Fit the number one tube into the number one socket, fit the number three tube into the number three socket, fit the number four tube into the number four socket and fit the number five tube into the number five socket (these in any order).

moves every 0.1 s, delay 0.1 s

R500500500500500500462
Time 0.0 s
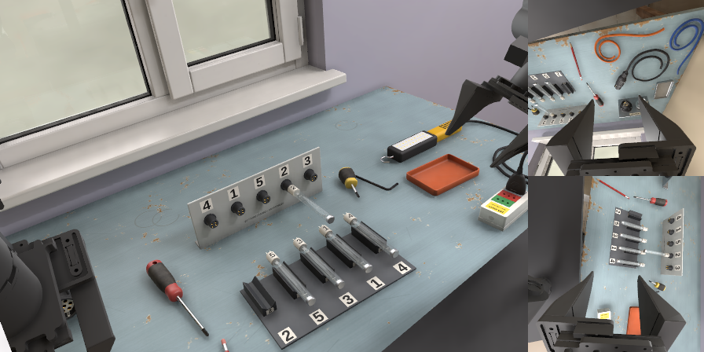C533 R562581383444583492452476585075 L446582303480591536410497456075

R497506506504498499500
R493514515509494498500
R487522523515489497500
R481527527520483496500
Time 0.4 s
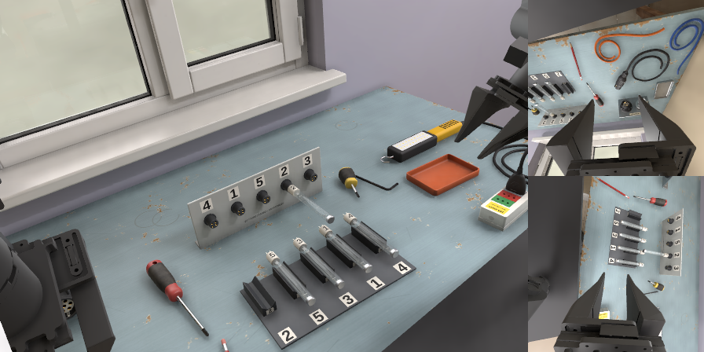C533 R561582384445583493449473582037 L446582303480591536410497456075

R477532530523479496500
R474532531525477496500
R472530534528475497500
R470526536529475497500
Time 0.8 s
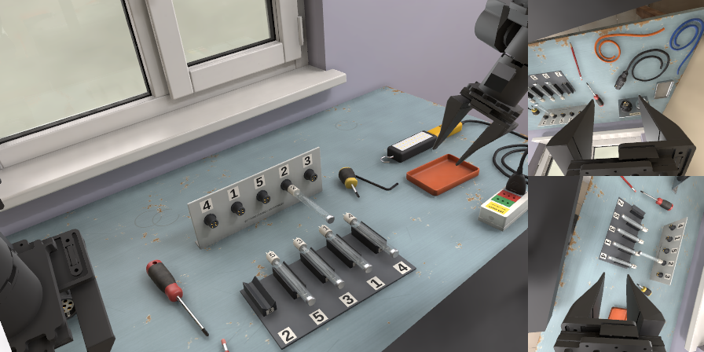C533 R556588389448585496436464568037 L446582303480591536410497456075

R469524537530475498500
R469523537530475498500
R469523537529475498500
R469523536529474498500
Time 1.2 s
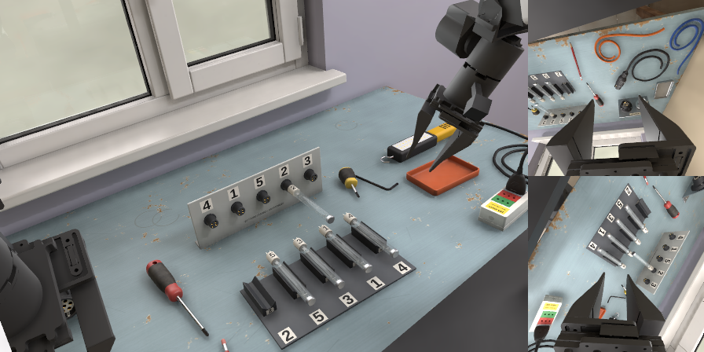C533 R548595396451587503421454541037 L446582303480591536410497456075

R469523536529474498500
R468522537529474498500
R467521537529474499500
R466520537529474499500
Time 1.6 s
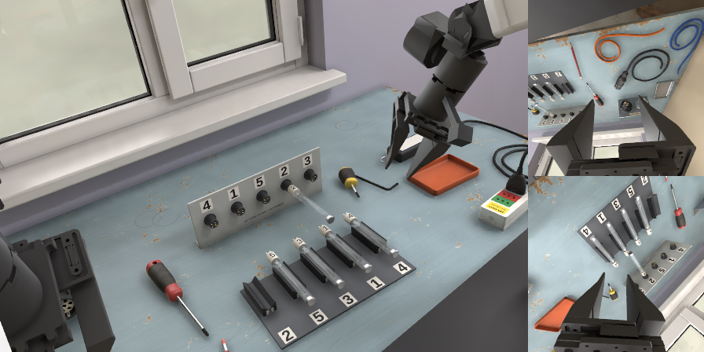C533 R541603402453588508413452514037 L446582303480591536410497456075

R466520537529474499500
R465520536529474499500
R464520537529474500500
R463520537529474500500
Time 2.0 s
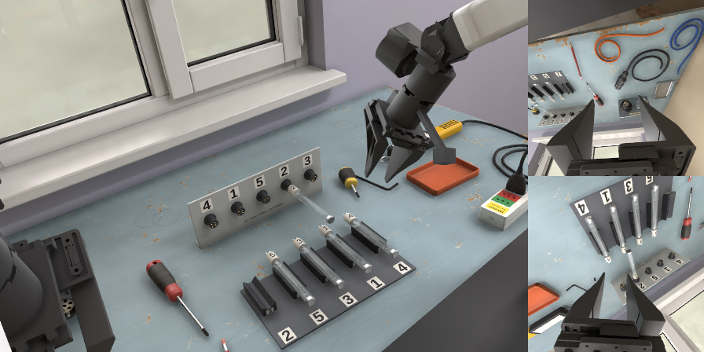C533 R534609408453587514412455486037 L446582303480591536410497456075

R466526534527476500500
R470536529524478500500
R477543522519482500500
R484548515513487500500
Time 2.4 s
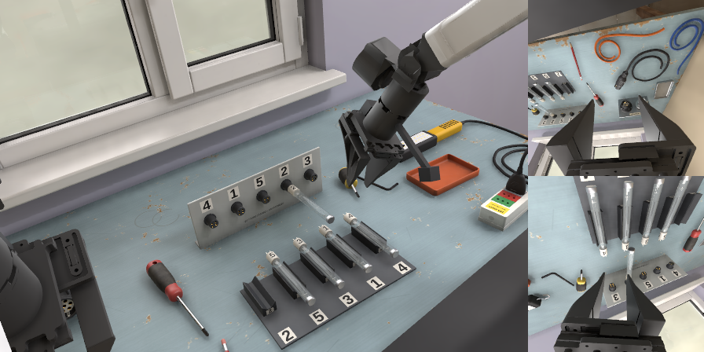C533 R527617414451585520416461462037 L446582303480591536410497456075

R492548506508492499500
R500544498503496498500
R502533495501498498500
R502521496500498498500
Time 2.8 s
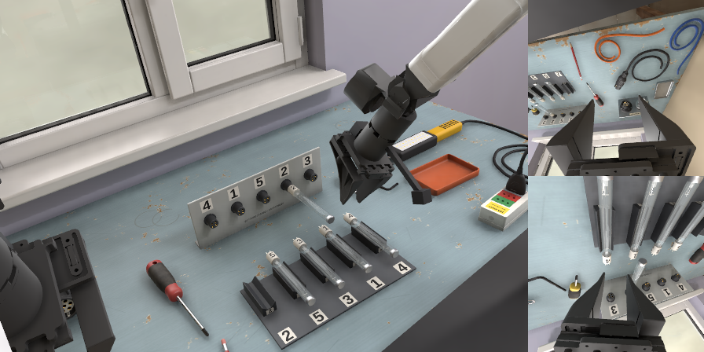C533 R527628415452585520418464456037 L446582303480591536410497456075

R500511498
hold
R500506498
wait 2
R499509501501499500500
R496514506501498502500
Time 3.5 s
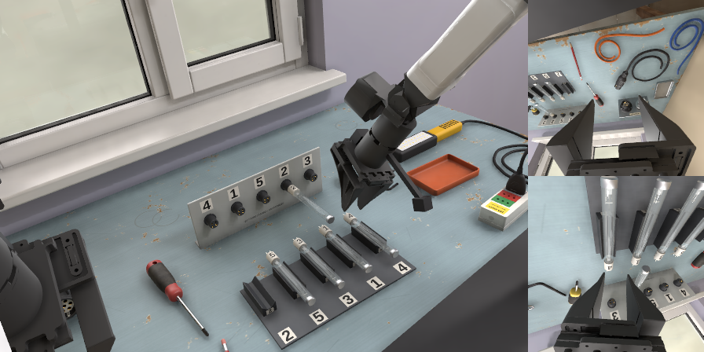C533 R527630415452585520418464456037 L446582303480591536410497456075

R496520508501497503500
R497526507
R498528505
R500526503500498502500
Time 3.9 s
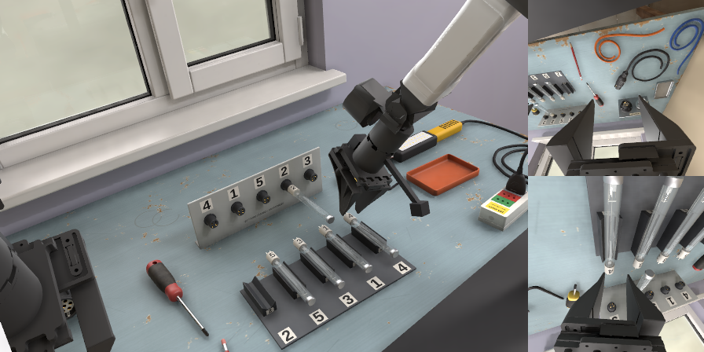C533 R526634416451585520419463455037 L446582303480591536410497456075

R502524501
R503523499499499501500
R503519498
R504515497498499500500
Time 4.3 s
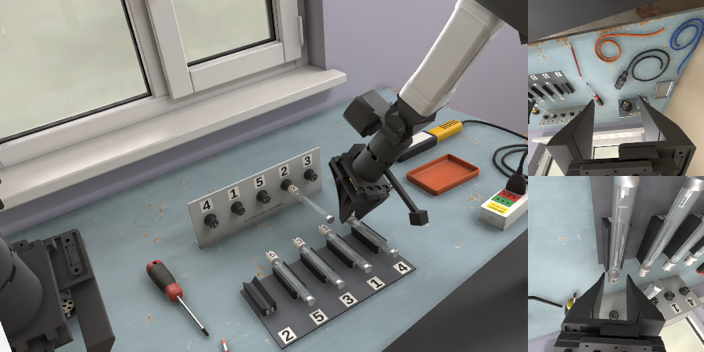C533 R526639417450585519419463455037 L446582303480591536410497456075

hold
hold
hold
R503506498499500500494
hold
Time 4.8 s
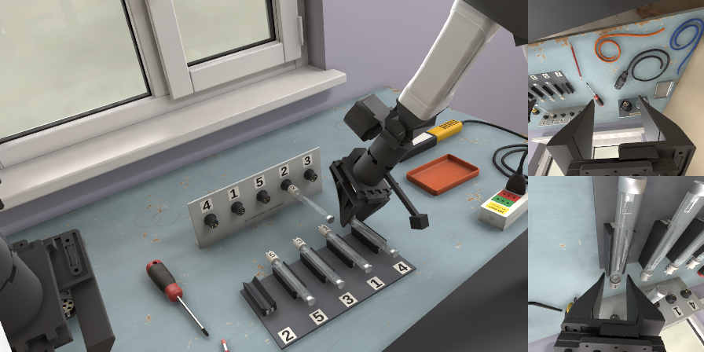C533 R526640416450585519419463454037 L446582303480591536410497456075

R503506498499500500494
hold
R503506498499500500494
hold
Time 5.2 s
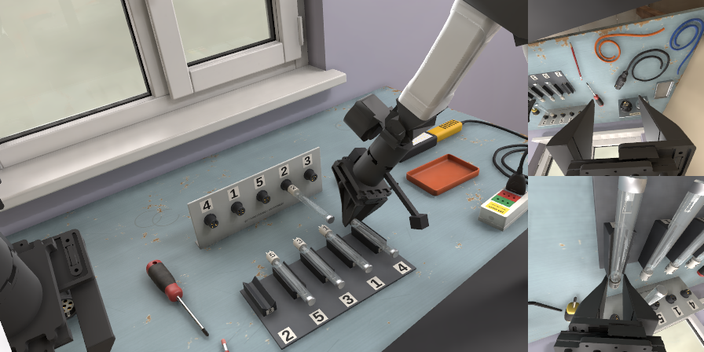C533 R526640417450585519419463454019 L446582303480591536410497456075

R503506498499500500494
hold
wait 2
R501487496498500499494
R499468494497500499500
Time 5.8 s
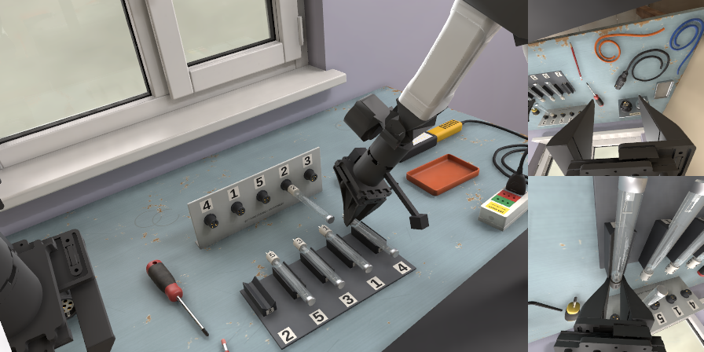C533 R526640417450585519419463454017 L446582303480591536410497456075

R500451492
R498435493497501499500
R489428498500503500500
R479435498501504500500
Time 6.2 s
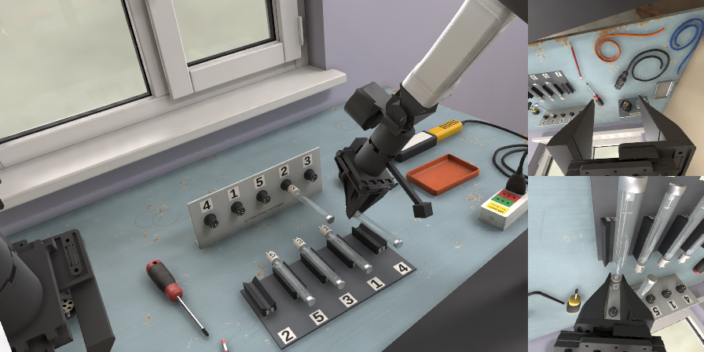C533 R526629416450585519419462455017 L446582303480591536410497456075

R464461488500505498500
R450487478498505496500
R440503470497504495500
R434512467497504494500
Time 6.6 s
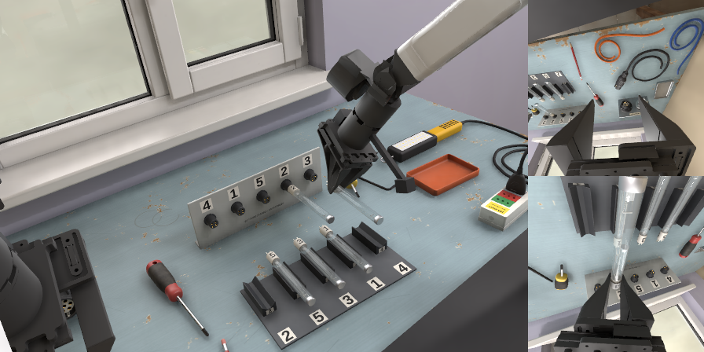C533 R514618413449584520419462454017 L446582303480591536410497456075

R432515467497504494500
R433512468498504494500
R433508469
R432506469499503496500
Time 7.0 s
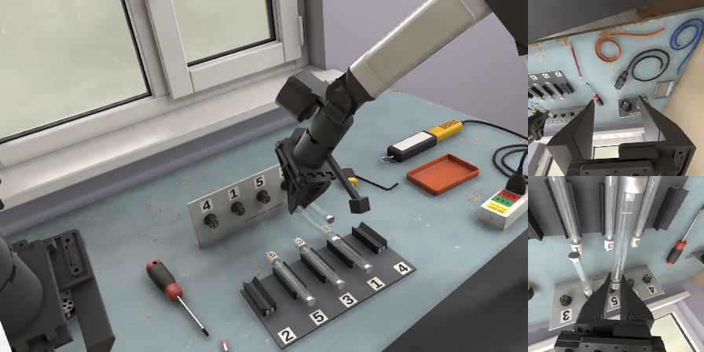C533 R497622406452586518419464454017 L446582303480591536410497456075

R432507470500502497500
R433511473500501498500
R438521484500500500500
R446531498501499501500
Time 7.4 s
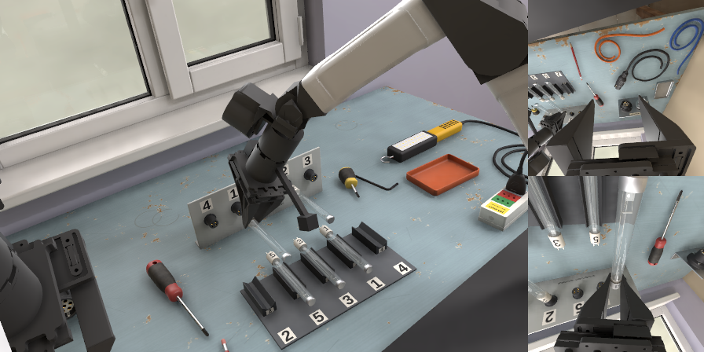C533 R475622398450585518420463453017 L446582303480591536410497456075

R462538513
R477540522500499499500 L500500500
R489533524499500497500
R495521523499500497500
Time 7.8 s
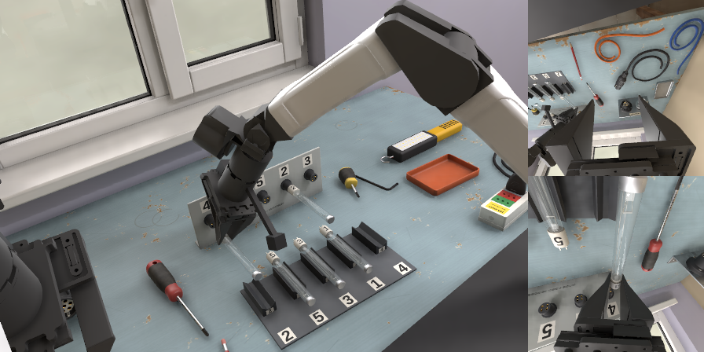C533 R466632400451586518420464452017 L446582303480591536410497456075

R496509520
hold
hold
R500504500499499499500
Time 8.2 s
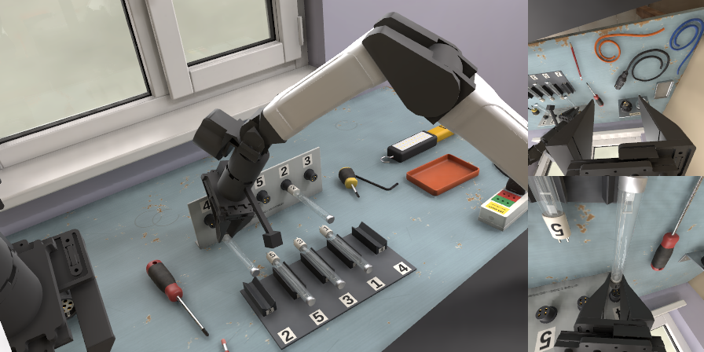C533 R465632406451585519419464453017 L446582303480591536410497456075

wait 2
R501507502498499498500
R500506504497498497500
R497505507
R495504510
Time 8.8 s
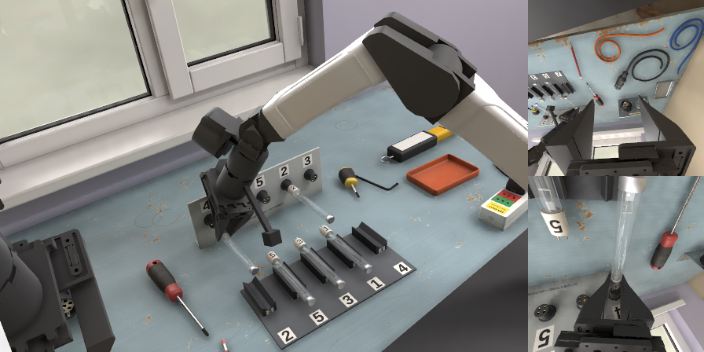C533 R464632406452586518419464453017 L446582303480591536410497456075

R496504510498499499500
R499505508
hold
hold
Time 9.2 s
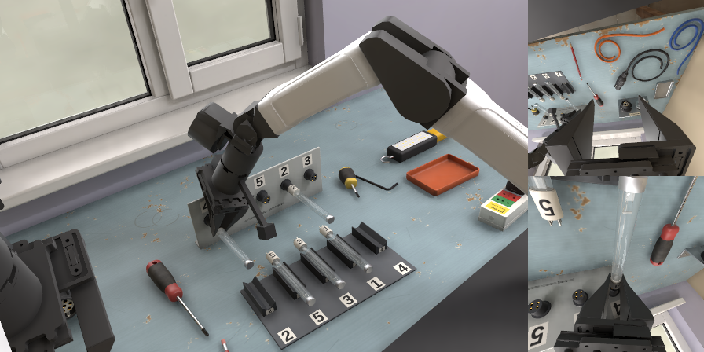C533 R464632408452586517419464453017 L446582303480591536410497456075

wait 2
R498502503500501500500
R499503503500502499500
R498502503
R497501504
hold
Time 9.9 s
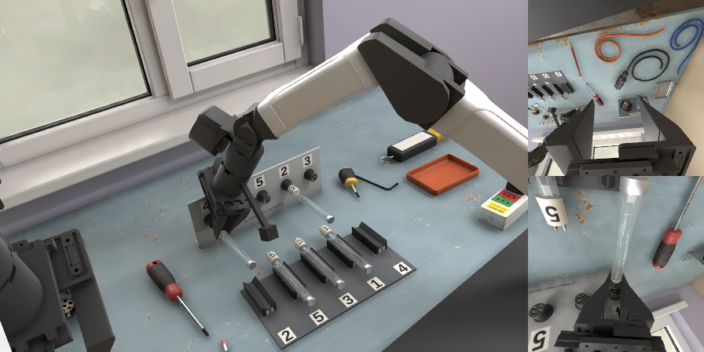C533 R464632408452586517419465453017 L446582303480591536410497456075

R497502503500502499500
hold
hold
R491489511505503505500
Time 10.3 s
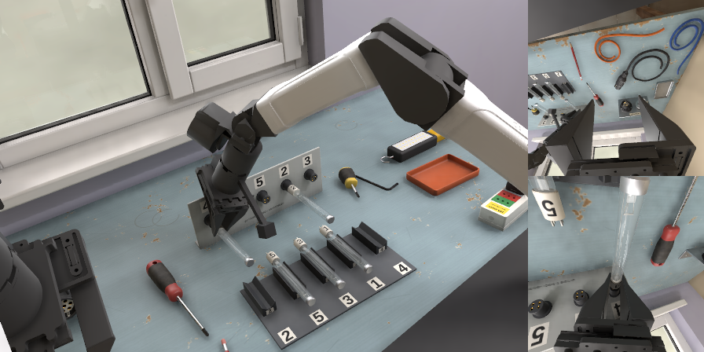C533 R463631408452586517419464453017 L446582303480591536410497456075

R484474520509505511500
R478464531513507515500
R474457539516508518500
R473456541517509518500
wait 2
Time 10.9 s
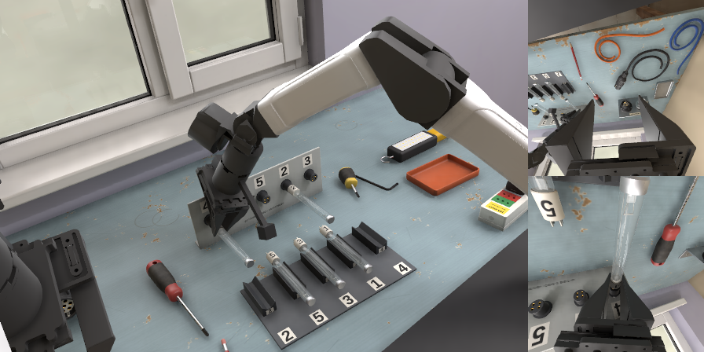C533 R463631409451585519419464453017 L446582303480591536410497456075

R483477528510505510500
R489489526507505506500
R474463566519513518500
R457425616533523533500
R451375665548536549500
R450339696558545559500
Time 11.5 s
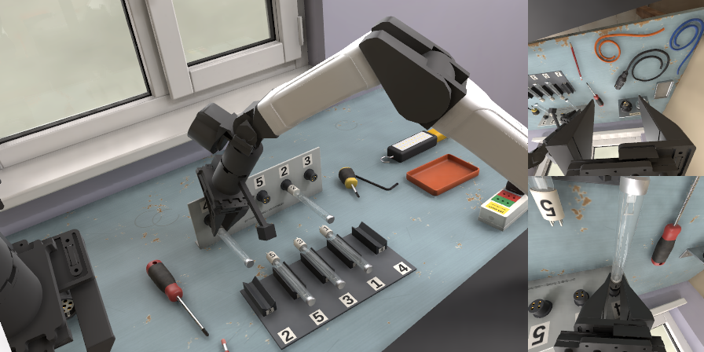C533 R462631410451585520419464453017 L446582303480591536410497456075

R451372664548536549500
R455422615534524533500
R472464562518512517500
R490497515504502503500
R500510493497499496500
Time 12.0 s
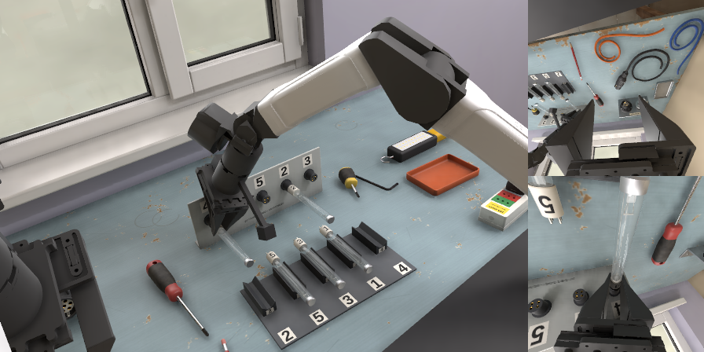C533 R462631411451584521419465453017 L446582304480591536410497456075

R507517481493497493500
R508518480493497493500
R507518481493497494500
R507517483
hold
R504513493496499497500
R488495521505504506500
R469469558517511518500
R455429606532522533500
R446382652546534548500
R452329695560547564500
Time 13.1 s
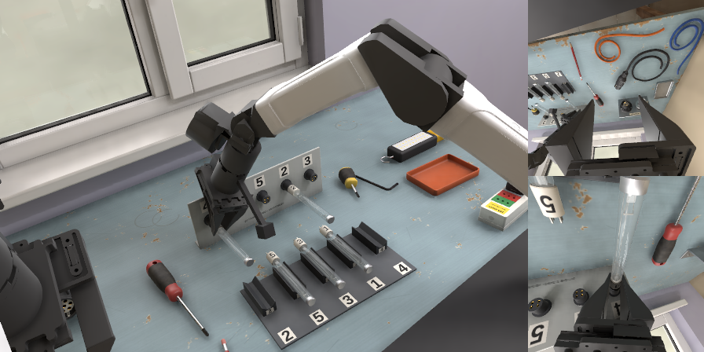C533 R462631410452586520419465453017 L446582303480591536410497456075

R459291723569556574500
R455326694560547564500
R452377647545532547500
R460424596530519531500
R473465547515508516500
R490492509503501504500
R505511480494496495500
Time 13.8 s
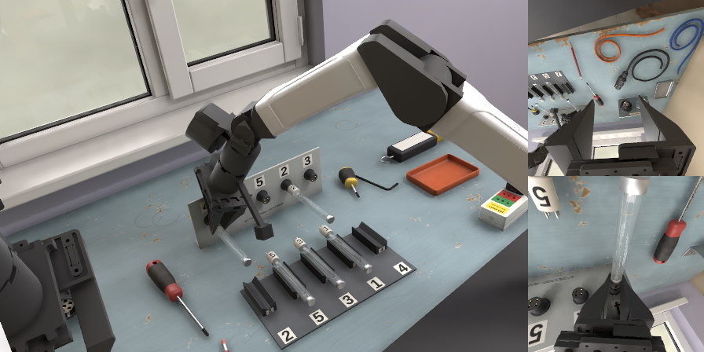C533 R462631411452585522419466453017 L446582304480591536410497456075

R508514475492495493500
R508514476
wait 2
R502504491497499498520
R498496498500500501500
R497494500
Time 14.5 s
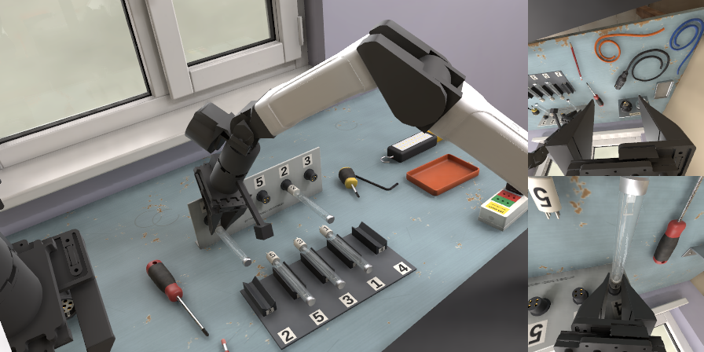C533 R462631409452586519419466452032 L446582303480591536410497456075

R495493501
R495493501
hold
R495493501501500502500
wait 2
R500476502
R505460503
R512451499501500501500
R521446494503501499500
R532452494508500497500
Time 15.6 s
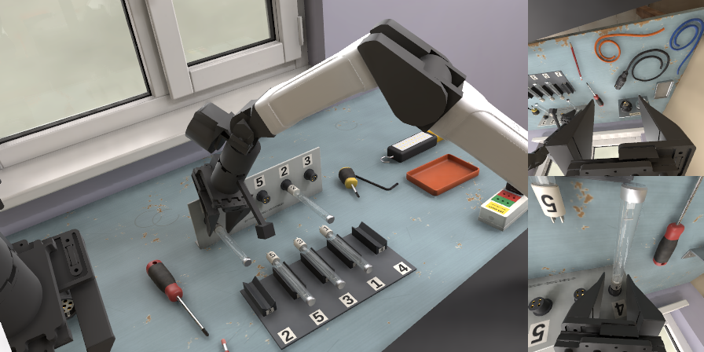C533 R464629409453586519419467453037 L446582303480591536410497456075

R547469495512500493500
R564494496513500487500
R574514494513500483500
R575522494513500482500
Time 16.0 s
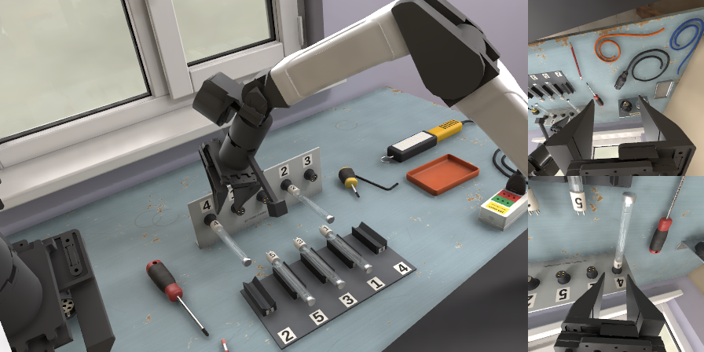C533 R472618407455586525418471452037 L446582303480591536410497456075

R570520495512500484500
R556515497511500488500
R541512498510499492500
R527518498507499495500
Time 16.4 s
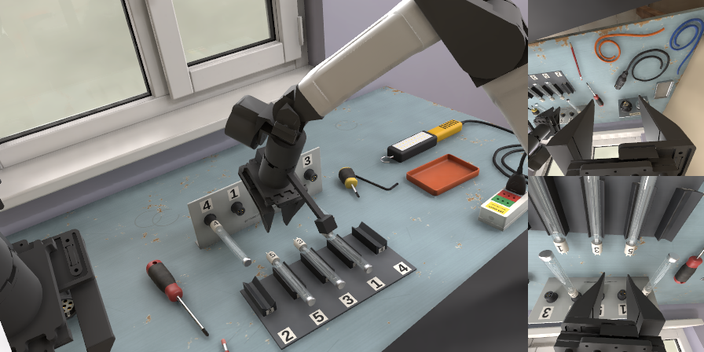C533 R495628403475592530413492451037 L446582303480591536410497456075

R518526497504499495500
R511524497502499496500
R506517497
hold
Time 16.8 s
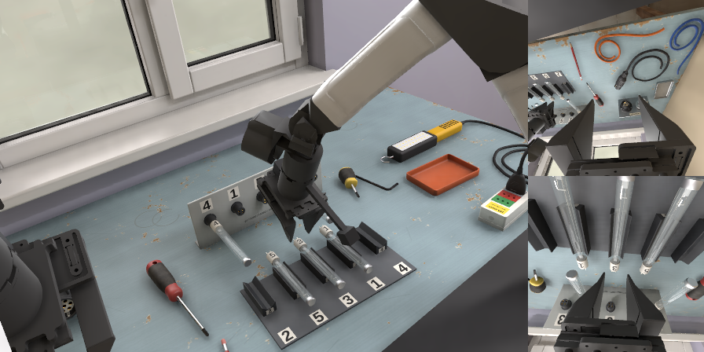C533 R501633402480592532413498451037 L446582303480591536410497456075

R502512498
hold
hold
R504518502
R505525505501500498500
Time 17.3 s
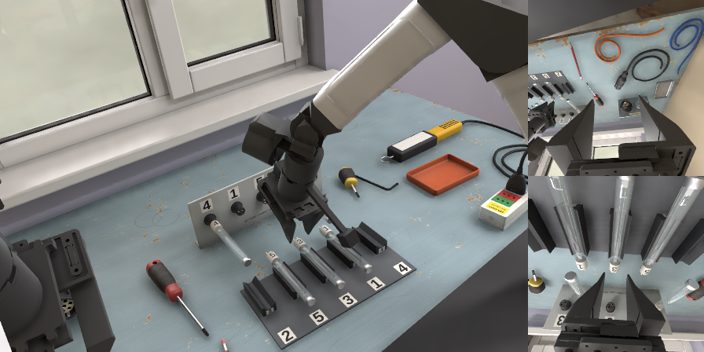C533 R501633402479592533413497451037 L446582303480591536410497456075

R506531506
R507534504
R507533499501499498500
R505528497501498498500
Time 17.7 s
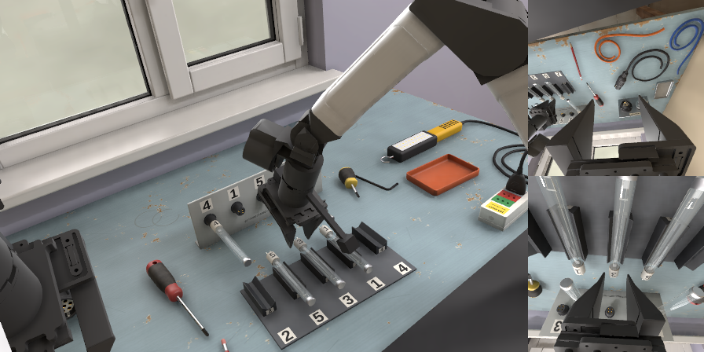C533 R501637403479592533413498451037 L446582303480591536410497456075

R503521497501498498500
R503515497
R503511499501499498500
hold
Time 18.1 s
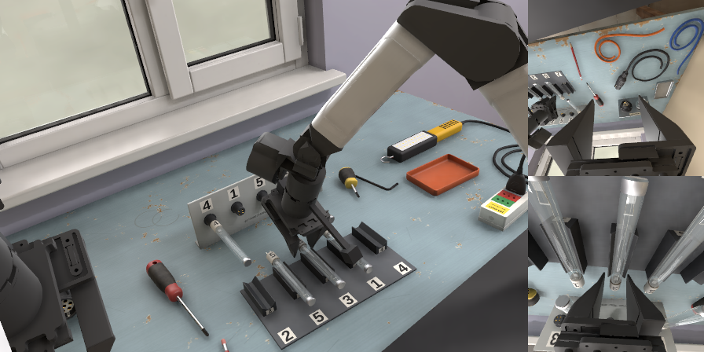C533 R502642402479592532413498450037 L446582303480591536410497456075

hold
R504509499500499498494
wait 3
R504509498
hold
R504509498500499498494
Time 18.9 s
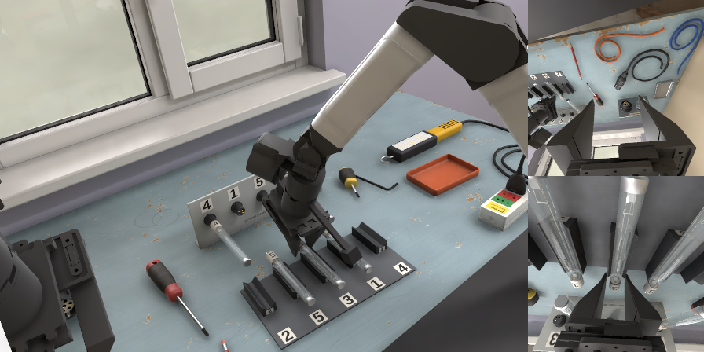C533 R502642402479592532414498450031 L446582303480591536410497456075

hold
R504509498500499498494
hold
R504509498500499498494
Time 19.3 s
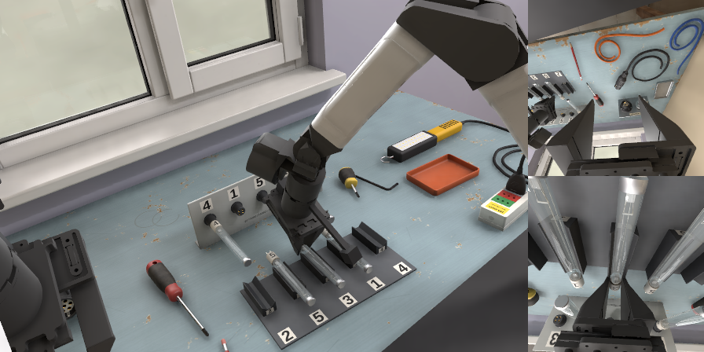C533 R502642402480592533414498450019 L446582303480591536410497456075

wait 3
R504488500500500498494
R504468502500501499500
R505452502500501498500
R506437502499500498500
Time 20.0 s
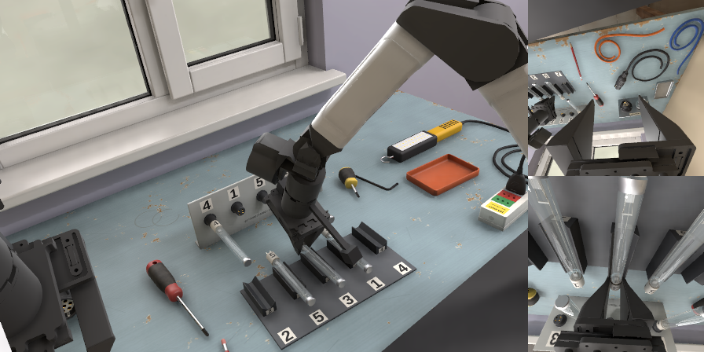C533 R503641402481593532413500450017 L446582303480591536410497456075

R501426505500498501500
R499427511500496504500
R508444525501494505500
R522466540501493504500
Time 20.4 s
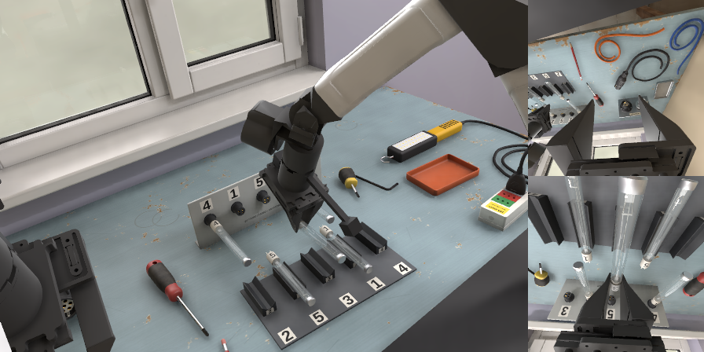C533 R502624404478592533414498449017 L446582304480591536410497456075

R534482553501493503500
R540493561
R539504564
R531512563501495502500
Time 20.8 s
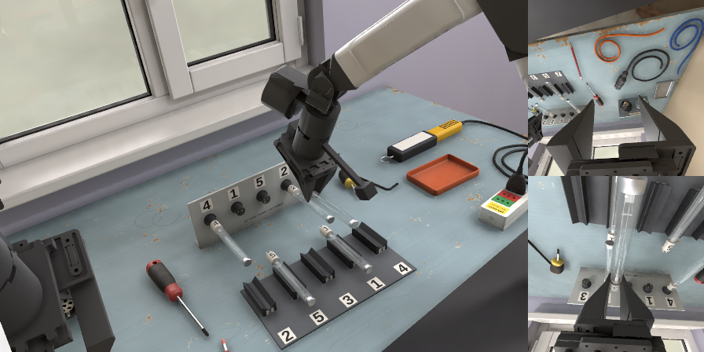C533 R511620416477592533414497448017 L446582303480591536410497456075

R516522557501496503500
R504534548501498502500
R494542537
R488540528498499500500
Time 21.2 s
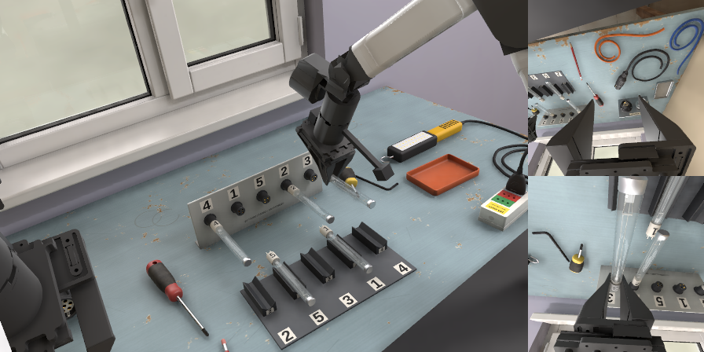C533 R519627431478592532414497448017 L446582303480591536410497456075

R487526521498499500500
R487512517499499500500
hold
hold
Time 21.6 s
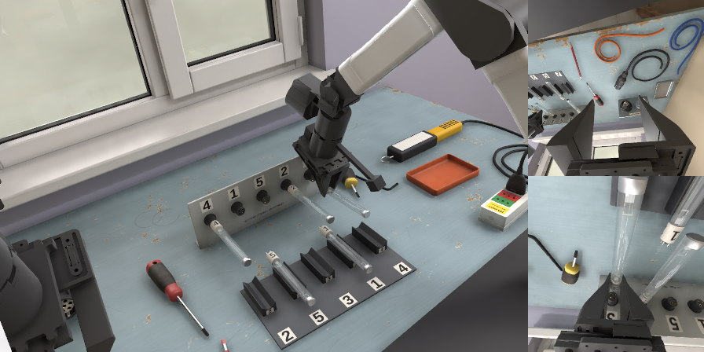C533 R516633436478592531415497448017 L446582303480591536410497456075

hold
hold
hold
R501505504
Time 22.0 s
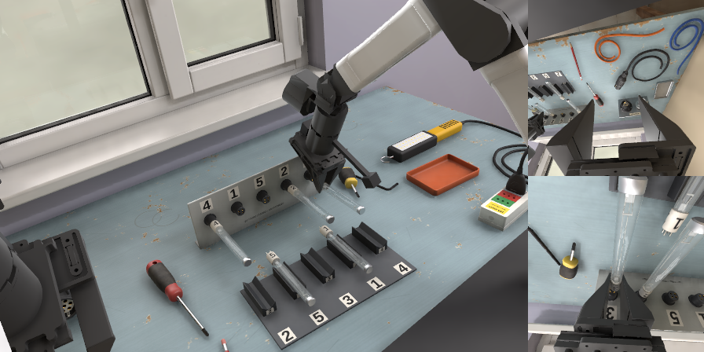C533 R516632436477592532415497448017 L446582303480591536410497456075

R500505507
R499505510498500499500
R498504512
R499504510
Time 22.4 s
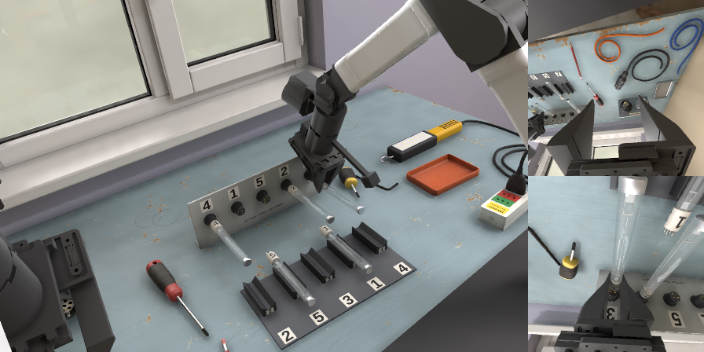C533 R515633438478592532415497448017 L446582303480591536410497456075

R500504507
hold
hold
R483489528510502508500
R464468556522505518500
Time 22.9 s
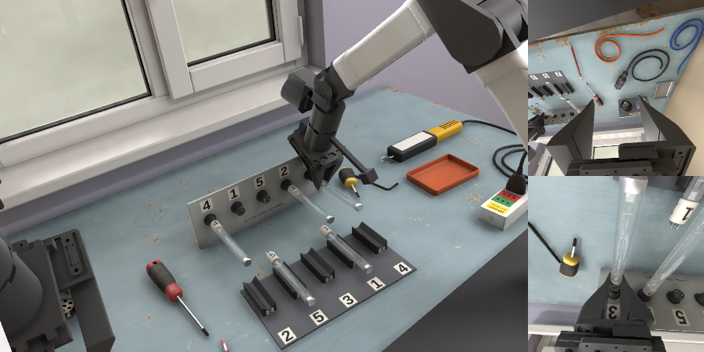C533 R515632439478592531414497448017 L446582303480591536410497456075

R440427595539508533500
R418377633558512549500
R407316660576516565500
R404273674588519575500
R410312657576516565500
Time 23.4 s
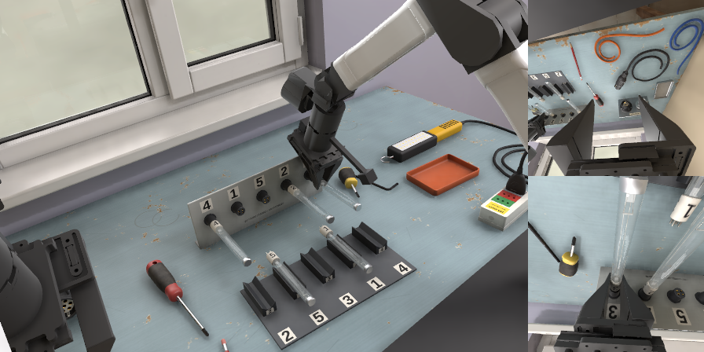C533 R513632442475590535414496449017 L446582303480591536410497456075

R424370626557511547500
R447421586538507530500
R470466548520504514500
R494493513505501502500
R513512486493499493500
R517515480491499491500
R516515481491499491500
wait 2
R508505493496500496520
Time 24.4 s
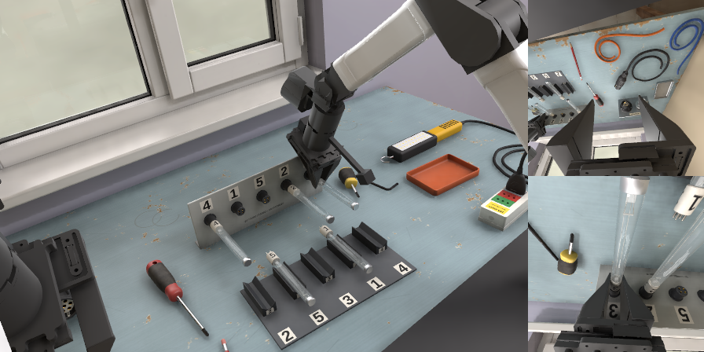C533 R514632441476591533414496449017 L446582303480591536410497456075

R501498500500500500500
R499496503501500501500
R495494506
hold
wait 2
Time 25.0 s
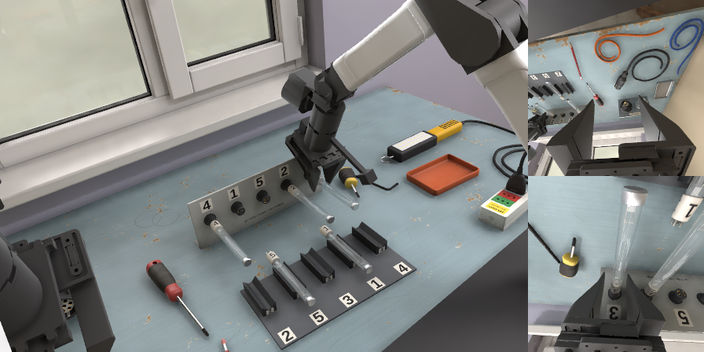C533 R515632440477592532414496449037 L446582303480591536410497456075

R495495505
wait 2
R500479503501501501500
R504464500500501500500
R504450494
R501439487500502501500
R494440477502504502500
R487452465503505502500
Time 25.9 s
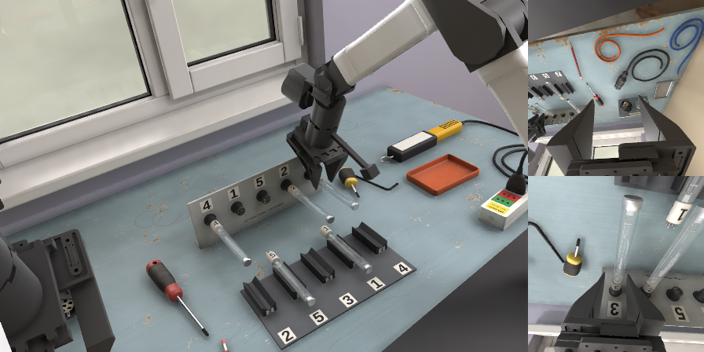C533 R516626438479593530414497449037 L446582303480591536410497456075

R475472453503506502500
R464492442503505502500
R465515435500505499500
R469531432498506495500
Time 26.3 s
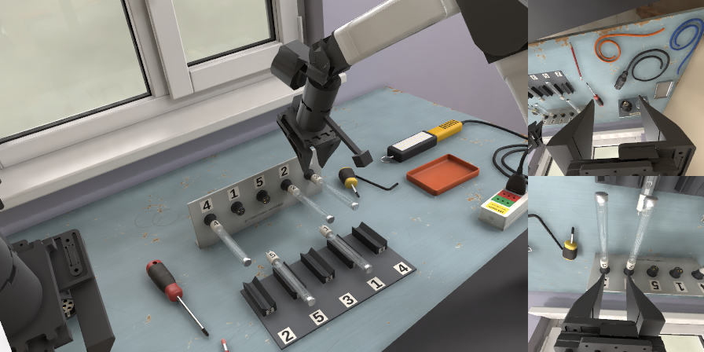C533 R509617430476591534413496450037 L446582303480591536410497456075

R469530435499506495500
R467527437
R467528438
R466525441501504498500
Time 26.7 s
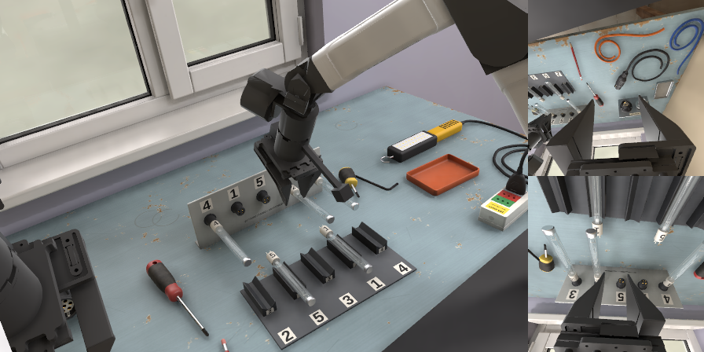C533 R498623410479592532413498451037 L446582303480591536410497456075

R469526452
R474531465502502501500
R485534480
R492534491501501500500
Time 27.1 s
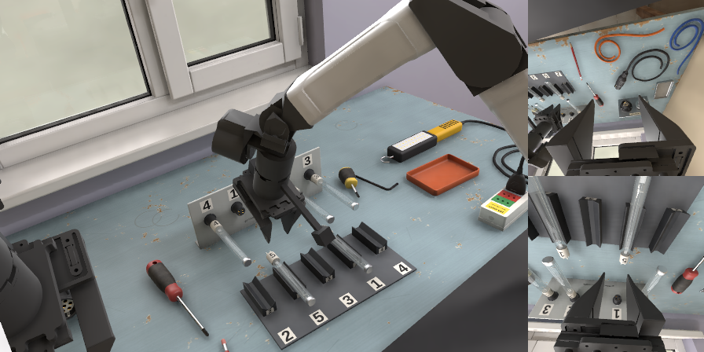C533 R491628396480593532413499450037 L446582303480591536410497456075

R497526499501501500500
R501518502501501499500
hold
hold
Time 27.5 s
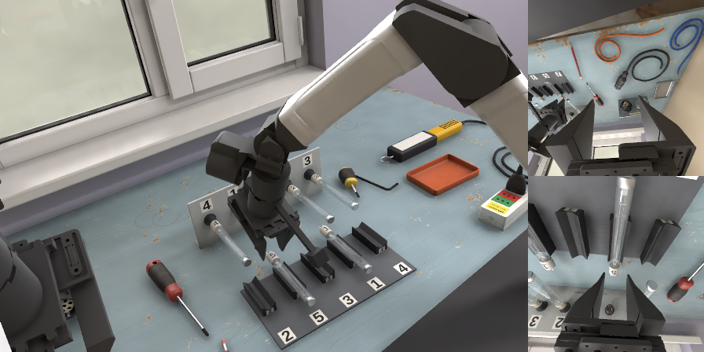C533 R488634394480593532413498450037 L446582303480591536410497456075

hold
R505518507502501498500
R505524511
R505529512
R507533511502501498500
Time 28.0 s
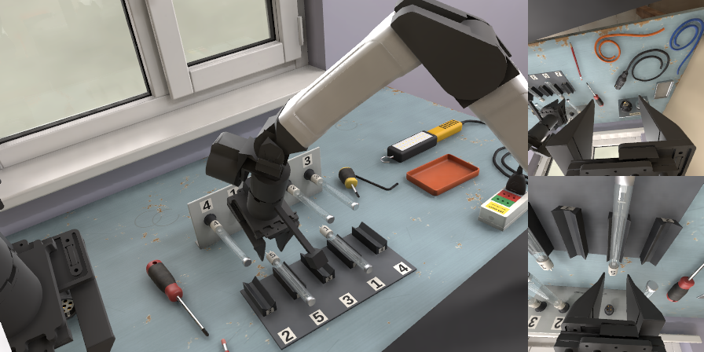C533 R488635395479592533413498451037 L446582303480591536410497456075

R508532509
R508529506501501497500
R507522504
R506517503
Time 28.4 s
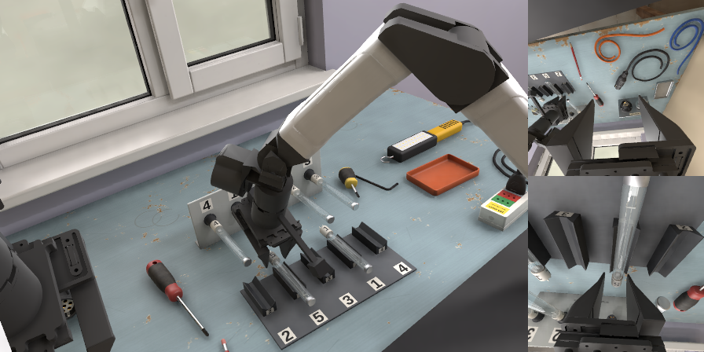C533 R489641396481592533413499451037 L446582303480591536410497456075

R506513503501500498500
hold
hold
hold
R506511503501500497494
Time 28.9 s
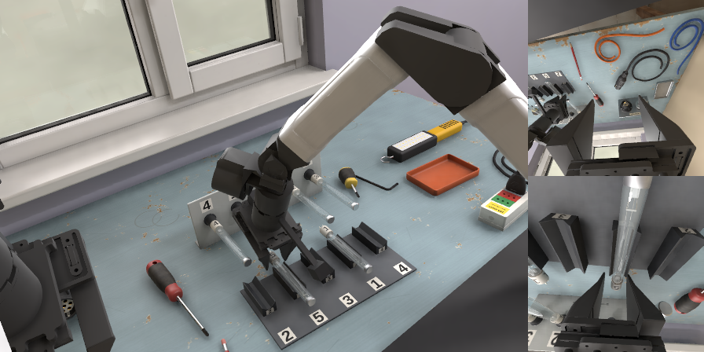C533 R489642396480592533413499451037 L446582303480591536410497456075

hold
R506511503501500497494
hold
R506511503501500497494
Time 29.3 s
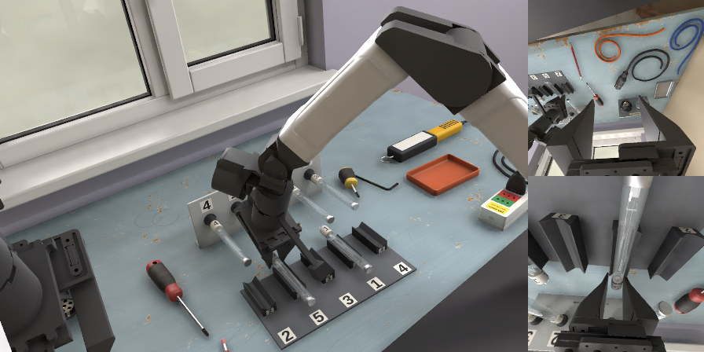C533 R489642396481592533413499451025 L446582303480591536410497456075

hold
R507510503501500497494
hold
hold
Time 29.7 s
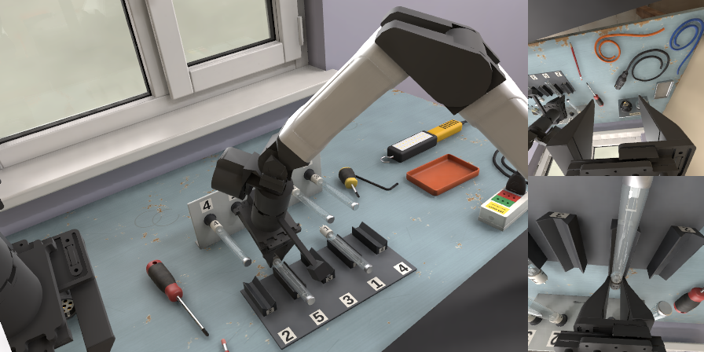C533 R489642396480592533413499451017 L446582303480591536410497456075

hold
R505488503501500498494
R503467506500499499500
R503453512500497500500
R505444522500495502500
R506448540500493504500
R507463556500493506500
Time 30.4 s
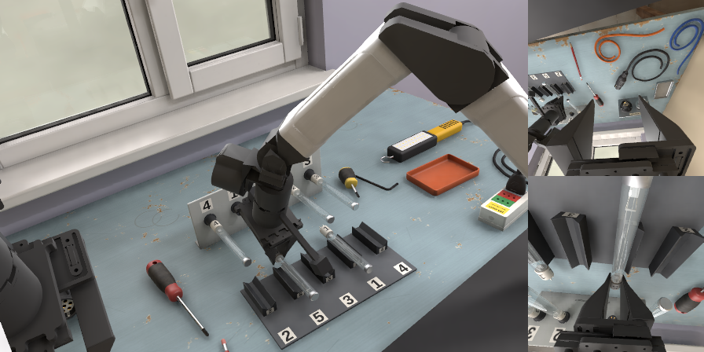C533 R491638397482593532413501450017 L446582303480591536410497456075

R510486561499494503500
R512506559497496498500
R503512548497497497500
R491513537498498497500
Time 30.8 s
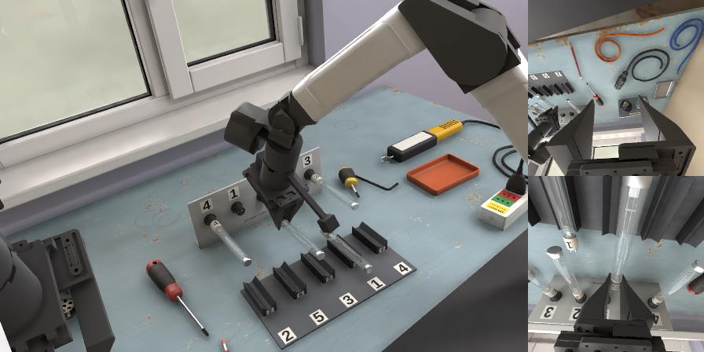C533 R495630413479592532414498449017 L446582303480591536410497456075

R488514525
R491511515498498497500
R494507508498499498500
R497505504498499499500
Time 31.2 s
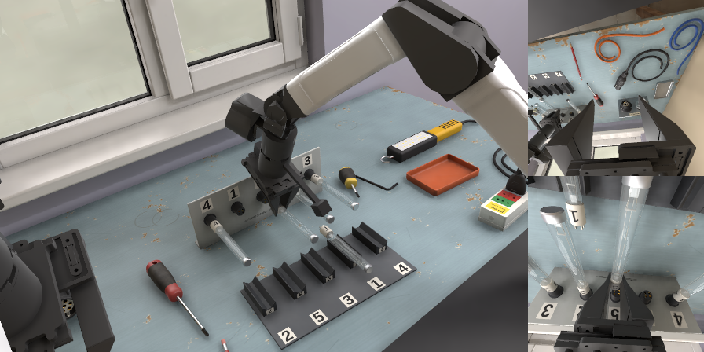C533 R492633422479592532414498449017 L446582303480591536410497456075

hold
hold
hold
R501505504498499498500
R500505507
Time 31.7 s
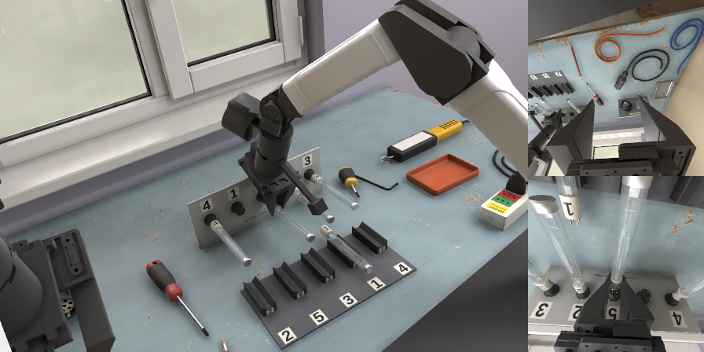C533 R491633422478592532414498448017 L446582303480591536410497456075

R498505510
R497505512499499499500
R498505510
hold
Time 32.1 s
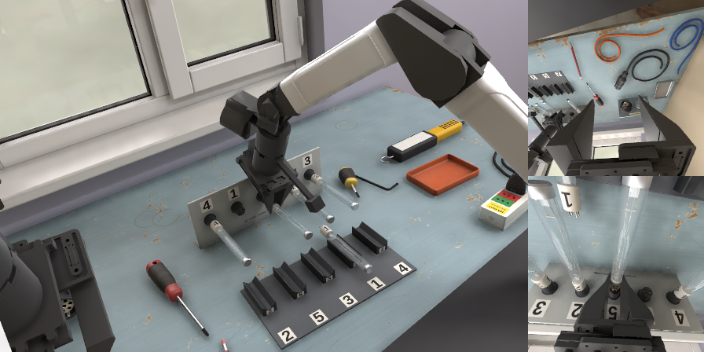C533 R490632425478592532415498448017 L446582303480591536410497456075

R500506503
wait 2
R493500504500499503500
R487495505501499506500
R485494505501499508500
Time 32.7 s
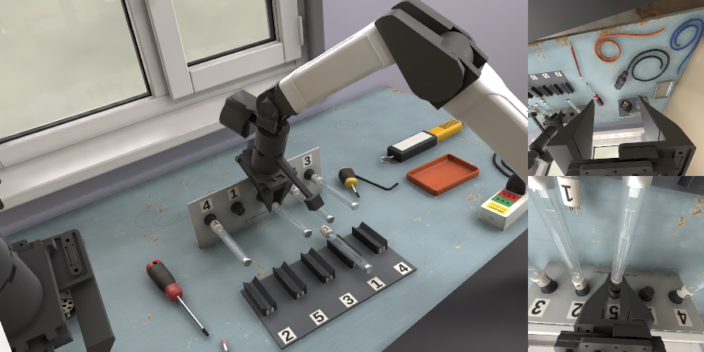C533 R489632425478592532415498448017 L446582303480591536410497456075

R484494506
hold
R486495507
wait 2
R478486529509503511500
R467473554518508517500
R447436593533515532500
R428391634550522550500
R421335670565531567500
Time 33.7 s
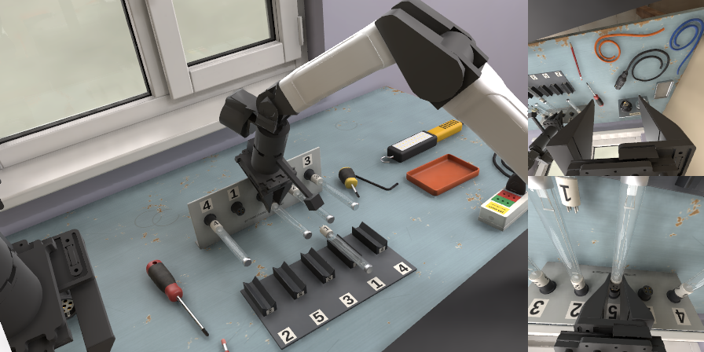C533 R489632425477592532415496448017 L446582303480591536410497456075

R421295691576537578500
R423332669566531567500
R429386633550522549500
R449433588532514531500
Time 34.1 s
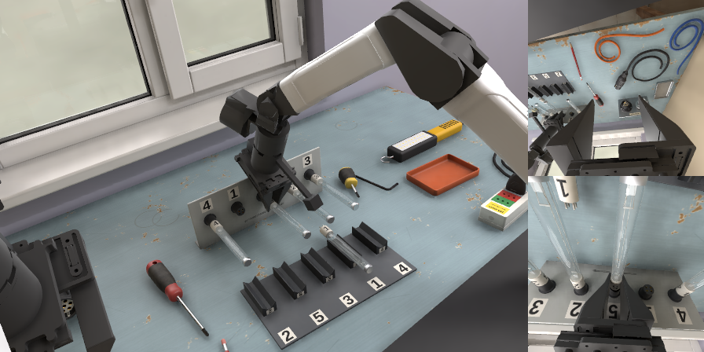C533 R487632429475590536414496449017 L446582303480591536410497456075

R473473543515506513500
R494497509502502501500
R512513482492498491500
R515516478490498490500
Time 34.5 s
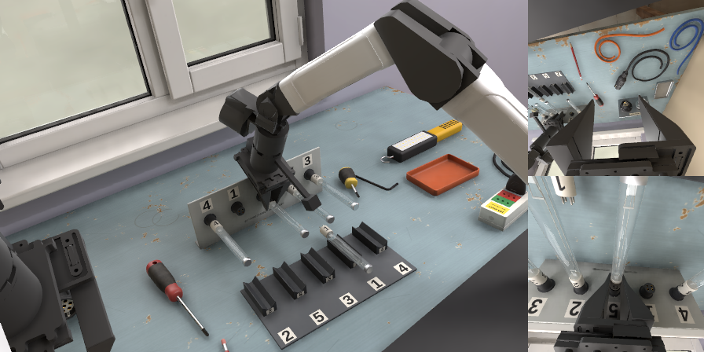C533 R488632428476591534414496449017 L446582304480591536410497456075

R515516479491498490500
hold
hold
R507507492496500496520
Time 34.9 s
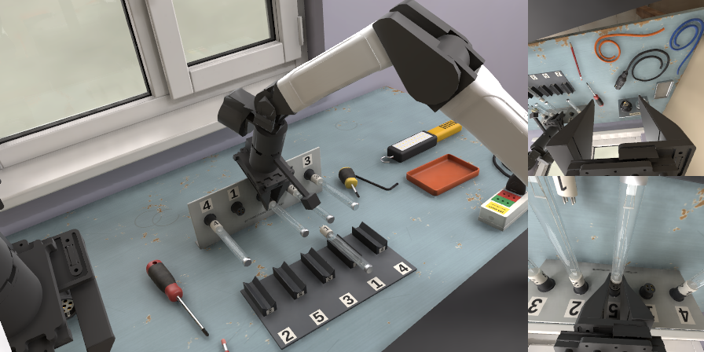C533 R488632426477592532415497448017 L446582303480591536410497456075

R500499499500500500500
R495496503502500502500
hold
R492496505
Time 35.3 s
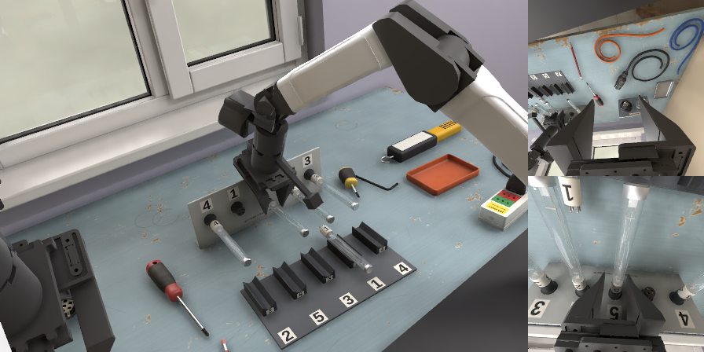C533 R489633425479593530415498448037 L446582303480591536410497456075

hold
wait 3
R497480499501500501500
R500463495500500500500
R501448493501501501500
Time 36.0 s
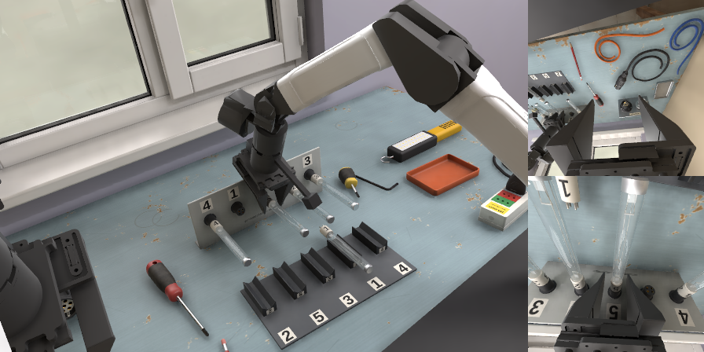C533 R488632425478593531415498448037 L446582303480591536410497456075

R503437491502501502500
R508437485504502506500
R515446477505502508500
R528467467504503507500
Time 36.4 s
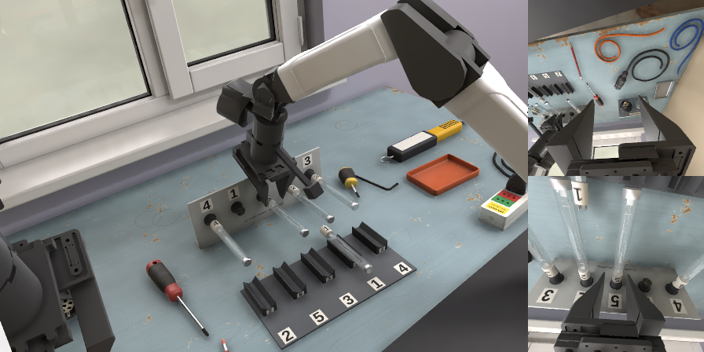C533 R490624424479593530415498448037 L446582303480591536410497456075

R542492457502503504500
R550510453501503502500
R552517452500504501500
R552515453500504502500
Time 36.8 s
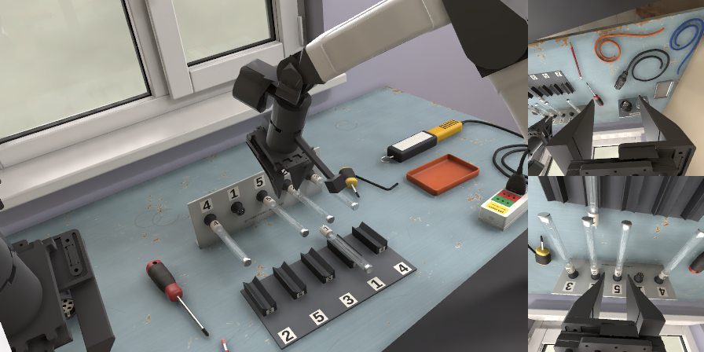C533 R502619411478592531414497449037 L446582303480591536410497456075

R548509455501504503500
R544506458
R540507460
R532515468
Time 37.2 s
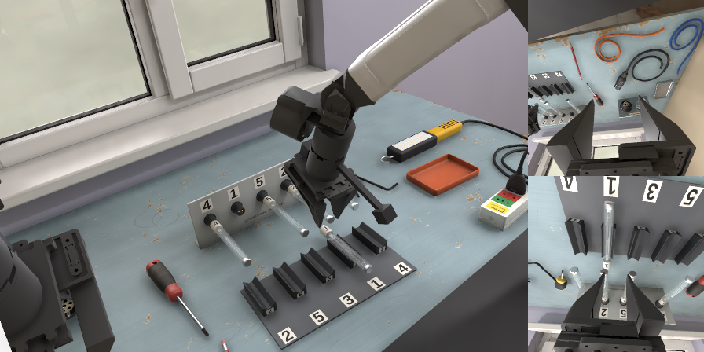C533 R517624397481594529413498451037 L446582303480591536410497456075

R524523476502502504500
R517530485501502501500
R512532492500501499500
R506525496500501498500
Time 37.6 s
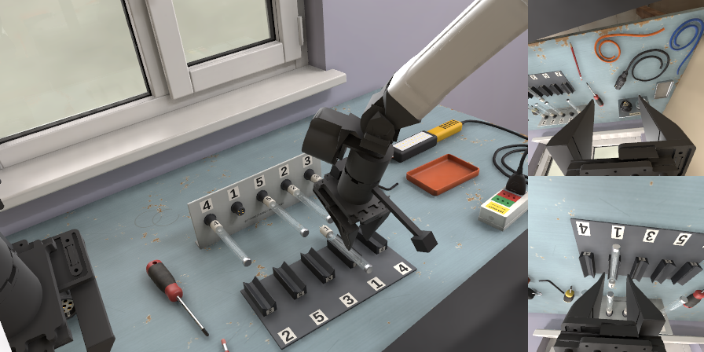C533 R527630388482594529413498451037 L446582303480591536410497456075

R504519498
hold
hold
R502506498
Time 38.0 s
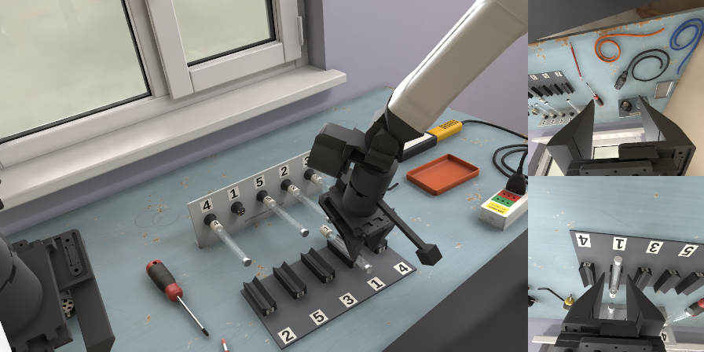C533 R528634388483594528413499451037 L446582303480591536410497456075

hold
R502507498500500499500
R499513497500499500500
R497519496499498501500
R497525496499497501500
R500527495
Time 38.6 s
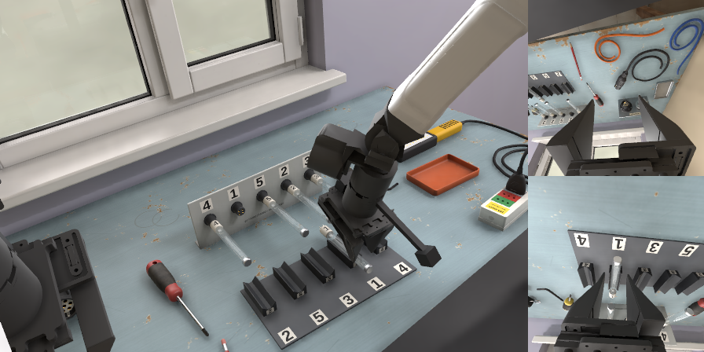C533 R527635388482594529413498451037 L446582303480591536410497456075

R502525497499498500500
R503521499499499500500
R503515500499500499500
R503511500
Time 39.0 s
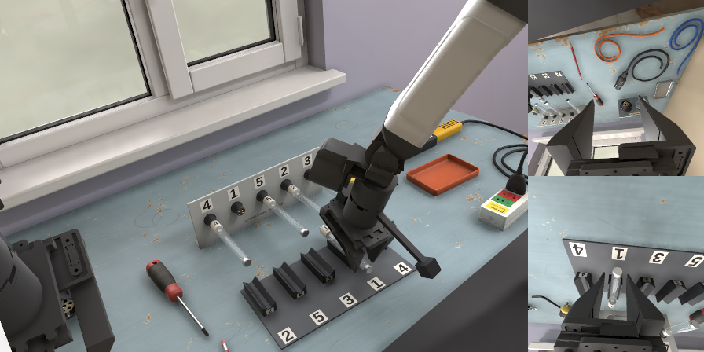C533 R528641387483594528413499451037 L446582303480591536410497456075

hold
R503506498
hold
hold
R503505498499499499494
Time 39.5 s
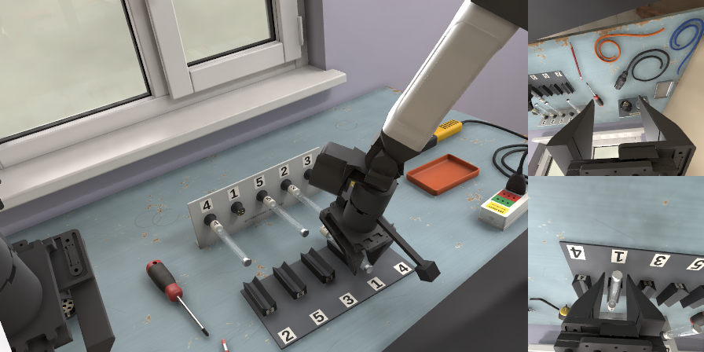C533 R528642388483594528413499451037 L446582303480591536410497456075

hold
R503505498499499499494
hold
R503505498499499499494
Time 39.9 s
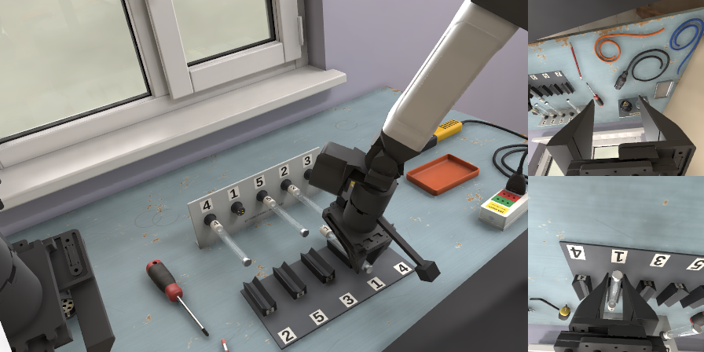C533 R528642388483594528413499451025 L446582303480591536410497456075

hold
R503505498499499499494
hold
R503505498499499499495
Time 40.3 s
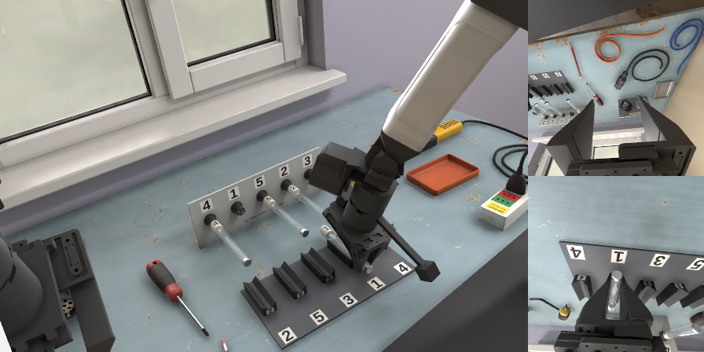C533 R528642388483594528413499451015 L446582303480591536410497456075

hold
R503505498499499499495
R503505498499499499504
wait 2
R500493498500500500500
R499483496501501501500
R506483489501502501500
R515485481501503500500
R521488474501503499500
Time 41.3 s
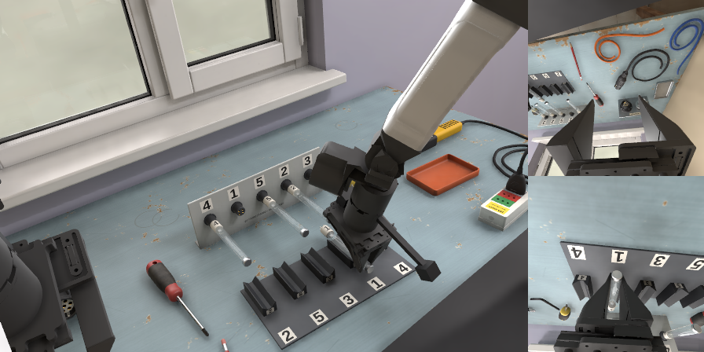C533 R528640387483594528413498451015 L446582303480591536410497456075

R530494469
R537496467500502493500
R537489470500502492500
R526471478500501494500
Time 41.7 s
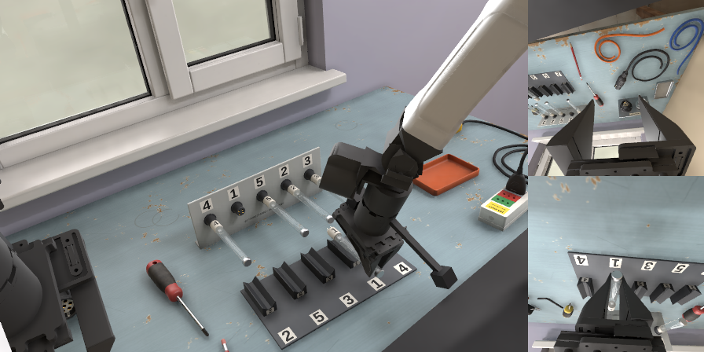C533 R532638380483594528413498451015 L446582303480591536410497456075

R512455487501501497500
R495447496501501499500
R476447502502500501500
R452462507501498501500
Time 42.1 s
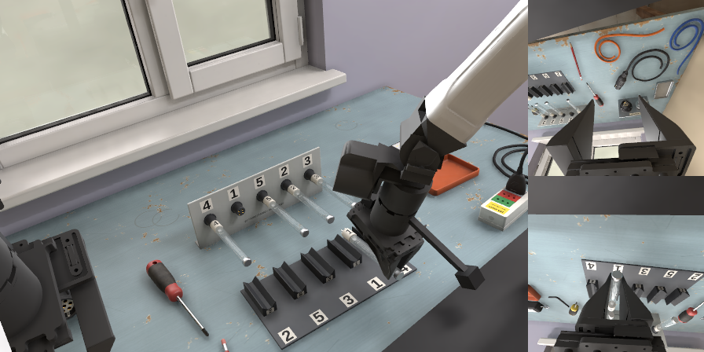C533 R537631374486595527413501451015 L446582303480591536410497456075

R437481508500497500500
R433498509499496497500
R433511509498496494500
R432512510
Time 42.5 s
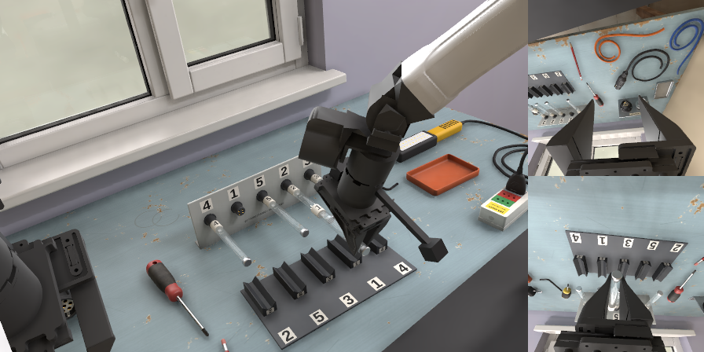C533 R519622378482594528413498450015 L446582303480591536410497456075

R430510512499496498500
R431515519500497502500
R438523526500497504500
R456530528500498502500
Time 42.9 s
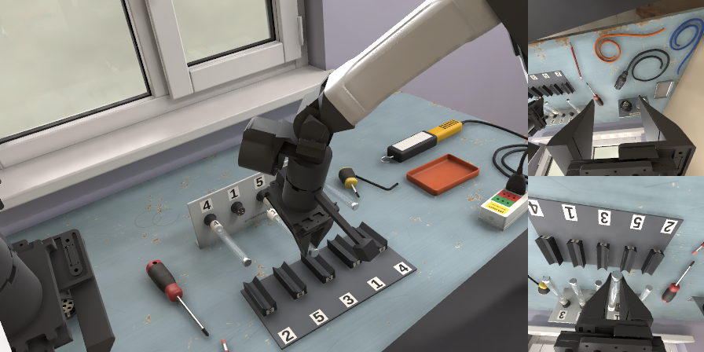C533 R502624383482594528414499449015 L446582303480591536410497456075

R471533529
R484526527499500499500
R491515521499500498500
R493506514
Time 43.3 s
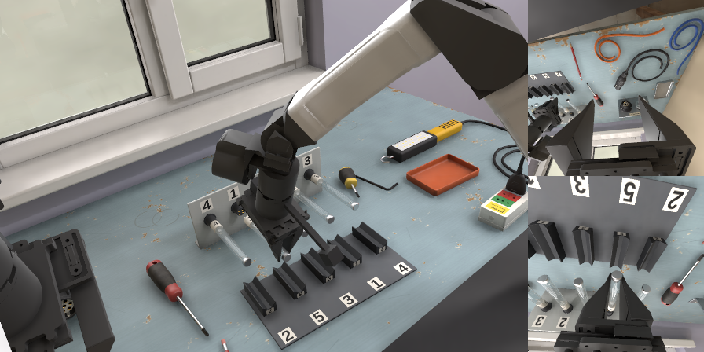C533 R493633390483595527414500449015 L446582303480591536410497456075

hold
hold
hold
R501504501499500498500
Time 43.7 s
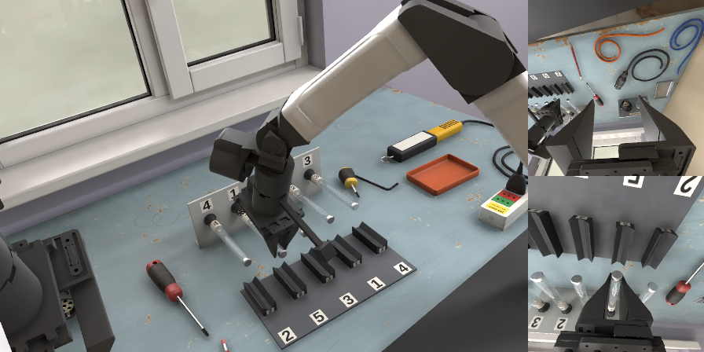C533 R491632392482594528414499448015 L446582303480591536410497456075

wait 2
R499504504
R497503507499499498500
R495503510
R494503512499500499500
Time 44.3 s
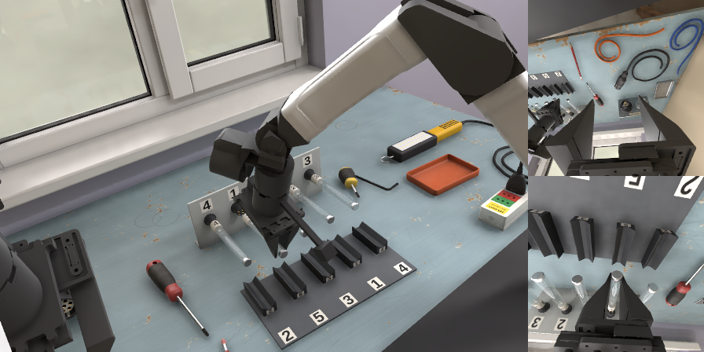C533 R492633392483595527414499448015 L446582303480591536410497456075

hold
hold
R500504504
hold
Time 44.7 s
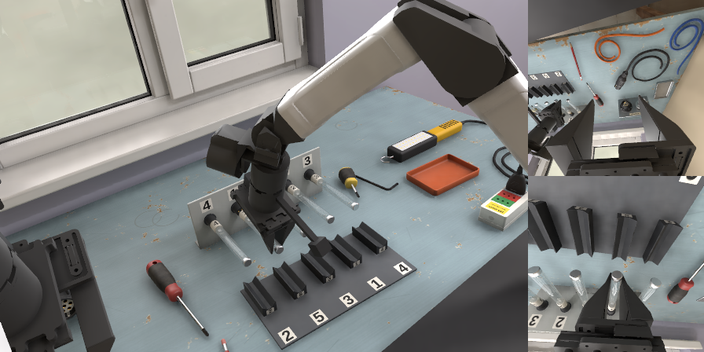C533 R490632395482594528414499448015 L446582303480591536410497456075

hold
R482495525508503508500
R463481550518508518500
R438449591532517534500
R416410634547526551500
R407363672561538568500
R405329696570546578500
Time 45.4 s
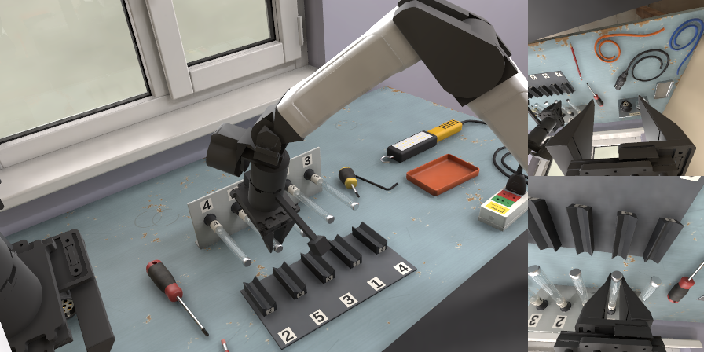C533 R489632397480594529414498450015 L446582303480591536410497456075

R412360669561538566500
R424407627546525549500
R446448584531515531500
R472482542517506514500
R497502510505501501500
R518515486496497491500
R522517482494497490500
R521516483
hold
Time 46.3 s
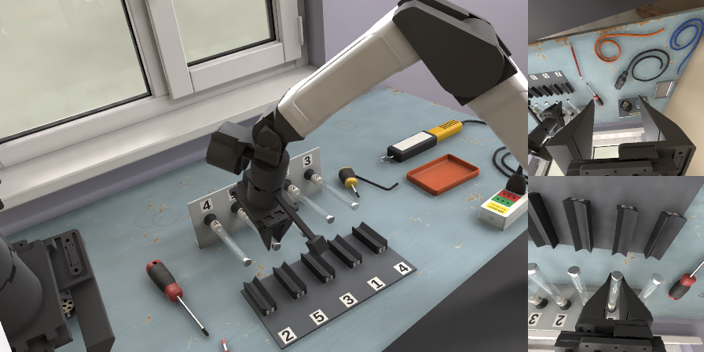C533 R489632396480594529414498449015 L446582303480591536410497456075

R520516486495498491500
R519514489496498492522
R511507495498499496500
R502499501500500500500
R496495504501501502500
R493493505
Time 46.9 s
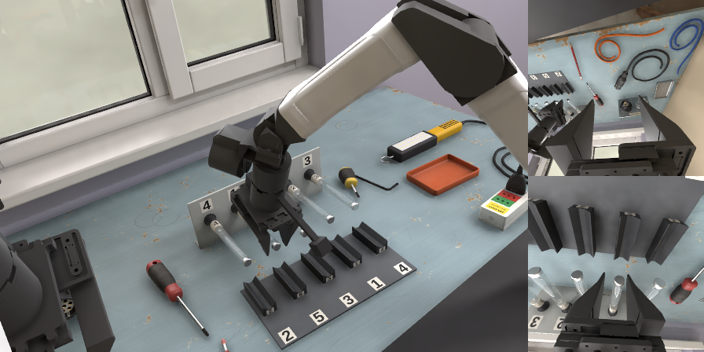C533 R490633395482594528414499449037 L446582303480591536410497456075

hold
R493494503502500503500
R493494503
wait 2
R506485492501501501500
R520476479501503499500
R532464467501503497500
R542451457501503496500
R537435458501501496500
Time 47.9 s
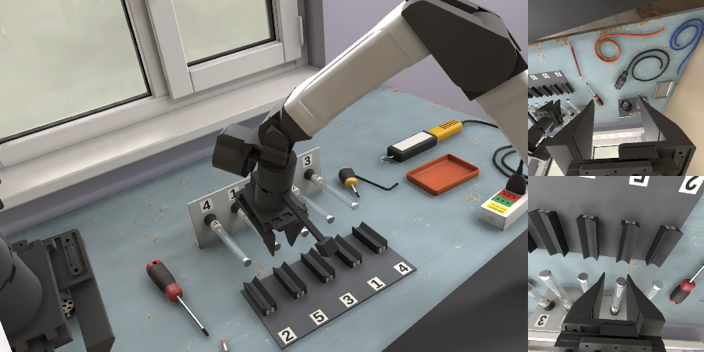C533 R494630392483595528414500450037 L446582303480591536410497456075

R529425466501501498500
R523425476
R518429483501502499500
R508438489501501502500
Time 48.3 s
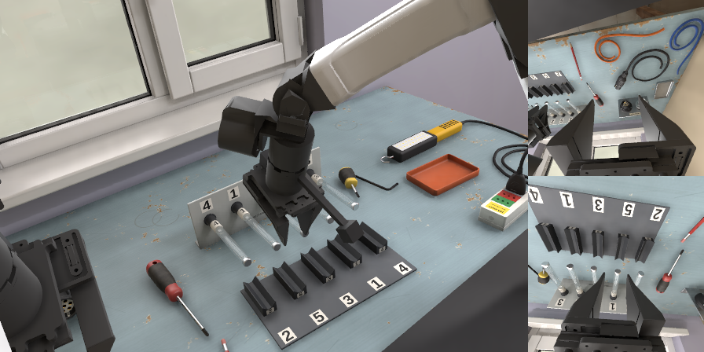C533 R500613382484595528414500449037 L446582303480591536410497456075

R501448491502501504500
R501463494
R501476496
hold
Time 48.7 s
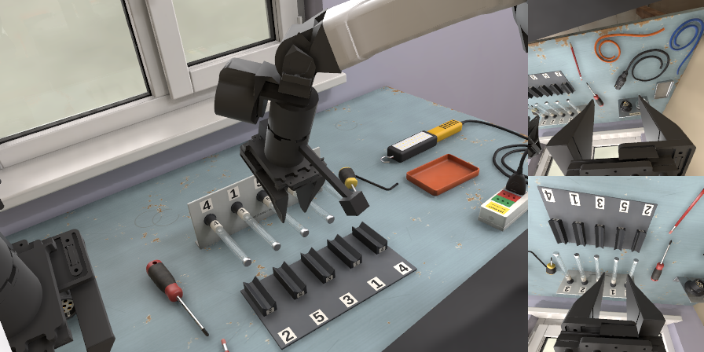C533 R500601379481594529414498449037 L446582303480591536410497456075

hold
R500488499501500502500
hold
hold
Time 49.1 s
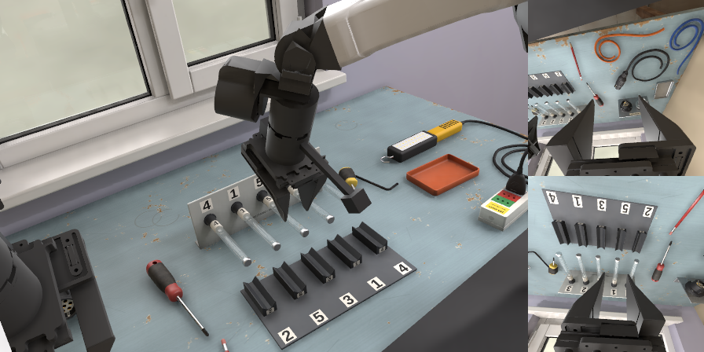C533 R501601379483594529414500449037 L446582303480591536410497456075

hold
hold
hold
hold
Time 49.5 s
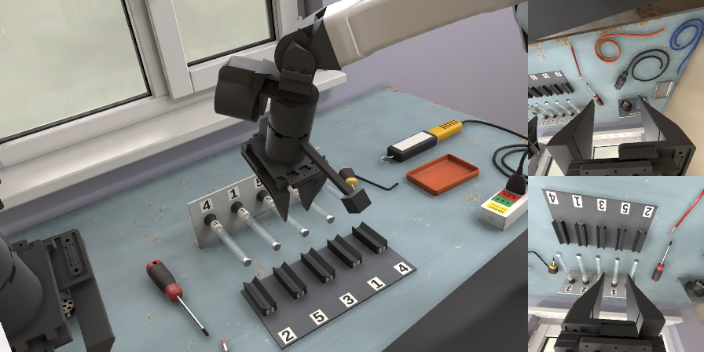C533 R501601379483594529414500449037 L446582303480591536410497456075

hold
hold
hold
hold
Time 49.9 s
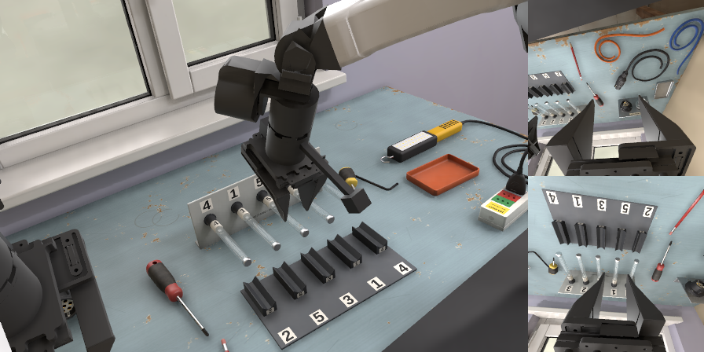C533 R501601379483594529414500449037 L446582303480591536410497456075

done
